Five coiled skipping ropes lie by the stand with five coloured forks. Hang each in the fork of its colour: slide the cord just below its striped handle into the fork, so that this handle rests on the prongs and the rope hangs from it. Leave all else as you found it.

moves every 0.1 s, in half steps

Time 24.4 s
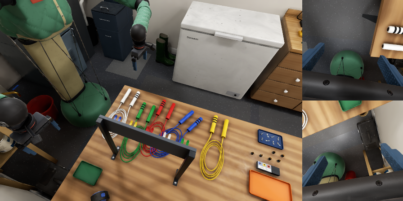C554 R397662314500600500452500412110e293534332 L487679450500600500452500412110e485641575

R499496504 L499498502
B502504497
B507512490
B510518485
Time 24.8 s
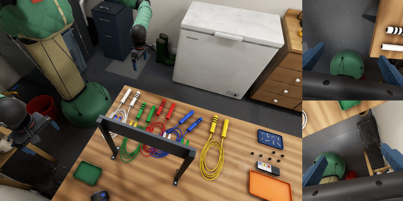C554 R396662314500600500451500413110e294534334 L488678449500600500451500413110e488641575

L505498507 B509516487
L502498507
B502503498
B501502499
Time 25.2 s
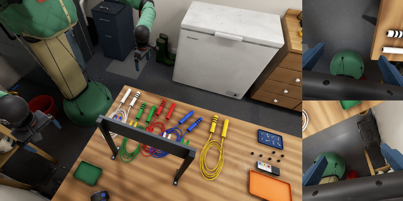C554 R396662316500600500449500414110e293534337 L491679448500600500449500414110e493641573

B501502498
B501503498
B502504497
B503505496
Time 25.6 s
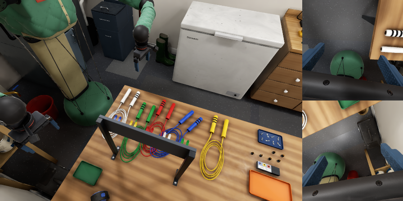C554 R396662316500600500448500415110e293534338 L492679447500600500448500414110e495641573

B504506496
B504506495
B504506494
B504507494
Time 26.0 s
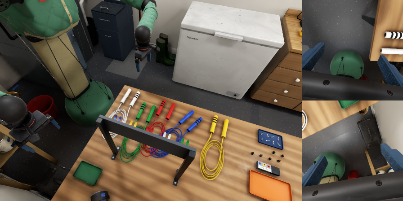C554 R395662316500600500447500415110e293534340 L493679446500600500447500415110e498641572

B504508493
B504509493
B505510493
B506510493
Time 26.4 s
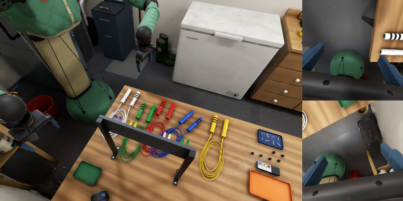C554 R395662317500600500445500416110e293534342 L495679445500600500445500416110e502641571

B506509492
B505509492
B505510492
B506510492
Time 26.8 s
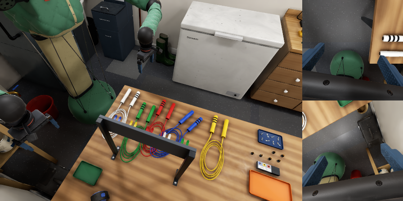C554 R394662317500600500443500418110e292534345 L497679443500600500443500418110e507641569

B506510492
B507511493
B507510493
B507510493
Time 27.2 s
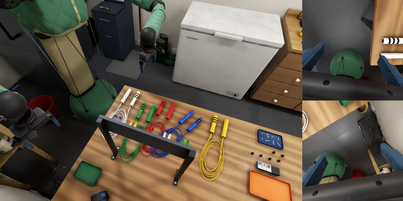C554 R395662319500600500441500419110e291534349 L501679443500600500442500419110e512640567

B506509493
B505509493
B504508493
B504508493
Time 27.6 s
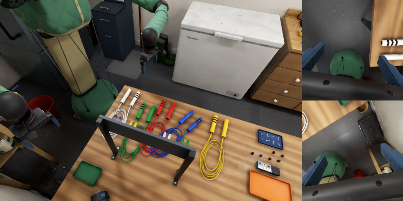C554 R394662319500600500440500420110e289535352 L502678441500600500440500420110e517640565

B503507494
B503506494
B502505495
B502505496
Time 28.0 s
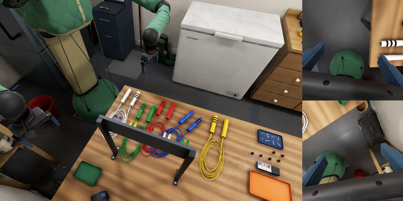C554 R393662320500600500439500421110e288535354 L503678440500600500439500421110e520640564

B502505497
B502504497
hold
hold
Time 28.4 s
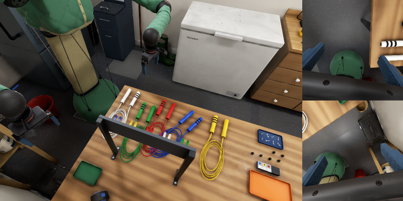C554 R393662321500600500438500421110e288535356 L504678440500600500438500421110e522640563

B500501500
hold
hold
hold
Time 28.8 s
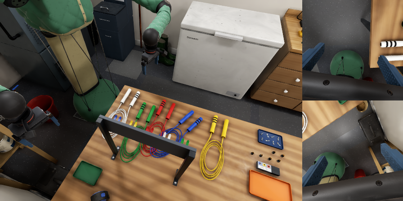C554 R393662320500600500438500421110e289535356 L504678440500600500438500421110e522640563

hold
hold
hold
hold
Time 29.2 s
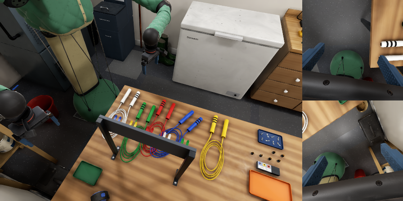C554 R393662321500600500438500421110e289535356 L504678440500600500438500421110e522640563

hold
R492500497
hold
R498504503 L497500500
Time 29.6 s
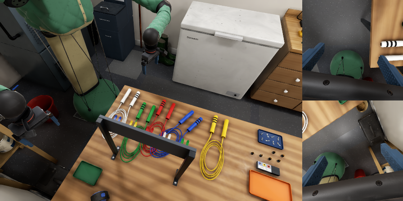C554 R393662321500600500438500421110e289535356 L504678440500600500438500421110e522640563

hold
hold
hold
hold
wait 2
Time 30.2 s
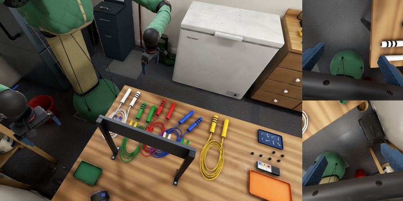C554 R394662321500600500438500421110e289535356 L504678440500600500438500421110e522640563

hold
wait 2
R498504503 L497500500
hold
hold
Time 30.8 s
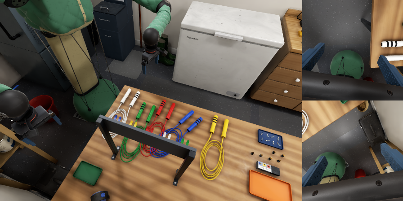C554 R394663322500600500438500421110e290535355 L504678440500600500438500421110e522640564

R494498498
hold
hold
B503504498
B507510494
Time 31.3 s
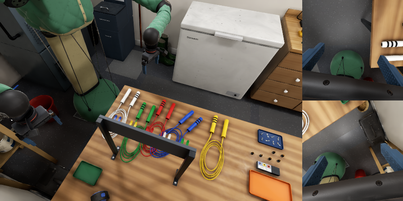C554 R395663322500600500438500421110e291534355 L505678440500600500438500421110e523640564

R496498499500500500500 B512517489
B516524486
B520530483
R493498502 B525535479
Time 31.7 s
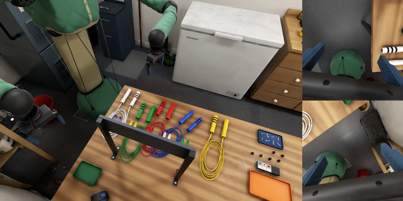C554 R398663324500600500435500424110e295534361 L512678437500600500435500424110e534640562

B528539478
B529543478
B529544477
B531545476
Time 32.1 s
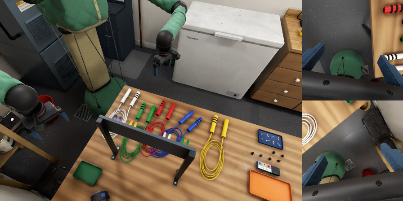C554 R402663327501600500430501429110e306534370 L524678433500600500430500429110e555640555

B534548475
B534549474
B532547474
B532546474
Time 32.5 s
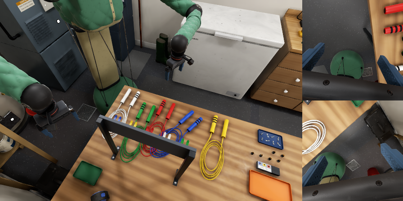C554 R410663330500600500425500433110e318534380 L539679427500600500426500433110e579641546

B529542476
B528540478
B524535482
B521531483
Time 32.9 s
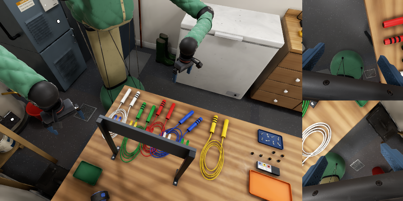C554 R415663332500600500421501438110e327534388 L550679421500600500422500438110e598640537

B517525486
B513519490
B508512494
B504506496
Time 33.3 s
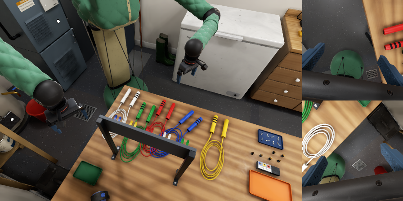C554 R419663333500600500419500441110e331534392 L556679418500600500420500441110e607640532

B502504496
B503507494
B505514488
B507520483
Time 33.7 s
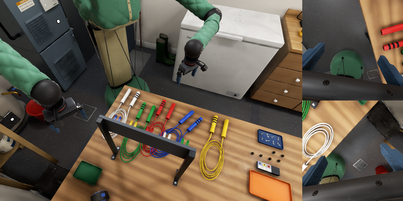C554 R417663335501600500418501443110e332534394 L556678416500600500418500443110e610640530

B509526478
B512533472
B515538467
B517544463
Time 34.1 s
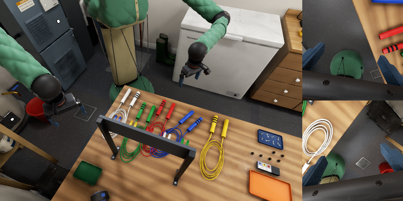C554 R415663340500600500414500449110e334534406 L560679411500600500414500448110e621641520

B519548459
B521552455
B523557451
B525562447
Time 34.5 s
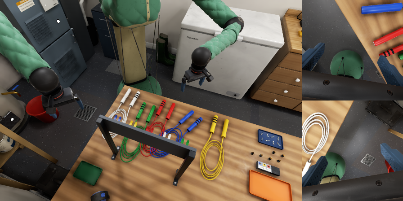C554 R409663350500600500408501462110e338534425 L563679400500600500408500461110e638641502

B525564446
B527568442
B528568442
B530571438
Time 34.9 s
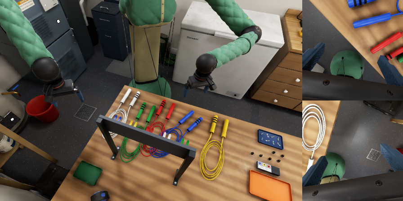C554 R406663363500600500403500477110e348534448 L566678387500600500403500477110e656641476

B530572438
B530573437
B530573438
B530572438
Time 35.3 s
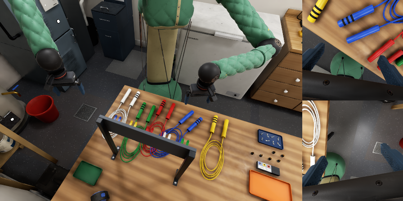C554 R404663376501600500400501493110e362534471 L566679374500600500400500492110e670641444

B529570440
B528569441
B526565444
B526564445
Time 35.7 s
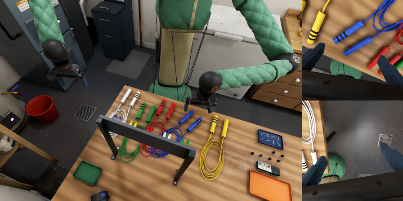C554 R405663391500600500401500511110e379534491 L563679360500600500401500511110e678641413

B525561448
B523557451
B520551456
B519548459
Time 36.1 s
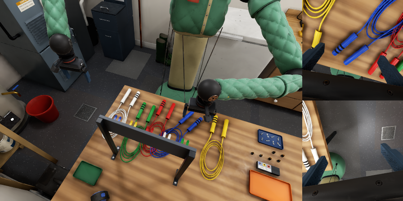C554 R408663402500600500403500525110e396534505 L560679349500600500403500525110e681641385

B517542464
B514537469
B512532473
B509525479
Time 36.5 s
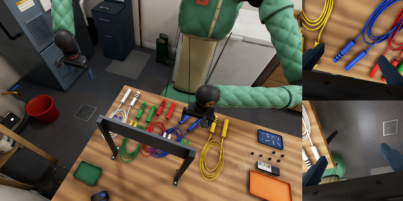C554 R410663409500600500406500533110e408534513 L557679343500600500406500533110e681641367

B507519483
B505513489
B503507494
hold
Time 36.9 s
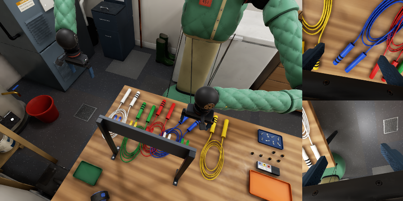C554 R411663411500600500407500536110e412534516 L556679341500600500406500535110e680640360

hold
hold
hold
hold
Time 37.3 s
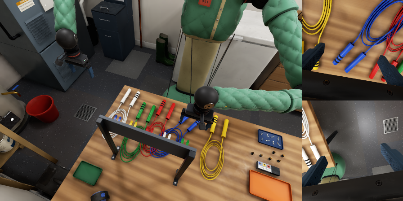C554 R410663411500600500407501536110e413534515 L556679341500600500406500535110e680640360

hold
hold
hold
R503496502 L499498507499508502500
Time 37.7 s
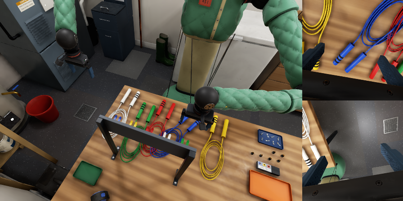C554 R411663411500600500407500536110e412534515 L556679341500600500407500536110e680641360

L496500515495520503460
L490504525490538503460
L484508536486556504460
L480510545483570502460
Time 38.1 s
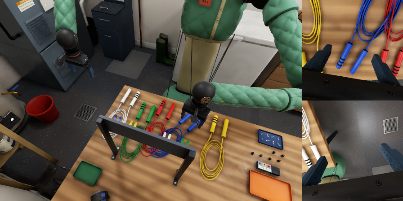C554 R411663411500600500407500536110e412534515 L553680347497600493422502562073e680640360

L477510551479578501460
L475510554477580500469e482482488
L475510554477580497500
L476510553475578493500
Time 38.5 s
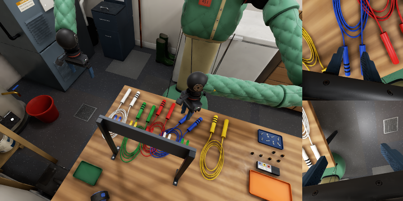C554 R411663411500600500407500536110e413534515 L548683357491598480468516593036e679637358

L475510554475580490500
L476510553474578487500
L476510553473578486500e464470481
L477510551471574485500
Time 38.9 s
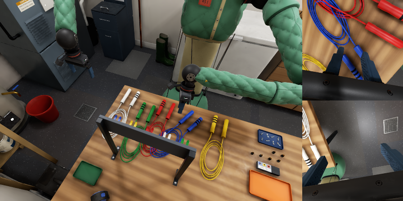C554 R411663411500600500407500536110e413534515 L542686368485594468523535591036e674632355

L479508549471572482500
L479508549471568479500
L476508553470572476500
L475508554467572474500e429456480
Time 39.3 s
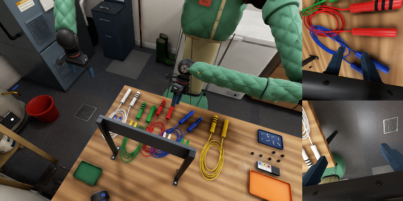C554 R411663411500600500407500536110e413534515 L537688378480588457569544558036e664625351

L476508553466570473500e420452482
L476510553464568469500e411450483
L478510554465566467500e403452490
L476508555463566466500e393444494
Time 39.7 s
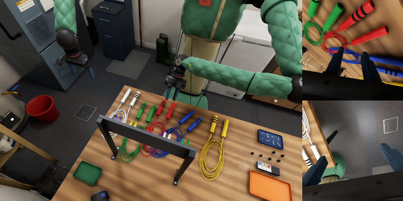C554 R411663411500600500407500536110e413534515 L532690387476581447592536513036e646615348

L476508553463562463500e389446498
L479506549465556464500e388450506
L481506543468548467500e394454511
L488502531476534476500
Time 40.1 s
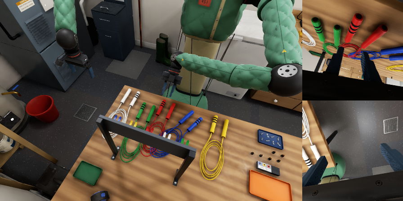C554 R411663411500600500407500536110e413534515 L527692398472572437593506465036e624604349

L494500521485522483500
L500500510493510492500
hold
hold
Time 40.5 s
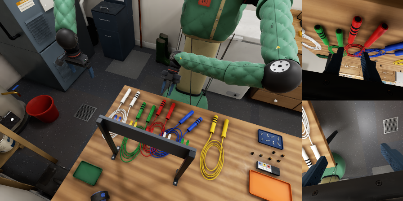C554 R411663411500600500407500536110e413533515 L526693399471571436591500459036e618601350

hold
hold
hold
L503496502
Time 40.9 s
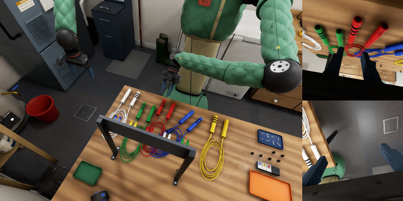C554 R411663411500600500407500536110e413534515 L526693400471571436591500459036e617601350

L505494504
hold
hold
hold
L498506493
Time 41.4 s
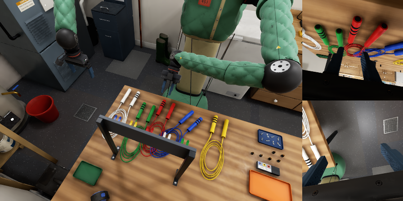C554 R411663411500600500407500536110e413534515 L526692400471571436591500459036e618601350

L494518485
L486540469
L481554457
L479560455
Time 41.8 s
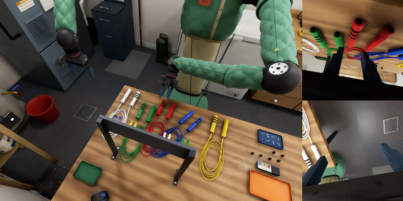C554 R411663411500600500407500536110e413534515 L524698395471571436591500459036e618604350

L481556462
L487548472
L492542478
L496530489
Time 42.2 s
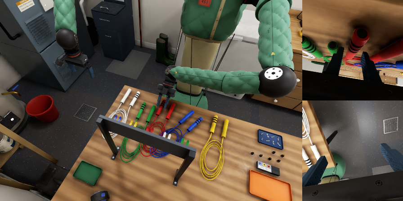C554 R411663411500600500407500536110e413534515 L520711387471571436591500459036e618609351

L499518494
hold
L501502498500502500464
hold
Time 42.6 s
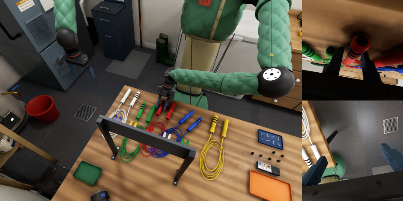C554 R411663411500600500407500536110e413534515 L519713386471571436591500459036e618610351

L501502498500500500500
hold
L502500497
L499482492
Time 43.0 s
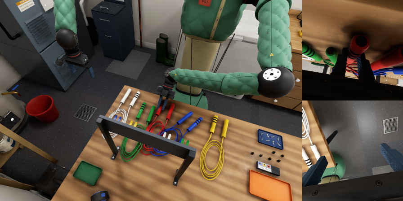C554 R411663411500600500407500536110e413534515 L519713386470571436591500458021e618610351

L497458485e501466493
L490420477e504440488
L488398473e511428486
L491406475e512436489
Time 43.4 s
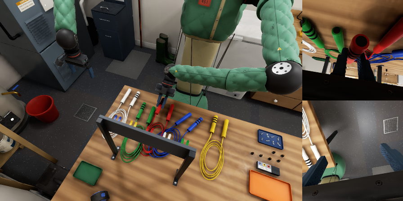C554 R411663411500600500407500536110e413533515 L517700382471571436591500458021e620600349

L495432481
L499466492
hold
L502496501
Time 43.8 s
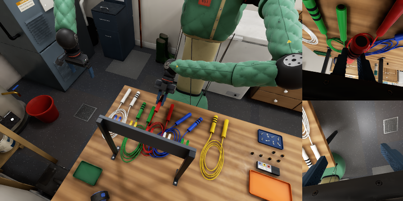C554 R411663411500600500407500536110e413533515 L516691379471571436591500458021e622593348

hold
hold
L502488497502494507500
L502476491506484515500
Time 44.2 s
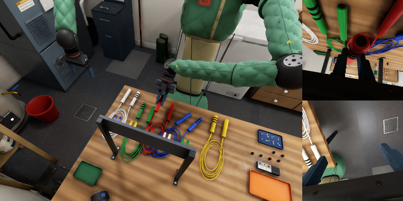C554 R411663411500600500407500536110e413533515 L516690379471571436591502460021e623593348

L499458482512470527500
L498442473517456539500
L497428465521446547500
L497418459523438554500
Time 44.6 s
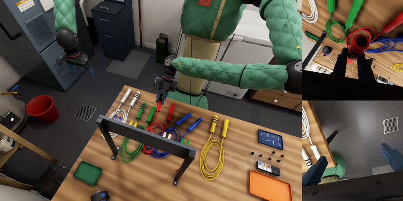C554 R411663411500600500407500536110e413533515 L515680374471571436595528489021e633599346

L497414459524436557500e546542500
L496414461522436559500
L494414459524438557500
L497416459524436557500
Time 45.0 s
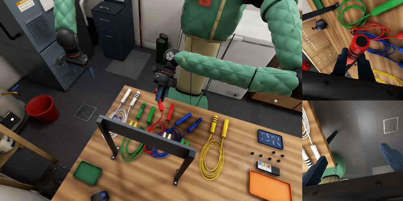C554 R411663411500600500407500536110e413534515 L514663365472571436571560535021e642608347

L495414458524434557500
L496416461522436556500e505542509
L496416461522438556500e500540510
L497414459521436557500e494542511
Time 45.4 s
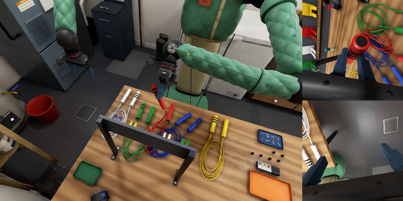C554 R411663411500600500407500536110e413533515 L513646356473571435519570569021e646616348

L495410458524434560500e484546513
L495406455524430563500e472544516
L495410458524432560500e466542517
L497410459522432559500e459538516
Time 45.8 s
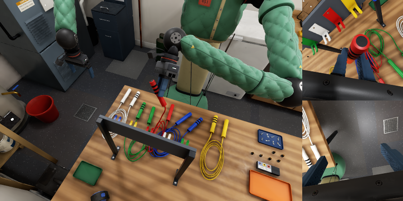C554 R411663411500600500407500536110e413533515 L511628347474571435457551574021e642625351

L497412459521434557500e454534517
L496420461519438556500e451532517
L496438461519444551500
L494470462515452542500
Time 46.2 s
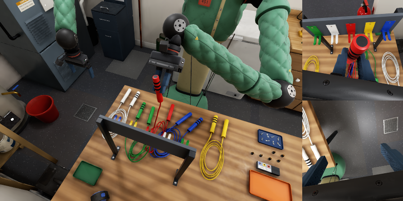C554 R411663411500600500407500536110e413534515 L510613339474572435415515550021e634632354

L493514461510466529500
L492552465505482517500
L493576467
L494580472e513536516
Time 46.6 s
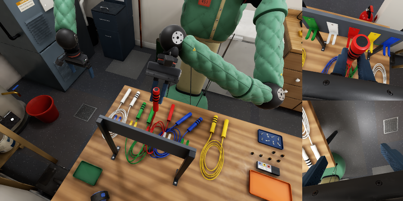C554 R411663411500600500407500536110e413534515 L508621331475571435407500536021e633640358

L495564481499500502500e508524512
L497538490
L500516497
hold
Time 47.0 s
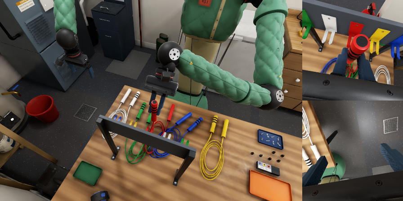C554 R411663411500600500407500536110e413533515 L507631328475571434407500536021e635644360

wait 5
L504496501
hold
hold
hold
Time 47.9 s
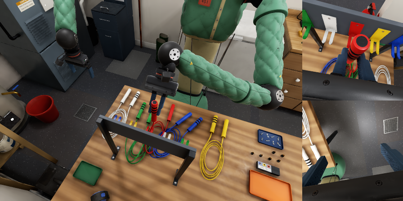C554 R411663411500600500407500536110e413533515 L507631328475571434407500536021e636644360

L499496494
L497496488
L492494478
L488494470500502500500
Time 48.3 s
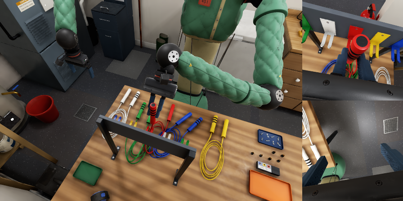C554 R411663411500600500407500536110e413533515 L505631324475571434407500536021e635644360

L487494464
L489496463
L489498466
L491502473
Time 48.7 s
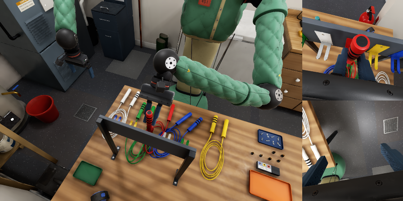C554 R411663411500600500407500536110e413533515 L502631316475571435407500536021e632642359

L493504477500500500500
L495504481e486492499
L497502488e488492498
L499500494
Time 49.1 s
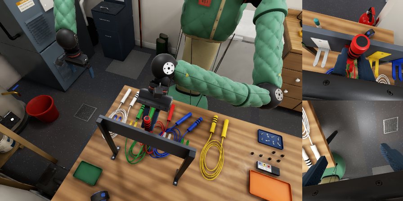C554 R411663411500600500407500536110e413533515 L500633313475571435407500536021e631640359

L501500498
hold
hold
L503496500500500500533
hold
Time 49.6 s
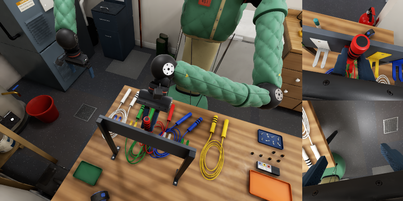C554 R411663411500600500407500536110e413533515 L500633312475571435407500536021e631640359

hold
hold
hold
hold
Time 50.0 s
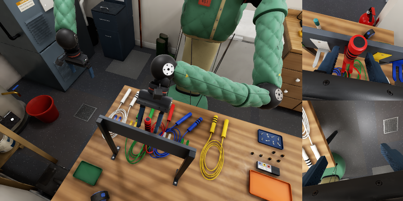C554 R411663411500600500407500536110e413533515 L500633312475572435407500536054e631640359

hold
hold
hold
hold
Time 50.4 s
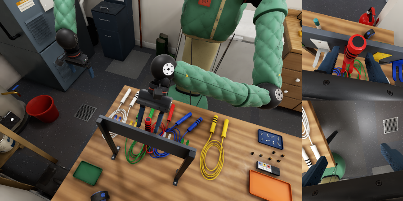C554 R411663411500600500407500536110e413533515 L500633312475571435407500536054e631640359

L507494513
L513492526
L521488545
L530486559500504497482
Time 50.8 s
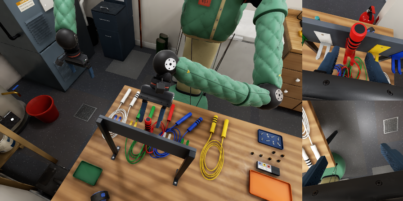C554 R411663411500600500407500536110e413533515 L503632318475571435407500537054e633642359

L539494567496514489500e527502496
L549506564492526481500e546494490
L556522555486542469500
L559536544484554459500
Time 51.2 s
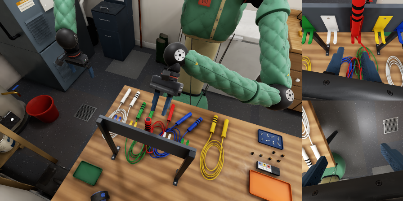C554 R411663411500600500407500536110e413533515 L512634331472571436419518556036e643641358

L563546537479562453500
L562548534479564453500
L562550534476566453500e585458486
L563550537475566452500e584454488
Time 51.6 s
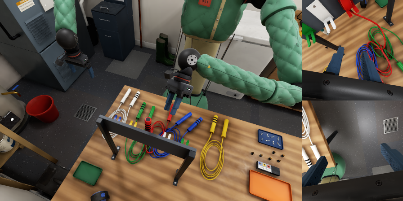C554 R411663411500600500407500536110e413534515 L524645338467571438462550577036e662634354

L564550535475566452500e581454491
L562550534476566453500e576454494
L564552535473568453500
L567554538472570452500
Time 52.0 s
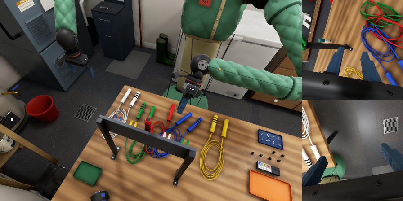C554 R411663411500600500407500536110e413534515 L537656345462571441519569570036e679624353

L567552538469568452500
L564550535469566455500
L562550534468566457500e555456505
L562550534470564458500e552454505
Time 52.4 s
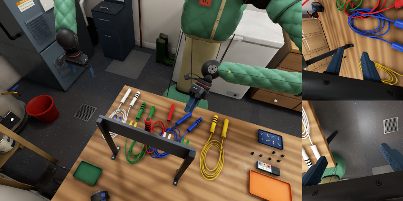C554 R411663411500600500407500536110e412534515 L550667352458571443567567533036e694615355

L562548534470564458500e546456506
L561548536467564458500e543460506
L561550536466564460500
L562550534466564460500
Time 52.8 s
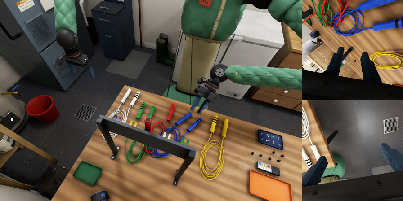C554 R411663411500600500407500536110e412534515 L562677359453571447588545483036e704607356

L564550535466564460500
L564550535464564461500
L556544532466558465500e523468506
L550540530470552471500e515470504
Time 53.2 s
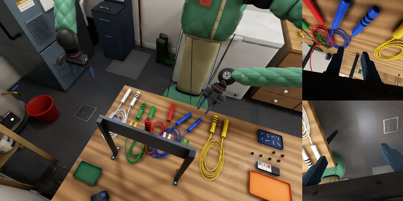C554 R411663411500600500407500536110e412534515 L573687366449570450578513439036e712601359

L535528520479538478500
L524520514486524486500
L512506507493512492500
hold
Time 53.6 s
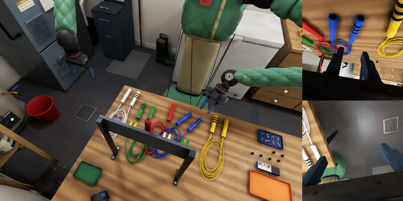C554 R411663411500600500407500536110e412534515 L578691368448571452568500426036e714597360

L503498500500500500500
hold
hold
L497506498
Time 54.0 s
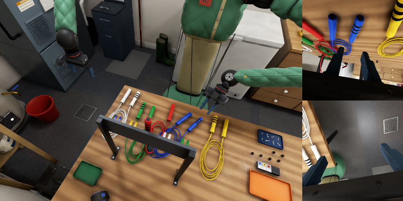C554 R411663411500600500407500536110e412534515 L578691368448571452568500427036e714597360

L489518488
L476540476500502500500
L468556467
L468562467500502500500
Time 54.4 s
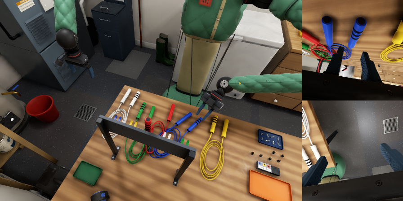C554 R411663411500600500407500536110e412534515 L572700362448571452567500426036e708601358

L471558472
L479552478
L486542486
L492530491499502502500
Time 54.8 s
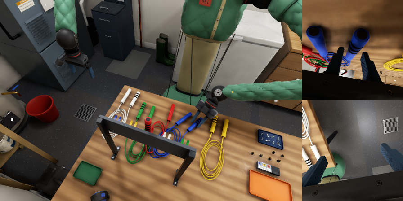C554 R411663411500600500407500536110e412534515 L567711358448571453567500426036e702608356

L495518496
hold
L502500501500500500464
hold
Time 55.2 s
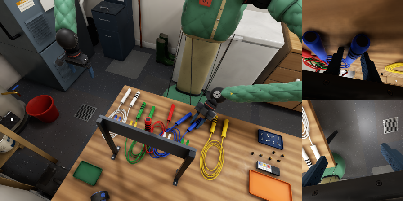C554 R411663411500600500407500536110e412534515 L567713358447571453566500425031e701610356

hold
hold
L503494500
L498478496
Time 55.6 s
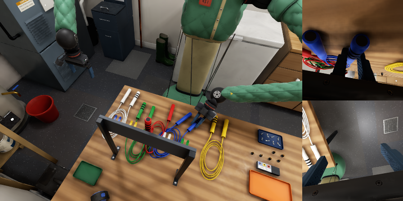C554 R411663411500600500407500536110e412534515 L567712357447571453566500425021e701610356

L492454491
L483422486e485442483
L476398479e482424481
L478406480e482430483
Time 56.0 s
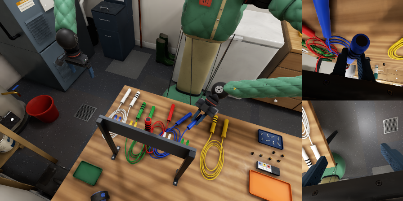C554 R411663411500600500407500536110e412534515 L563696354447571453566500425021e700599354

L486436489
L495466493
L501486498
hold
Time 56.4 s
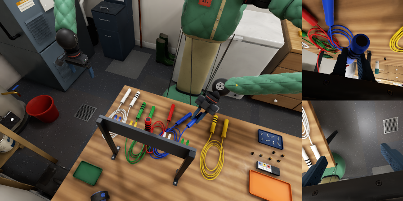C554 R411663411500600500407500536110e412534515 L561690353447571453566500425021e699593353

hold
hold
hold
L500498503
hold
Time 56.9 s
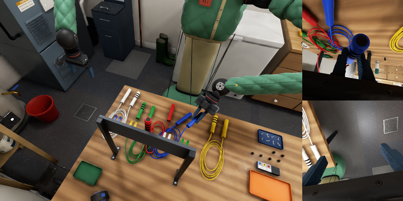C554 R411663411500600500407500536110e412534515 L561690353447571453566500425021e699593353

L502498501
hold
hold
L494486501505492504500
L482472501510482510500
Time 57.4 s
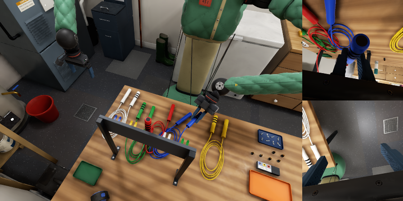C554 R411663411500600500407500536110e412534515 L560689353448571453569503428021e699593353

L463448501521468519500
L448428502527454527500
L435408502534442535500
L429400502537436537500e441518484
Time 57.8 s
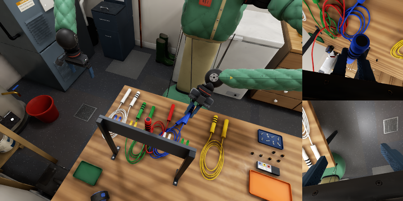C554 R411663411500600500407500536110e412534515 L549674353450571450586531459021e694596351

L429398500536434539500
L429400500533436539500
L429400502534436540500
L428394501535434543500e416524487
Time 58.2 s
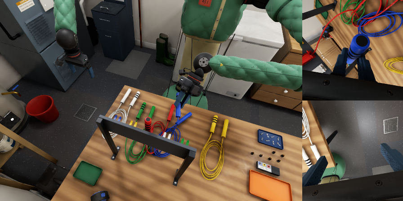C554 R411663411500600500407500536110e413534515 L533654352455571446581558510021e681601348

L426394500534432545500e408522488
L425392501534430545500e398524490
L425394501532432546500e394528495
L425394501531432548500e389526498
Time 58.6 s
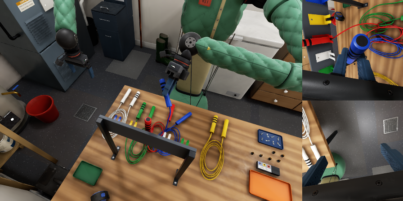C554 R411663411500600500407500536110e413534515 L517632352460571443542570558021e661605346

L426396500529432546500e386522502
L428392501529432546500e380518507
L429396502528434545500e382514511
L429398502527434547500
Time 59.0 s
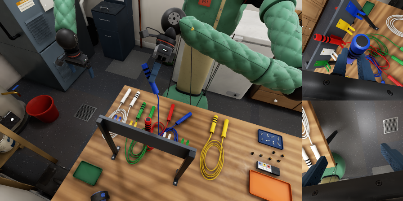C554 R411663411500600500407500536110e413534515 L502612352465572440487560579021e638608347

L430400501524434547500
L428394501524432550500
L428394501523432549500e369490533
L426394503523432551500e385446526
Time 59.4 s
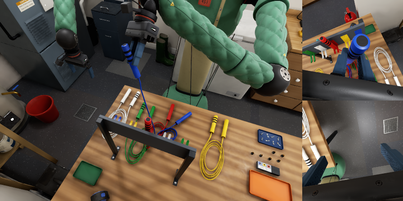C554 R411663411500600500407500536110e413533515 L486591352470572437433532568021e613608352

L432410502520436546500e416408515
L442428500516442544500e437398511
L458470495513456536500e457450512
L476520489509472525500e472514513
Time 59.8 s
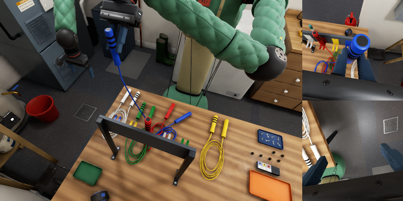C554 R411663411500600500407500536110e413533515 L474581351475571435408504540021e600591354

L490570484e490556510
L501598480502496504500e510562503
L506614479
L507612482
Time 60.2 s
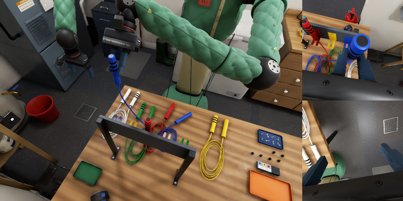C554 R411663411500600500407500536110e413533515 L474599347475572435407500536021e603603355

L506608487
L507602485e515558507
L506596487e515550507
L506588487e511546509
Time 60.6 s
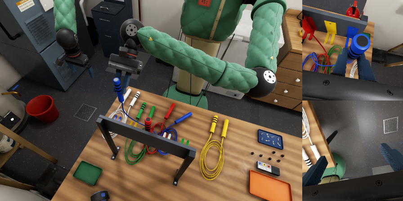C554 R411663411500600500407501536110e413534515 L474623344475571435407500536021e608615356

L506564489
L505540494
L504516498
L503504502
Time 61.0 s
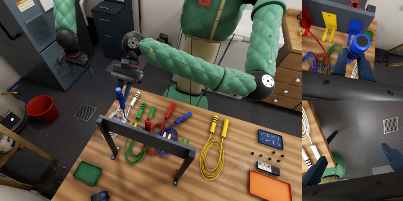C554 R411663411500600500407500536110e413533515 L474631342474571435407500536021e610620356

hold
hold
hold
hold
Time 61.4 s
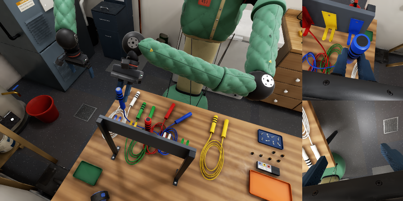C554 R411663411500600500407500536110e413533515 L474631342474572435407500536021e610621356

L503494500
L504494501
hold
hold
hold
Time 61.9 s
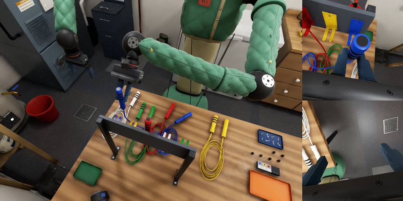C554 R411663411500600500407500536110e413533515 L475631342475572435407500536021e610621356

hold
L499496492
L495496483
L491496473500498500500
L487498464
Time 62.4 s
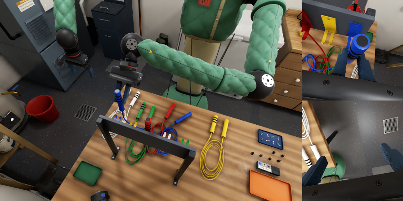C554 R411663411500600500407500536110e413533515 L473631339475572435407500536021e609620357

L486498460e479490504
L487496462e482488503
L489496463e481492505
L491498467e479496507
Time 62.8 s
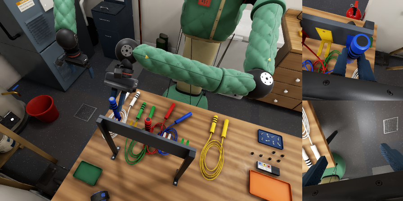C554 R411663411500600500407500536110e413533515 L470631330475572435406500535021e607618357

L493502474e482500506
L493502479
L496504486
L499502492
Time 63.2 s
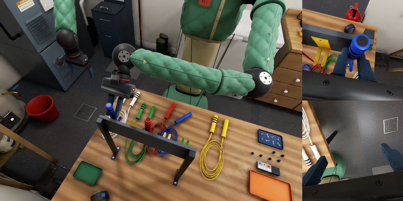C554 R411663411500600500407500536110e413533515 L468633325475572435406500535021e606617357

hold
L503496500
hold
hold
L503496502500500500533
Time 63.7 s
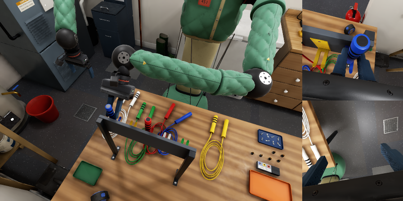C554 R411663411500600500407500536110e413533515 L468633325475572435407500536021e606618357

hold
hold
hold
hold
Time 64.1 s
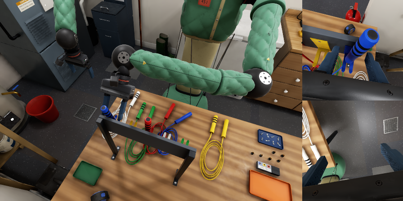C554 R411663411500600500407500536110e413533515 L468633325475572435407500536054e606618357

hold
hold
hold
hold
L501498498
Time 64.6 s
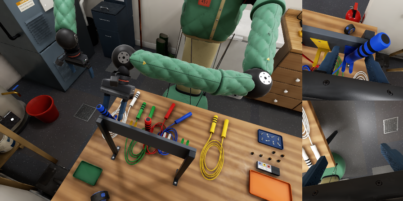C554 R411663411500600500407500536110e413533515 L468633325475572435407500536054e606618357

L501498496500500500460
L501496496500500500460
L503496500499500502460
L503496502499500502467
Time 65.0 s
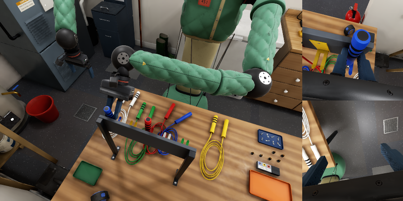C554 R411663411500600500407500536110e413533515 L467633324475571434407500536021e606618357

hold
hold
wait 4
L503494505499500502500
L507490511496500502500
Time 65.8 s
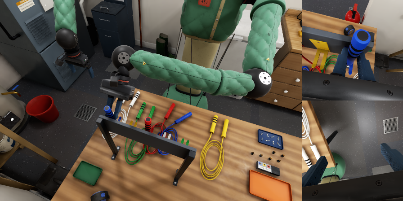C554 R411663411500600500407500536110e413533515 L467633324475571434407500536021e606618357

L513486526492500504500
L520480542489500504500
L525476561490500503500e503500500
L528468571e498494499
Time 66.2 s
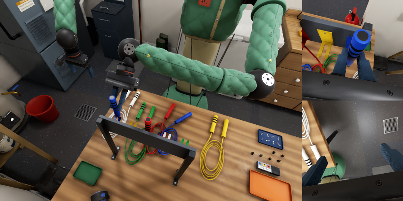C554 R411663411500600500407500536110e413533515 L471629334473566430407500536021e609618356

L522446569497500500500e487484500
L515420561e476474501
L504390544e466454501
L497374533e462438500
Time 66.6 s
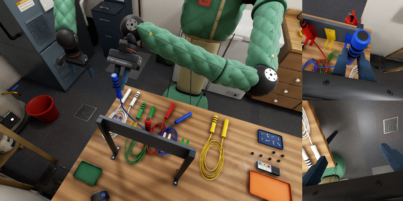C554 R411663411500600500407500536110e413533515 L473612345473565429407500536021e607612355

L493360525e455426502
L493360525e455424505
L494360523e455422508
L494358523e452422513
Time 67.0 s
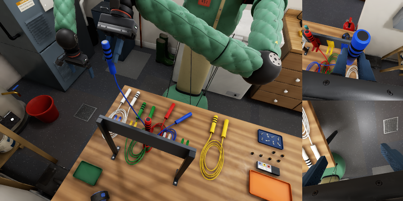C554 R411663411500600500407500536110e413533515 L471584349473565429407500536021e600596355

L494358523e455424515
L494358523e456420516
L494362523e458416520
L495372522e459420523
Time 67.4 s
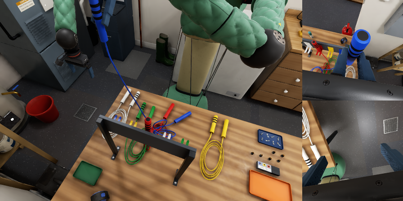C554 R411663411500600500407500536110e413533515 L469556354473566429407500536021e592579358

L496408518e476438517
L501454508e494452508
L507520498e525468491
L510570487e536494483
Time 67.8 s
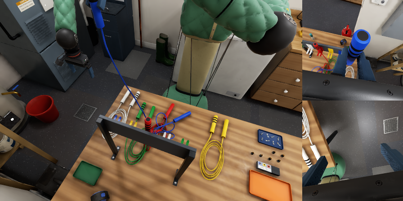C554 R411663411500600500407501536110e413533515 L468550355473565429407501536021e593567359

L512600482e529534482
L514612483e520566485
L511618486e514576488
L510618485e513580490
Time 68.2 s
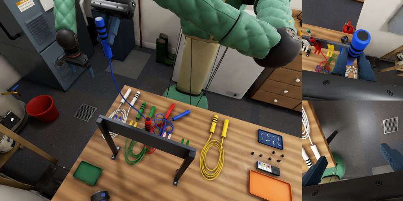C554 R411663411500600500407500536110e413534515 L470576351473565429407500536021e600576355

L510618485e516580492
L512614484e518572494
L515618484e518574497
L514616483e516576500
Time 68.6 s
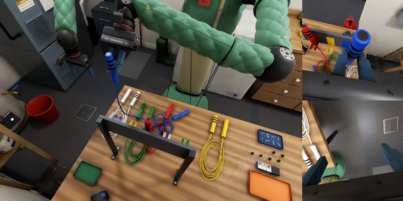C554 R411663411500600500407500536110e413534515 L472600347473565429407500536021e605590353

L511616483e513574503
L511614483e516566502
L510604485e511564506
L510592487e508554506
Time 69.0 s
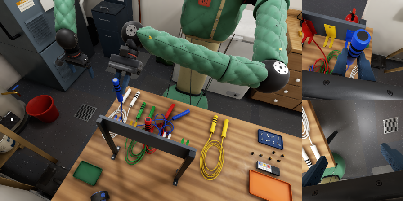C554 R411663411500600500407500536110e413533515 L473623343473565429407500536021e610603352

L509566492
L508538493
L504516498
hold
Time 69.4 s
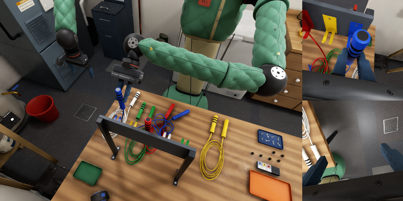C554 R411663411500600500407500536110e413533515 L474631342473565429407500536021e612609353

hold
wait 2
L502496494
L498496483
L493496474502500501500
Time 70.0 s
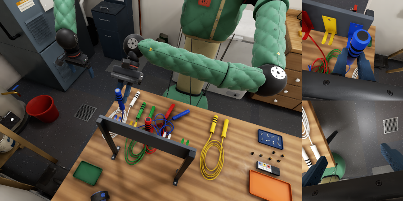C554 R411663411500600500407500536110e413533515 L474631340473565429407500536021e612609353

L491496467
L489496463e483496505
L487496462e483494505
L487498464e479498507
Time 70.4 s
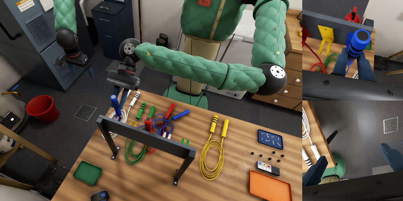C554 R411663411500600500407500536110e413533515 L471631333473566430407500536021e611608353

L491500467e482500506
L493502474
L495502478
L497502485
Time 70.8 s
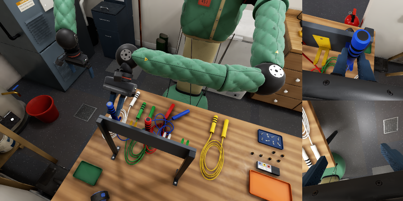C554 R411663411500600500407500536110e413533515 L468633326473566430407500536021e609608353

L499500492
L501498498
hold
hold
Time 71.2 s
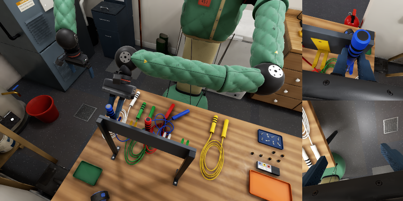C554 R411663411500600500407500536110e413533515 L468633325473566430407500536021e609608353

L503496502500500500533
hold
hold
hold
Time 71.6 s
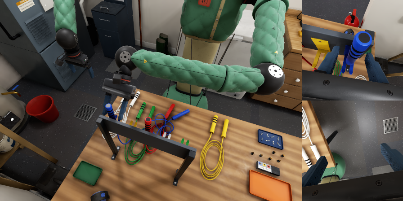C554 R411663411500600500407500536110e413533515 L468633325473566430407500536054e609608353

hold
hold
hold
hold
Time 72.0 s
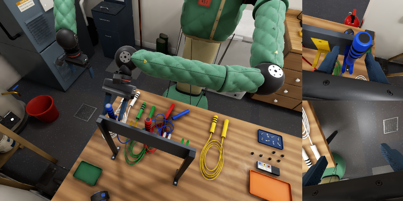C554 R411663411500600500407500536110e413533515 L468633325473566430407500536054e609608353

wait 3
L507494511
L511492524
L519488543500502500500
L525486561498504496482e500500500
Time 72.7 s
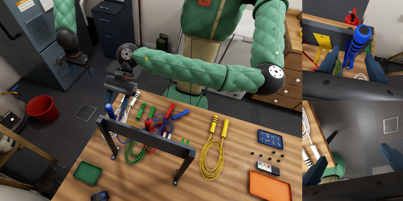C554 R411663411500600500407500536110e413533515 L469632328473566430407500536054e610608353

L531494571496512486500e501494498
L531506573491522475500e500486497
L529526564486534463500e501478496
L524542557483544451500e499466494
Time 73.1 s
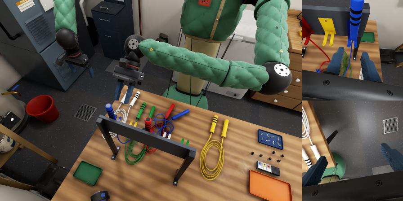C554 R411663411500600500407500536110e413533515 L475634344473566430415517549036e613605352

L522552553481552444500e492462497
L520552552480554441500e488462498
L523554551480556441500e484462500
L522552553482554442500e478456503
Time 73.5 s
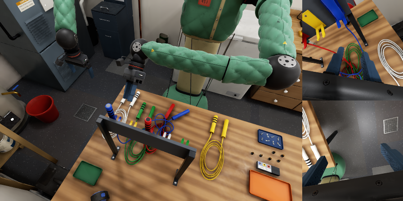C554 R411663411500600500407500536110e413533515 L479645354473567430453554570036e613596350

L522552553482554442500
L520552552480556441500
L521554550480556441500
L521554550482556442500e463456511
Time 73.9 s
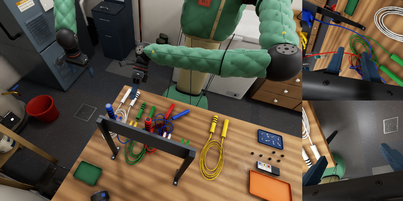C554 R411663411500600500407500536110e413534515 L483657364474568431508572568036e608586351

L522556553482556442500
L522554553480558441500
L523554551479556443500
L523552551481556444500e443464526
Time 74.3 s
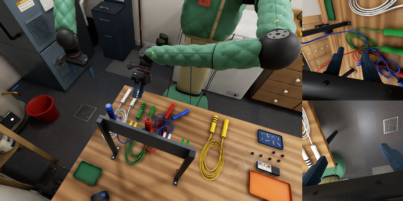C554 R411663411500600500407500536110e413534515 L487669374474569432561566544036e600576355

L523556554482558442500e437464531
L521552550482556442500e433466536
L521554550482556442500e429472541
L521552550482556445500e436482539
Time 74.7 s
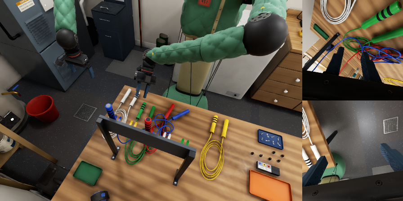C554 R411663411500600500407500536110e413533515 L491681385475570433593537504036e587568362

L521548547483554448500e461522520
L519542541485546455500e491566498
L515532530491534467500e494556498
L511520519493522479500e484524508
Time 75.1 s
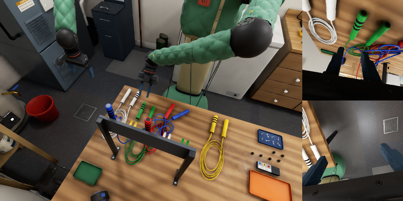C554 R411663411500600500407500536110e413533515 L494690393476571434595504470036e583574363

L504506511e487506507
L504500508498504496500
hold
L502494501
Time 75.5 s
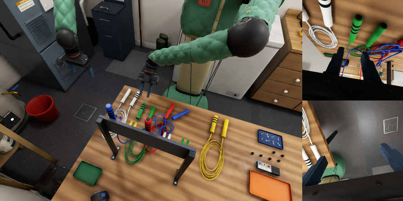C554 R411663411500600500407501536110e413533515 L494691394476571434594499465036e581573365

L501500498
L501508493
L497518485502498501500e513550490
Re497512485 L489538468e526580483
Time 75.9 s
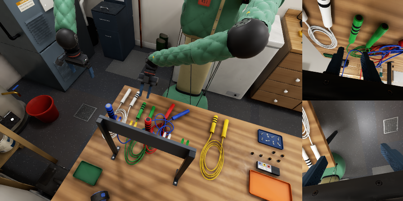C554 R411663411500600500407500536110e413533515 L493693393476571434594499466036e582576364

L486556456e520584488
L486562453499500502500e503562500
L487558462
L488550473
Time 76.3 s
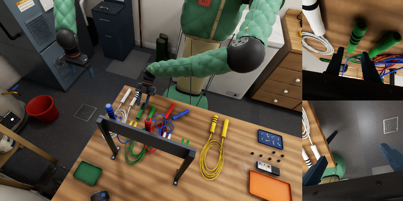C554 R411663411500600500407500536110e413534515 L490705384476571434594500466036e585589362

L493542479e507556501
L497530488e518564497
L502518491e518554497
L502506497
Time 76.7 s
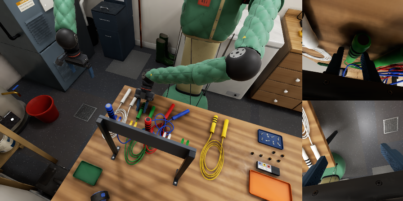C554 R411663411500600500407501536110e413533515 L489712381476571434594500466036e588599361

hold
hold
L500498503500500500464
hold
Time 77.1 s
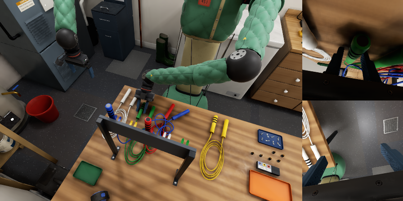C554 R411663411500600500407500536110e413534515 L489713380476571433594500466035e588599361

hold
hold
hold
hold
L502486497
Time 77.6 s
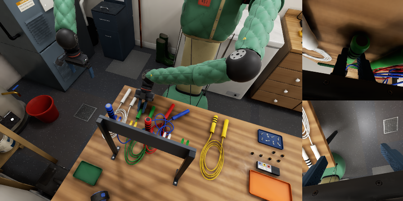C554 R411663411500600500407500536110e413534515 L489713380476571434594500466021e588599361

L501468493
L497436488
L495406481
L495400481
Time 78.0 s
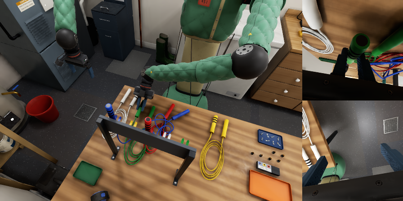C554 R411663411500600500407500536110e413534515 L488702378476571434594500466021e590592359

L497420485
L499450492
hold
L500492500
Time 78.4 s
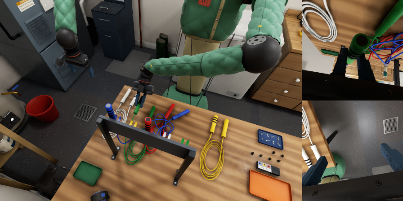C554 R411663411500600500407500536110e413534515 L487690375476571434594500466021e593584358

hold
hold
L508484509502494507500e500504500
L515468517506484515500e508504496
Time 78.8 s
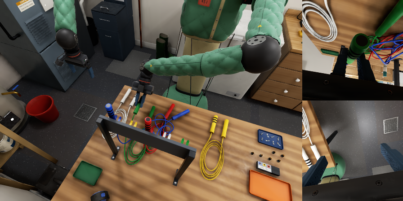C554 R411663411500600500407500536110e413533515 L487690376476571434595502468021e593584357

L525442530509472527500
L536420541513460538500
L546400552517452546500
L549388557519444551500
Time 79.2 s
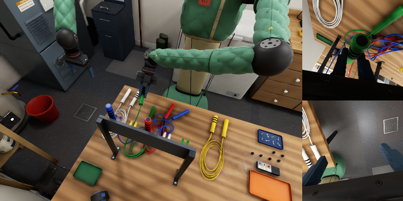C554 R411663411500600500407500536110e413533515 L494675384475571434596528494021e602585354

L550386555519442553500e538524487
L548384549519442553500e537528489
L547382525517444552500e548524485
L544382496517448549500
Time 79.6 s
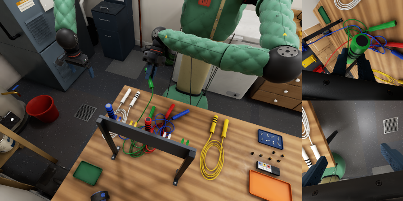C554 R411663411500600500407501536110e413534515 L503651393475571434574558535021e612589350

L541382464515450545500
L540380443516452544500e572474480
Re498508483 L541382433515454542500e572448483
L539376429514454544500e571446485
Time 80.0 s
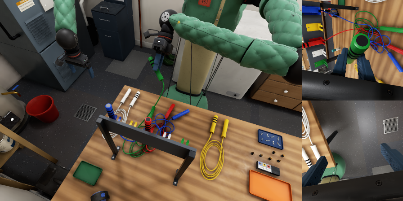C554 R411663411500600500407500536110e413534515 L511628383475571434537570561021e627584346

L538380430515454542500e573436489
L538380430516454544500e570450492
L536382432515454542500e565476493
L539376429516454544500e560462499
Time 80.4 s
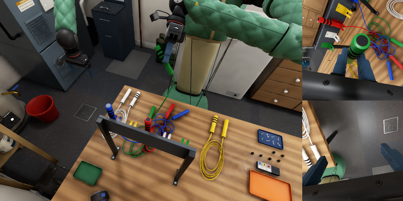C554 R411663411500600500407501536110e413534515 L518604368475571434492567574021e642574344

L539382429515456542500e557450502
L539378429515456542500e554460502
L538384433515456542500e539482503
L539380431515454542500e532488502
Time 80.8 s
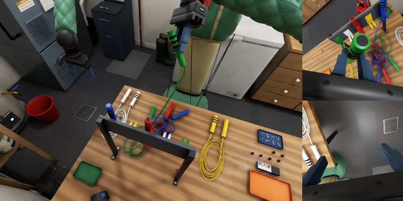C554 R411663411500600500407500536110e413534515 L525580353475571434451549572021e654566345

L539376429515454542500e524492501
L541372426517452546500e525480504
L540380427516454544500e531452509
L537394435514458540500e527456508
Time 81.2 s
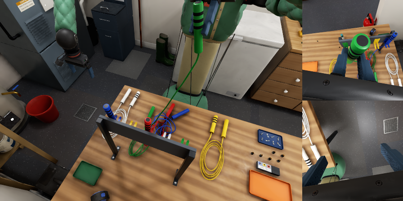C554 R411663411500600500407500536110e412534515 L533556338475571434418521554021e662560346

L532428444511464534500e515484504
L526476454507472526500e510518497
L517532465505482517500e511544493
L511576476e512560492
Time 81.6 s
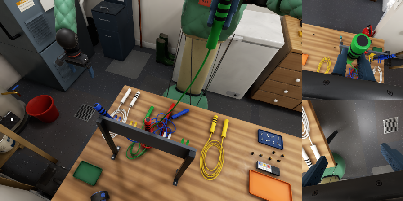C554 R411663411500600500407500536110e412534515 L538547329475570434407502537021e666560347

L507608482e516568492
L507612485e515570494
L507616488500500500500e514570496
L507616488e512572497
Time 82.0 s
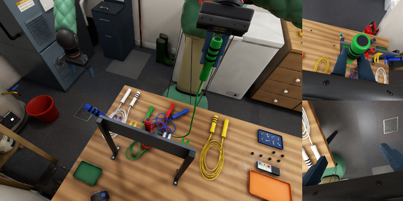C554 R411663411500600500407500536110e412534515 L539572324475571434407500536021e671573346

L506616489e511572499
Re499510479 L506616487e512570502
L506616487e513568503
L506618487e512570504
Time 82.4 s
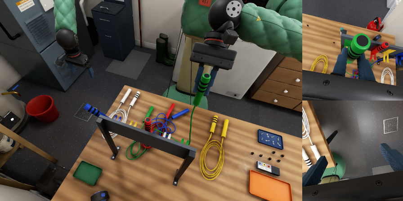C554 R411663411501600500407501536110e412534515 L539597321475571434407500536021e676586346

L506614487e506566505
L506614487
L506606487e501578508
L506590489
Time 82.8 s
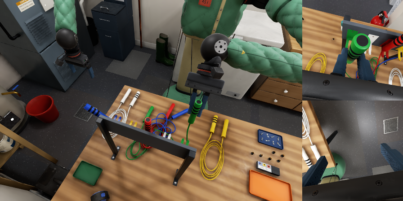C554 R411663411500600500407500536110e412534516 L539620318475571434407500536021e678599347

L505568494
L505540497
L504516501
hold
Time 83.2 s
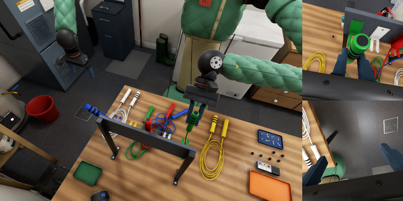C554 R411663411500600500407500536110e412534516 L540631317475571434407500536021e679606349

hold
L502496501
hold
L498496493
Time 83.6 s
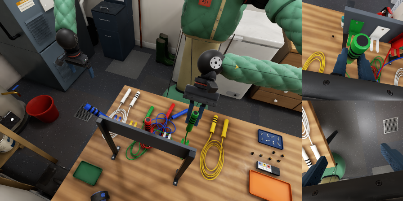C554 R411663411500600500407500536110e412534516 L540631317475571434407500536021e679606349

L495496483
L490498471500502503500
L487498462e480500497
L487498459499502502500e478496495
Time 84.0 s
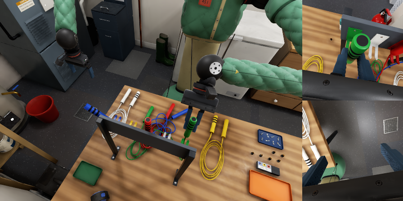C554 R411663411500600500407500536110e412534516 L537631310474571434407499536021e678606348

L486496460
L487498464500502500500
L490500471
L493502474
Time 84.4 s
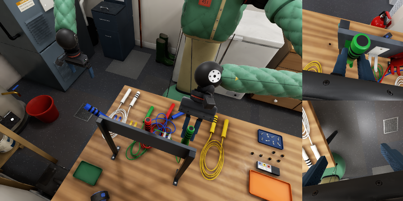C554 R411663411500600500407500536110e412534516 L534632303473571435407499537021e675606348

L495506478
L498504483
L497502490
L501498496
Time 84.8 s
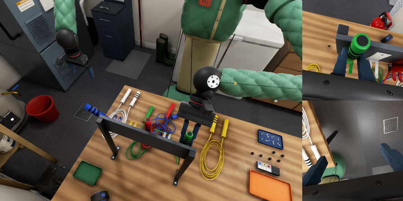C554 R411663411500600500407500536110e412534516 L533633299473571434407499537021e673607348

hold
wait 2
L502496501500500500533
hold
hold
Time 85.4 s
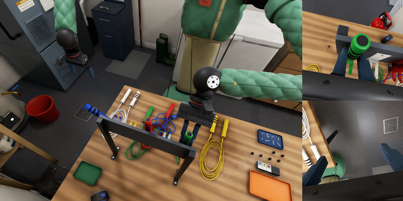C554 R411663411500600500407500536110e412534516 L532633299473571434407500537023e673607348

L503498502
hold
hold
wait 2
L507494511
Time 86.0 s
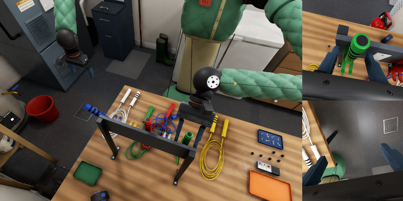C554 R411663411500600500407500536110e412534516 L533633299473571434407500537054e673607348

L511492522
L517488539e503494500
L519484556498500499504
L507482565498500496500
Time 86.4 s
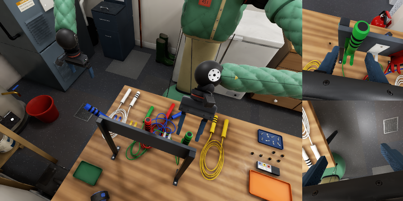C554 R411663411500600500407500536110e412534516 L535631306473570434407500537055e676605348

L484486569496500492500
L447490563494500485500
L419496561492500478500e374480484
L399498553491498475500e351476489
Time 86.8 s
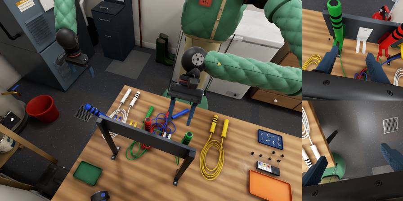C554 R411663411500600500407500536110e412534516 L526630319480570431408510537058e662603346

L395496549491498475500e346478498
L395498549493498474500e341478507
L397498549494500472500e342476515
L393498551495500471500e336476526
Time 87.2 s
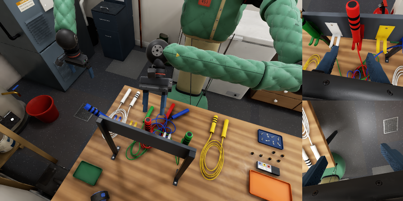C554 R411663411500600500407500535110e412534515 L503630329494569428411530535058e632597346

L389496552497500472500e332478538
L388498554497498472500e336482549
L393498551498498473500e341486558
L403500545500498474500e359488562
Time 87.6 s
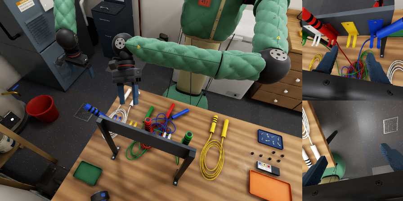C554 R411663411500600500407500536110e413534515 L480631339509567426419548534058e600592355

L418498539502500478500e375490561
L442496528502500484500
L468496518502500491500
L489496507
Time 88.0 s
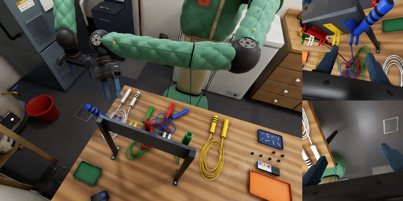C554 R410663411500600500407500535110e413533515 L466631345518566427425557534058e583590363

L499496504500500500500
hold
hold
L502498501
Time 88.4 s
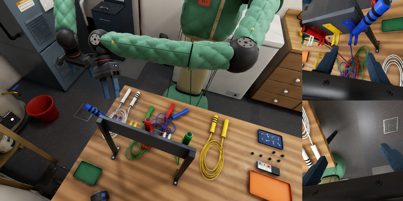C554 R411663411500600500407500536110e413534515 L466631345518566427425557534058e581590364

hold
L499498494
L492498484500500497500
L481498467501500493500
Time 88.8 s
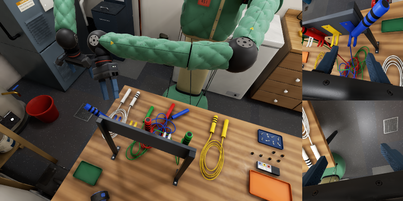C554 R411663411500600500407500536110e413534515 L465631343519566427426558534058e581590365

L467498448502500491500
L463500440501500493500e439494541
L468500444499502494500
L481496457
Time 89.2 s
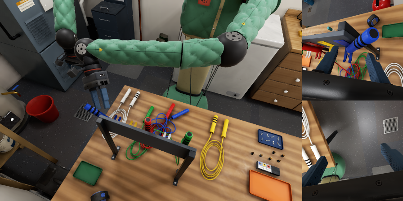C554 R410663411500600500407500536110e413533515 L458632333522566428429562534058e573588370

L494498472
L501496486
hold
hold
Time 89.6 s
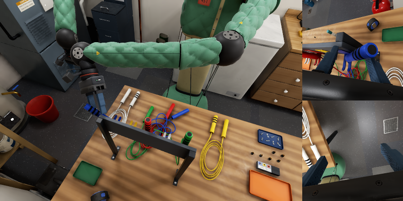C554 R411663411500600500407500536110e413533515 L456632328522565428430562535058e572588371

L500496503500500500460
L502498501500500500460
L503498502500500500460
hold
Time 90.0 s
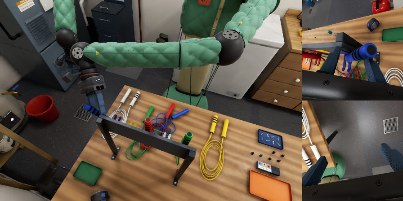C554 R411663411500600500407500536110e412533515 L456631328523565427430563534035e571587371

L500500503502500501465
hold
hold
hold
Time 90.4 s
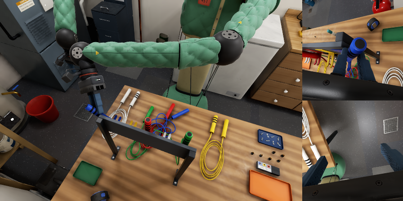C554 R411663411500600500407500536110e412533515 L456632328523565428430562534021e571588371

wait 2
L506494505
L508490509500502503500
L515484520498502512500
L523478529498502522500
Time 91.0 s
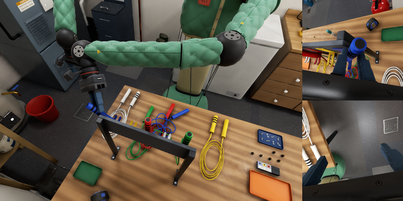C554 R410663411501600500407501536110e413533515 L456631330520566427428560535021e574588369

L536476539500502538500e560516460
L545476546505502552500
L551476551510500562500
L547470553516498564500
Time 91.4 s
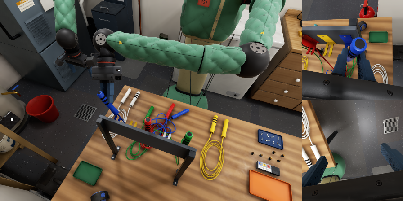C554 R411663411500600500407500536110e413534516 L464626339496570429413532537021e593593358

L530462549519498551500
L505450548517500536500e523524493
L474430548511500522500
L454408548506500512500
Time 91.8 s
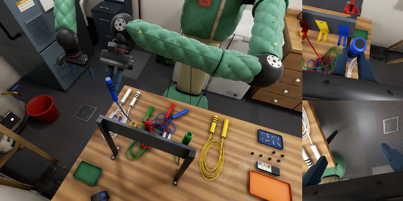C554 R411663411500600500407500536110e412534516 L466616348476574437408502538021e601598355

L440396547
L435388546e413438538
L435384543e408428545
L438388543e416430548
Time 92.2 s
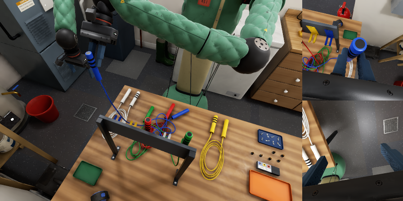C554 R410663411500600500407501535110e413534515 L452595357475574438407500538021e586585361

L439394541e414434554
L442408538
L456450529
L475496519
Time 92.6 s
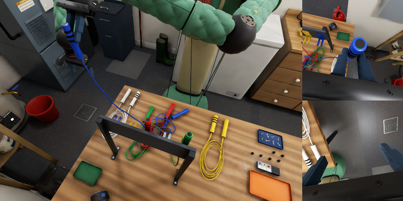C554 R411663411500600500407500535110e413534515 L440578365475574438407500538021e573574370

L499554502
L515594491e503564492
L522620485e514578488
L527624486e520576488
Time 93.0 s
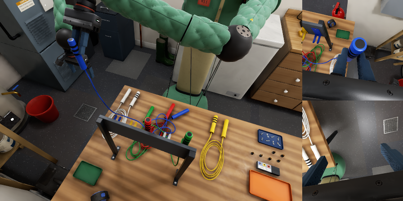C554 R411663411500600500407500536110e413533515 L441595363474574437407500538021e575584368

L528620487e522574489
L534600483e527566488
L550586476e541560481
L568566462e558548472
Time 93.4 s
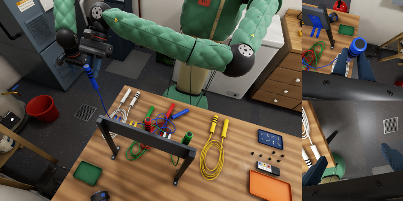C554 R410663411501600500407501536110e413533515 L447617359474574437408500538021e583597363

L588548450e574538464
L599532443e583532464
L595518448e579524468
L586516453e571522475
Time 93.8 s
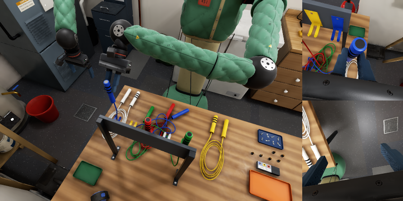C554 R411663411500600500407500536110e413534515 L466626348474574438408500538021e603603355

L559510468e544518486
L539504480e526510493
L518500494
hold
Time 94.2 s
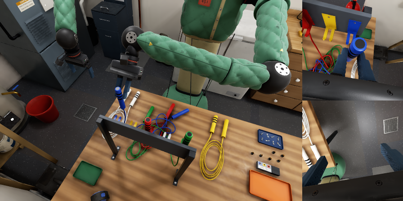C554 R411663411500600500407500536110e412534516 L474627344474574438408500538021e611604352

hold
hold
L502496494500498500500
L497496485
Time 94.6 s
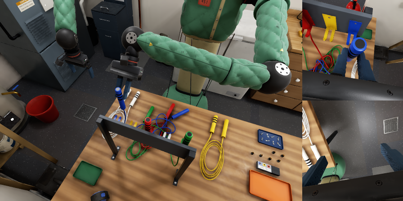C554 R411663411500600500407500536110e413534515 L475627343475574438407500538021e612604352

L491496473
L489496466500498500500
L487496462
L487496462e479496507
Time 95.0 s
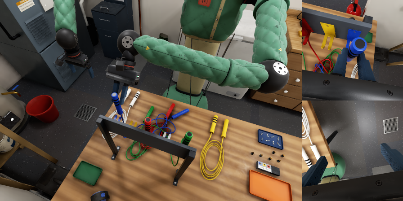C554 R411663411500600500407500536110e412534515 L472628336476574438407500536021e610604353

L489498463e479498507
L491500467e482500506
L491502475e481504508
L493502479e481504508
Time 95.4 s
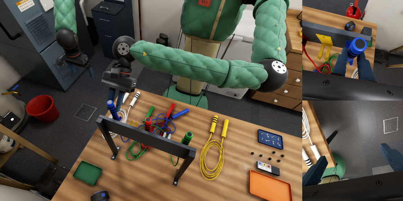C554 R411663411500600500407500536110e413534516 L469628329476574437407500536021e608603353

L497502485e484506508
L500502490e485504506
hold
hold
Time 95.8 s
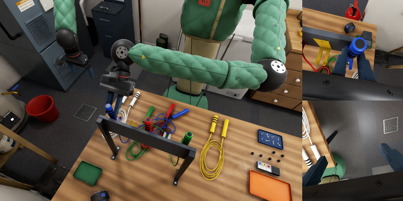C554 R411663411500600500407500536110e412534516 L468629326476574437407500536021e608603353

hold
L502498501502500501533
hold
hold
hold
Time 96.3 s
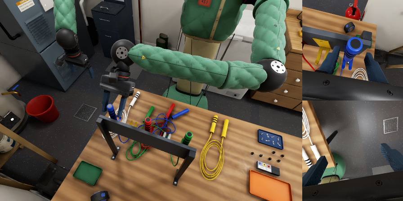C554 R411663411500600500407500536110e412534516 L468629326475574438407500536052e608603353

hold
hold
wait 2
L508492512
L514490524
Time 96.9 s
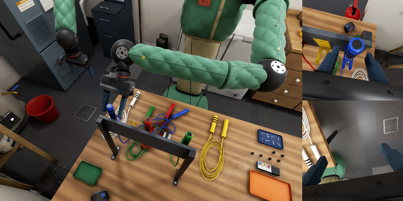C554 R411663411500600500407500536110e412534516 L468629327475574438407500536054e608603353

L521486545498502499500
L524486563498504496482
L527496575496514489500e497498500
L526510580491524480500e498490499
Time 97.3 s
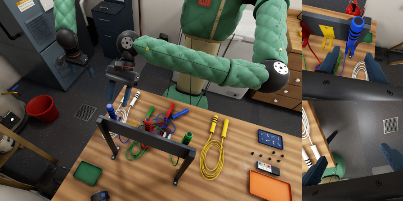C554 R411663411500600500407500536110e413534516 L472628338475574438409503540042e610603352

L523528577485540468500e493482499
L517542575482550458500e490476500
L512552571480556451500e483472502
L511556570480560448500e476468504
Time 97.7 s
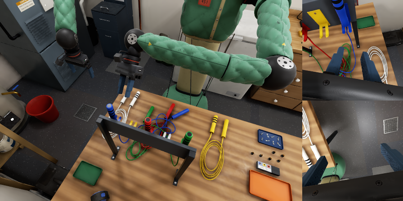C554 R411663411500600500407500536110e413534515 L476636353475573437431532565036e611597351

L511558573478562447500
L514556570480562448500
L512558571478562447500
L511556573478562447500e455466515
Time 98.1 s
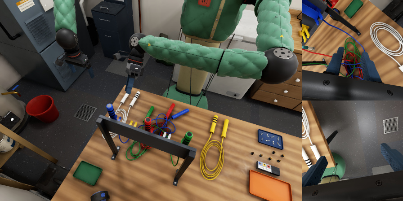C554 R411663411500600500407500536110e413534515 L477648367474573436481561577036e606590352

L511560576477562446500e447458519
Re499506479 L511560576478564444500
L513562577476564443500
L512554571478562447500
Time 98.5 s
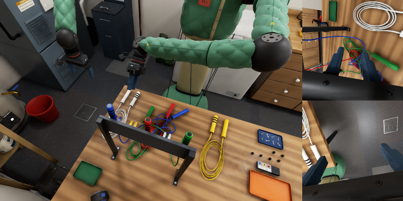C554 R410663411500600500407500536110e413533515 L479661382474572436540569561036e596580356

L512560571478562447500
L512556568478560447500
L512556571478558447500
L512556571477558446500e416476554
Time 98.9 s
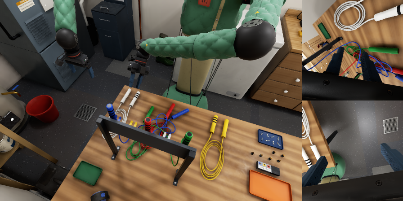C554 R411663411500600500407500536110e413533515 L481674397473572436582552524036e583574363

L512556571477560446500e431512545
L511556570478558447500e463572521
L513554564480552451500e484602508
L512546556482548458500e482588513
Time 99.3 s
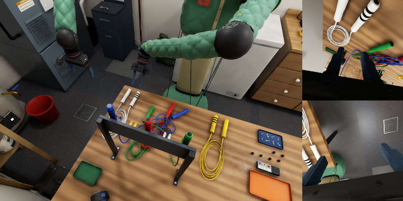C554 R410663411500600500407501536110e413533515 L483686410474572435597518481036e574582369

L508532542486536469500e484564513
L506518528491522480500e490540510
L503508515495510491500e491522508
Le493504505
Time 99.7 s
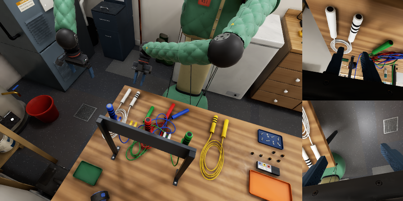C554 R411663411500600500407500536110e413533515 L484691416474571435593500463036e572590371

hold
hold
L501506493e512536494
L497520485e524564489
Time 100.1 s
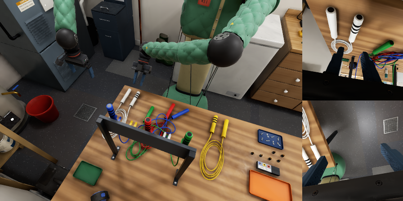C554 R411663411500600500407500536110e413533515 L483691416474571435593500463036e572592370

L489542468e522564492
L484556456
L482560455499502502500
L486558463e514558501
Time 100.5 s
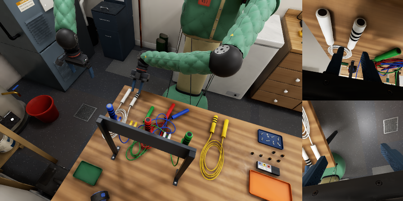C554 R411663411500600500407500536110e413533515 L480702408474571435593500463036e576602369

L490548471e523574500
L493542479e518566504
L498530486
L501518493
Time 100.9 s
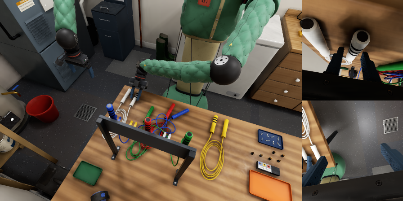C554 R411663411500600500407500536110e413533515 L478712403473571435593500462036e579613369

L501506498
L500500500500500500464
hold
L502498501
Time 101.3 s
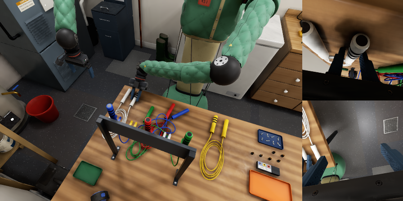C554 R411663411500600500407500536110e413533515 L478713403473571435593500462021e579613369

hold
L503494500
L499478494
L497454488
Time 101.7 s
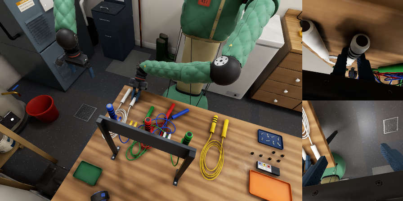C554 R411663411500600500407500536110e413533515 L478713403473571435593500462021e580612369

L492420478
L491400473
L491404473
L497434482
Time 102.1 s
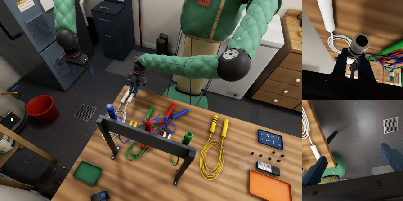C554 R411663411500600500407500536110e413533515 L476694397473571435593500462021e582601365

L499466492e494482501
hold
L502496501
hold
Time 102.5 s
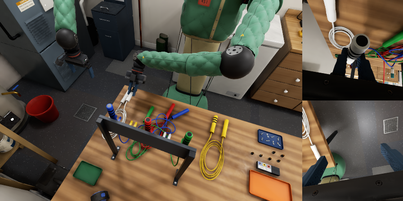C554 R411663411500600500407500536110e413533515 L475690396473571435593500462021e583598364

hold
L508484496502494507500
L517468488504486514500
L530442475510474523500
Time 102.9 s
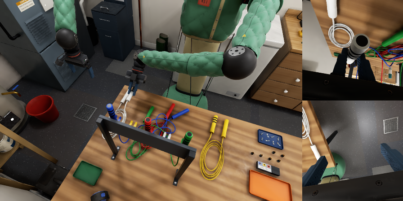C554 R411663411500600500407500536110e413533515 L476688395473571435594505466021e585598363

L541420464514462534500
L550402456518454542500
L555396454518452545500
L557388451518448548500e585508468
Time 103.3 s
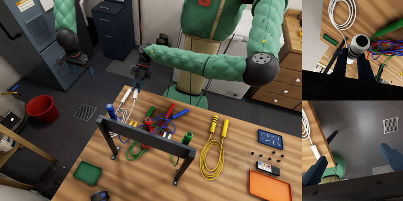C554 R411663411500600500407500536110e413533515 L485670386473571435594533497021e602599354

L558384449518446548500e584510472
L560382448520444549500e583514476
L560382448521444550500e583514479
L560384448519444551500e572520486
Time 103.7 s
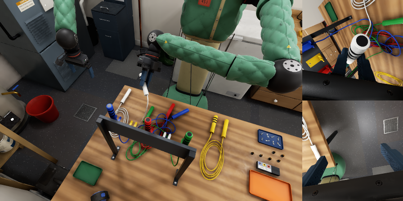C554 R411663411501600500407501536110e413534515 L497646376473572435571560537021e621600349

L555390450517448546500e562518490
L555390450518446548500e557518492
L558384449520444549500e553516494
L558384449520444549500e551512494
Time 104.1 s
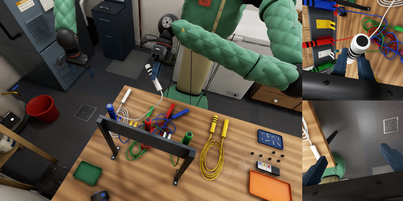C554 R411663411500600500407500536110e413534515 L508624365474571435528570566021e635603347

L560380448519444551500e552464490
L562380447519444551500e560420486
L562380447519444551500e567396487
Re499508479 L560382450521446550500e562414493
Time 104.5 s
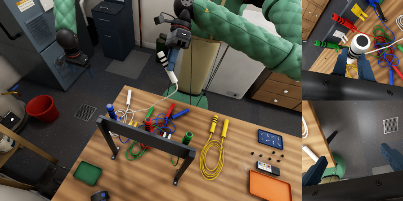C554 R411663411500600500407500536110e413533515 L520600354474571434475561576021e648590344

Re499508479 L560378448521444550500e558428498
L557386451521446547500e550440501
L556390452518448548500e550438504
L554394451517448546500e547448505
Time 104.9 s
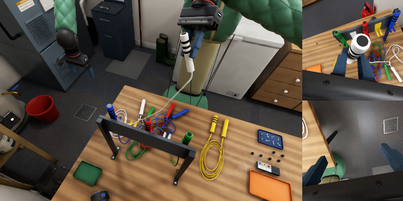C554 R411663411500600500407500536110e413534516 L530580345474572435435536566021e661575344

L553398453518450545500e545444508
L542432457516456538500e532472505
L527476463510468529500
L504528473506480518500
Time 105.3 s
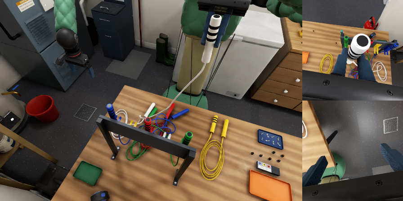C554 R411663411500600500407500536110e413534515 L540563334475572435409505541021e669568346

L489566478503490510500
L478596483
L477606484e488564496
L476616486e487562497
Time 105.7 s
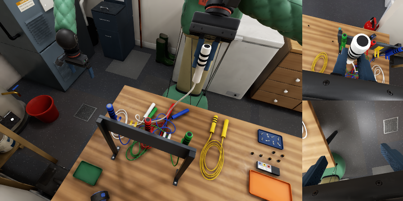C554 R411663411500600500407500536110e413534515 L536578330475572435407500536021e668580345

Re499508482 L474614487e483564499
L473616486e480568499
L473608486e479564501
L474618484e479572504
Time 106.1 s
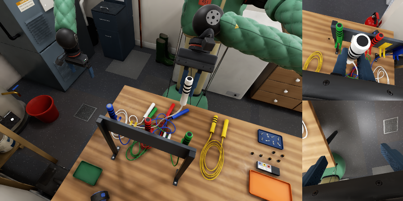C554 R411663411500600500407500536110e413534516 L530605326475572435407500536021e666592345

L474610484e474584507
L478596485
L482586491
L488552496
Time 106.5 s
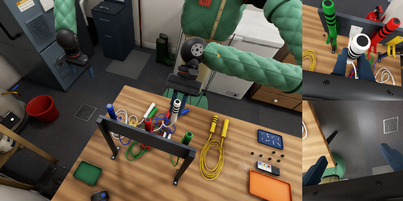C554 R411663411500600500407500536110e413534515 L524626323475572435407500537021e663605346

L494536498
L500516500
hold
L502496501
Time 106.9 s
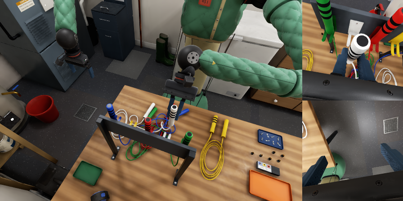C554 R411663411500600500407500536110e413534515 L523631323474571435407500537021e662609347

hold
hold
L504496501
L502496497
L500496490502500501500
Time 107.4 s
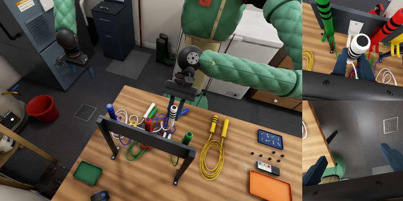C554 R411663411500600500407500536110e413534515 L523631322474571435407500537021e662609347

L495496481
L491496470503498500500e481498498
L490498464e477494497
L489496463e478496498
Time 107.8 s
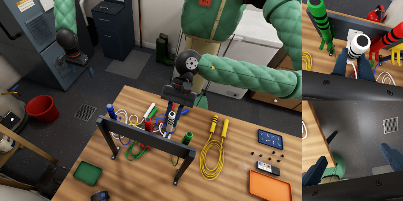C554 R411663411500600500407500536110e413534515 L521631315475573436407500536021e660608346

L489498466e477502500
L488498467e477502500
L491504473
L494504475
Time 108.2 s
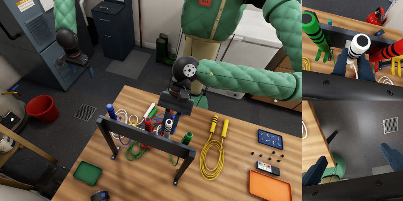C554 R411663411500600500407500536110e413534515 L518632309475573436407500536021e658607346

L495504481
L497502488
hold
L503498500
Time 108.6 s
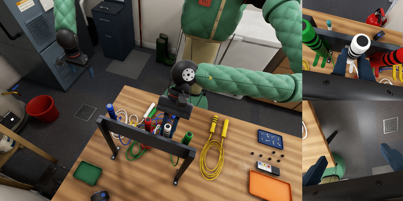C554 R411663411500600500407500536110e413534515 L517633306475572436407500536021e657608346

hold
hold
L504496501500500500533
hold
hold
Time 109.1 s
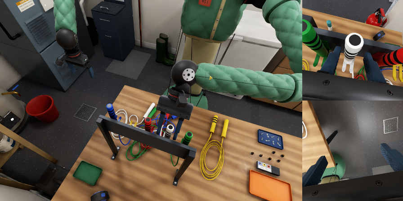C554 R411663411500600500407500536110e413534515 L517633306475573436407500536054e657608346

hold
hold
hold
hold
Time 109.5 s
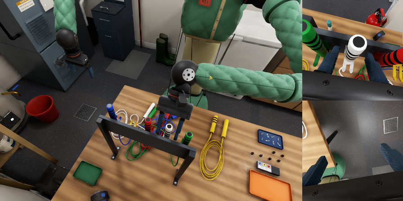C554 R411663411500600500407500536110e413534515 L517633306475573436407500536054e657608346

hold
hold
hold
hold
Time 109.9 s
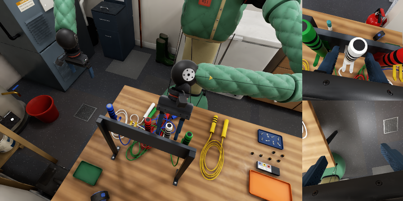C554 R411663411500600500407500536110e413534515 L517633306475573436407500536054e657608346

hold
hold
hold
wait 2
L506494512
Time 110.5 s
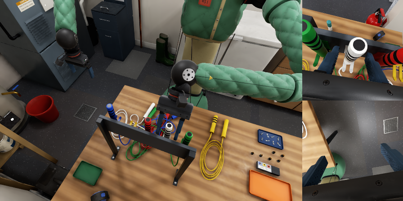C554 R411663411500600500407500536110e413534515 L517633306475573436407500536054e657608346

L511492524
L521488545500502500500
L530486562500504497482e516498500
L541494571496514489500e526492500
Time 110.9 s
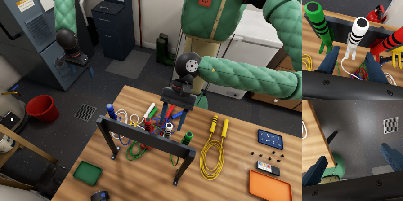C554 R411663411500600500407500536110e413534515 L521631316475573436407501538052e660608346

L551506571492524478500e536488500
L563526563486538466500e547482502
L567542554484550456500e554476502
L571552549480558448500e557466502
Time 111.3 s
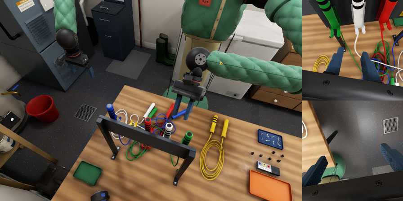C554 R411663411500600500407500536110e413534515 L533638328475572436426528561036e671603347

L572554547478560447500
L574554549480560445500
L575554550480560445500
L575554547478560447500e547470509
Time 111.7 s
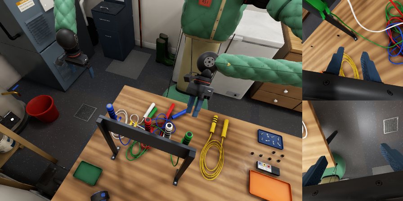C554 R411663411500600500407500536110e413534515 L546648337475572435467557576036e684596348

L574556546478560447500e542466508
L577556548478562444500e542464508
L579560552478564441500e537470509
L578558549478562441500e528466507
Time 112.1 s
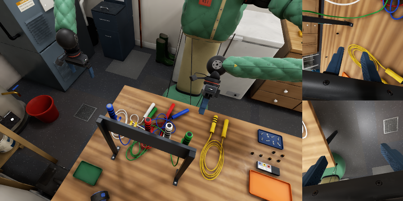C554 R411663411500600500407500536110e412534515 L563662348474571435533570564036e694589351

L575556547478560444500
L572554547480560445500
L571552546478558447500
L575556547478560447500
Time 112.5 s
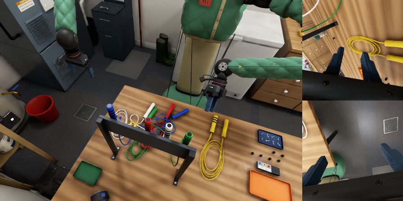C554 R411663411500600500407500536110e412534515 L578673357474571435578555529036e699583352

L575558547480560445500e540526517
L574554546478558447500e556558526
L574556549477558446500e568578534
L569550545479554450500e569576539
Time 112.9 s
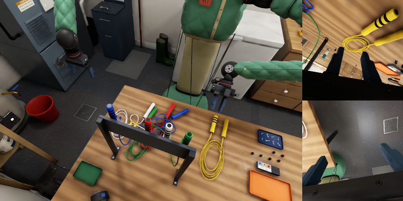C554 R411663411500600500407500536110e412534515 L592685366474571435596522485036e711592358

L559544539482546458500e557558535
L543530526486534469500e537538527
L525518517491522480500e528530520
L514508508495512491500e517518514
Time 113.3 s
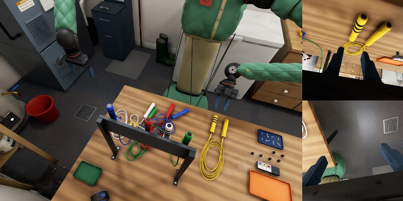C554 R411663411500600500407500536110e412534515 L600691371474571434593500463036e721602364

Le506506505
hold
hold
L499508494
L497520485500502500500
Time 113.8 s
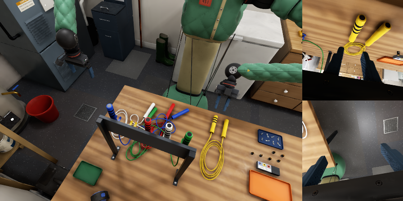C554 R411663411500600500407500536110e412534515 L600692371473570434593500462036e722603365

L492540468500504500500
L488556457502506501500
L488564454502506501500
L488558460
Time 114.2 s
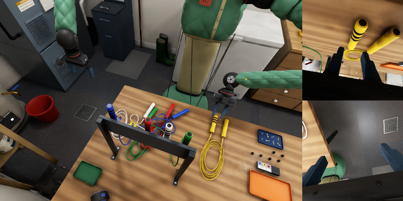C554 R411663411500600500407500536110e412534515 L597702363471571436591500459036e720605364

L491552470500502500500
L492544481e473518489
L496530489e477510490
L499518494
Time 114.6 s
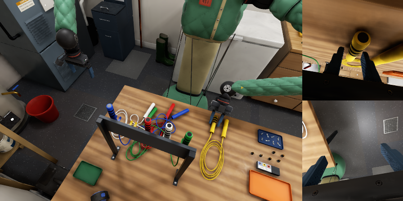C554 R411663411500600500407500536110e412534515 L595712358470571436591500458036e716609363

L502506497
L502502501500500500464
hold
hold
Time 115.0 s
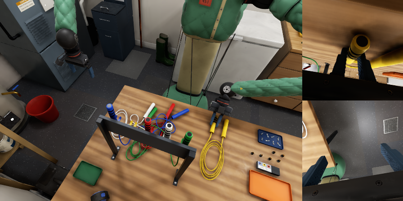C554 R411663411500600500407500536110e412534515 L595713358471571436591500458021e715610363

hold
L501496498
L498478493
L496454486
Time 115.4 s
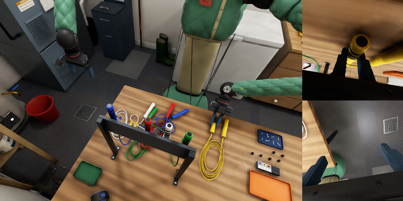C554 R411663411500600500407500536110e412534515 L595710357471571436591500458021e716609363

L492420478
L488400473e505436491
L489408476
L492434481
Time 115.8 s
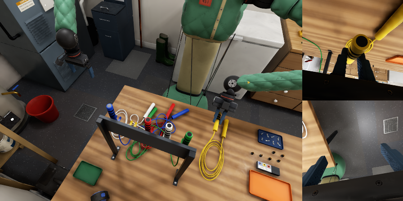C554 R411663411500600500407500536110e412534515 L592693352471571436591500458021e718598362

L497466490
hold
hold
hold
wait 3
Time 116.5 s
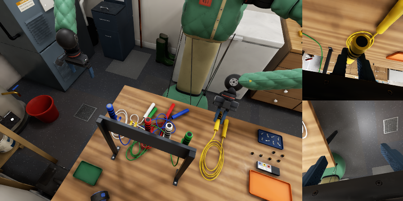C554 R411663411500600500407500536110e412534515 L592690351471571436591500458021e719596362

hold
L497484500502496507500
L491466498506488512500
L484440498509476520500
L477416494513468528500
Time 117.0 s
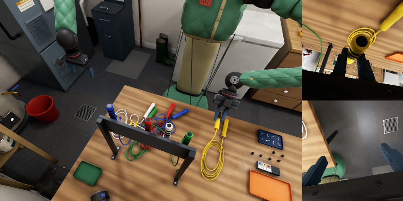C554 R411663411500600500407500536110e412534515 L590686350470571436593506464021e719595362

L468390492516458538500e489480494
L462374490519450543500e486474489
L459366490520448546500e480476487
L459366488520448546500e476480486
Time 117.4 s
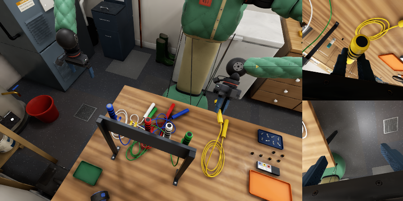C554 R411663411500600500407500536110e412534515 L583664348471571436594535497021e718590361

L459364488521446547500e468478482
L462366487521446547500e467478481
L462368490520448546500e458476479
L462370490518450545500e456474478
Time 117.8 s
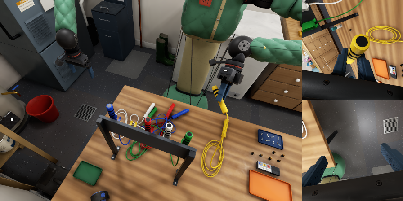C554 R411663411500600500407500536110e412534515 L575636346472571436571561536021e713585358

L462372490518450545500e450476476
Re501498480 L460366489520448546500e445474476
L456366491521446547500e436470475
L450374496520448546500
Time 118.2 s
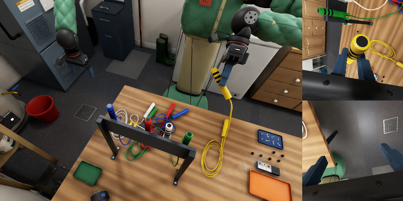C554 R411663411500600500407500536110e413534515 L565607343473571436524570567021e702578354

L436378500518448545500
L422382505518448545500
L419398509518452542500
L414404511515454542500e381474477
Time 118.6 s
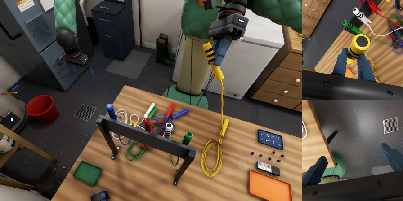C554 R411663411500600500407500536110e413535516 L549583344474572436477560576021e682573348

L410404513515454542500
L406398515515452542500e378446490
L405398517516452544500e385416503
L405396517516452544500e398400513
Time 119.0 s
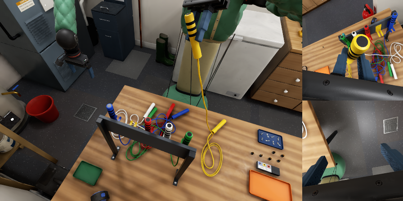C554 R411663411500600500407500535110e413533515 L529564346475572435437539567021e659560346

L411402516516454544500e401414518
L416412512514456540500e409422522
L421438509513462536500e411452519
L430478508510470529500e417492511
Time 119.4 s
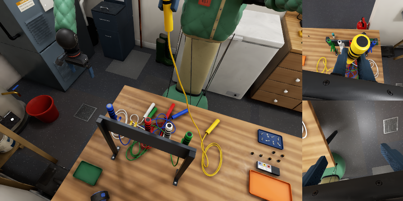C554 R411663411500600500407500536110e413533515 L511547349475572435412511546021e641543350

L441532504507478521500e429534500
L453576501503488512500e447552493
L463612499e460568489
L468624498e465572490
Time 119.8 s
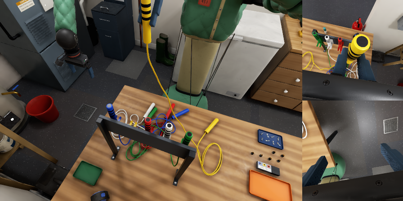C554 R411663411500600500407500536110e413533515 L499560348475571435407501536021e631551349

L469626501e466574491
L469622501e464572494
L470620499e468574495
L474624494e473576496
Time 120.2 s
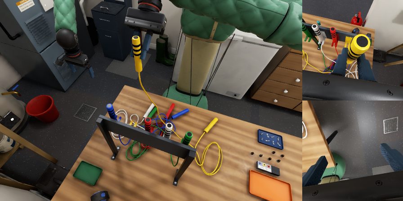C554 R411663411500600500407500536110e413533515 L492587348475571435407501536021e626565348

L483622486e480576497
L493618477e490572497
L502614468e501580496
L507604465e504592498
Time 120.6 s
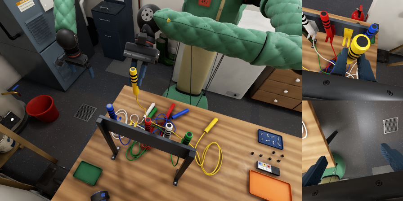C554 R411663411500600500407500536110e413533515 L489612343475571435407501536021e626579347

L511594467e508580499
L510578472e504556501
L506552479
L504534488
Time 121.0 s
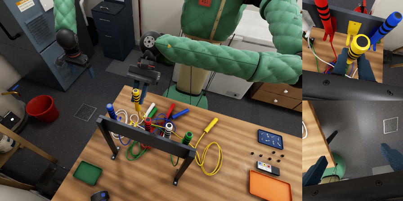C554 R411663411500600500407500536110e413533515 L490629337475571435407501537021e628590346

L505516497
hold
hold
hold
hold
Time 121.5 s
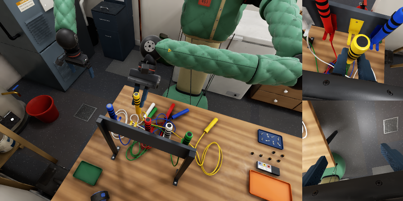C554 R411663411500600500407500536110e413533515 L491631336475571435407501537021e629592346

hold
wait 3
L499494494502500501500
L495496483
L491496470
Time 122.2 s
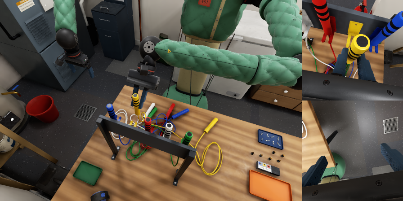C554 R411663411500600500407500536110e413533515 L490631334475572435407500537021e629592346

L488498460502500501500
L487496459e479500504
L487498459
L489496466500500500500
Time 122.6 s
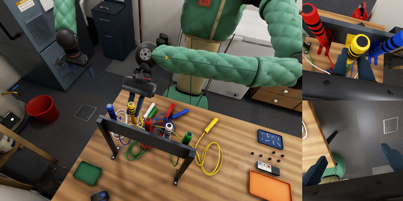C554 R411663411500600500407500536110e413533515 L486631325474572436407500537021e627591347

L491500470
L493502474
L493504477
L495502483
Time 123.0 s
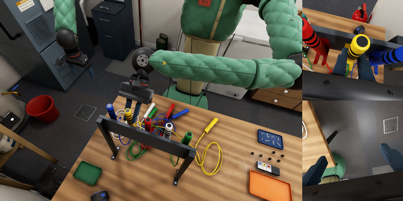C554 R411663411500600500407500536110e413533515 L484632319475573436407500536021e625592347

L499502489
hold
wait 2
L503496502500500500533
hold
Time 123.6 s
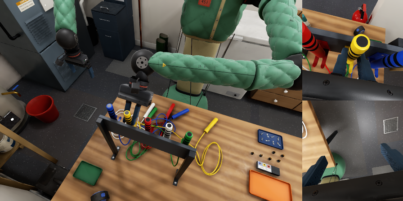C554 R411663411500600500407500536110e413533515 L484633318475573436407500536021e625593347

hold
hold
hold
hold
hold
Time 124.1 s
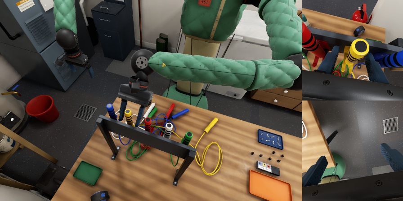C554 R411663411500600500407500536110e413533515 L484633318475573436407500536054e625593347

hold
hold
hold
hold
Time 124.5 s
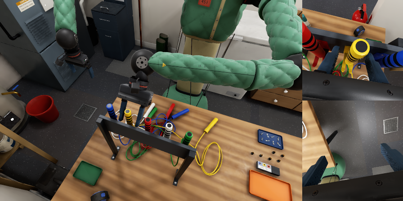C554 R411663411500600500407500536110e413533515 L484633318475573436407500536054e625593347

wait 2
L505494509
L509492520
L519488538e497498500
L525484553500500500540e500498500
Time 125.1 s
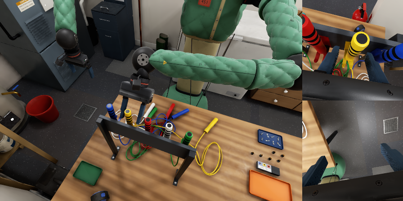C554 R411663411500600500407500536110e413533515 L485632322475573436407500536054e626592347

L535480571500500500540e510494497
L547480586500500500540
L554480589501500498540
L559482590503500500521e517500498
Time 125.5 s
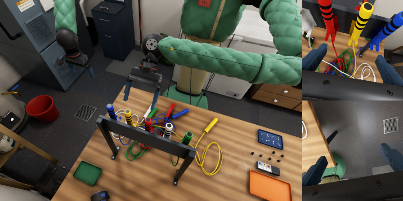C554 R411663411500600500407501536110e413534516 L493628338475572436407500537108e631591346

L563486588503498500500
L566486591
L569488593502500497500e517504498
L567484592502500497500e514500498
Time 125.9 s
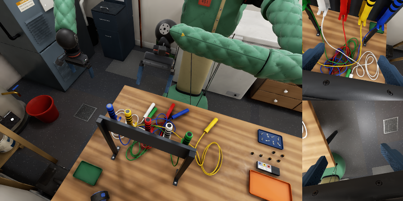C554 R411663411500600500407500536110e413533515 L506626357475573437407500536110e637590345

L559486583504500498500e511502499
L550490568e504502501
L537494547e503504500
L525494530
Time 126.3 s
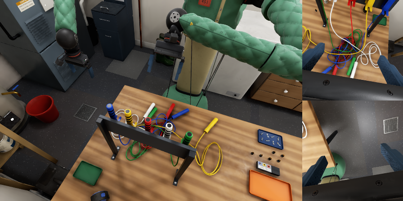C554 R411663411500600500407500536110e413533515 L516624371475574438407500536110e640590345

L512496514501500498500
hold
L503498502
hold
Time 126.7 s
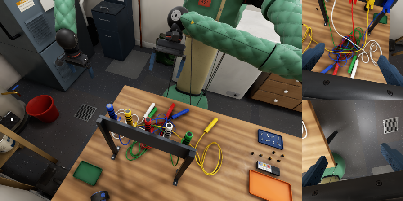C554 R411663411500600500407500536110e413534515 L517624372476575438407500536110e640590345

hold
hold
hold
hold
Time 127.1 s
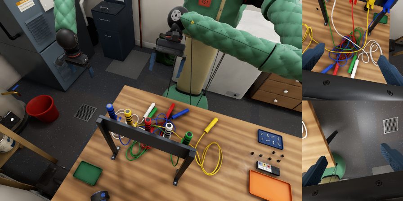C554 R411663411500600500407500536110e413534515 L517624372476575438407500536110e640590345

hold
hold
hold
hold
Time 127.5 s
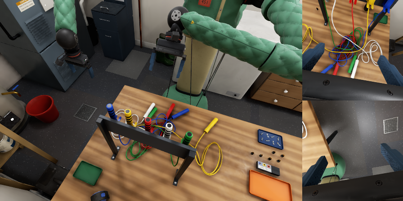C554 R411663411500600500407500536110e413534515 L517624372476575438407500536110e640590345

done
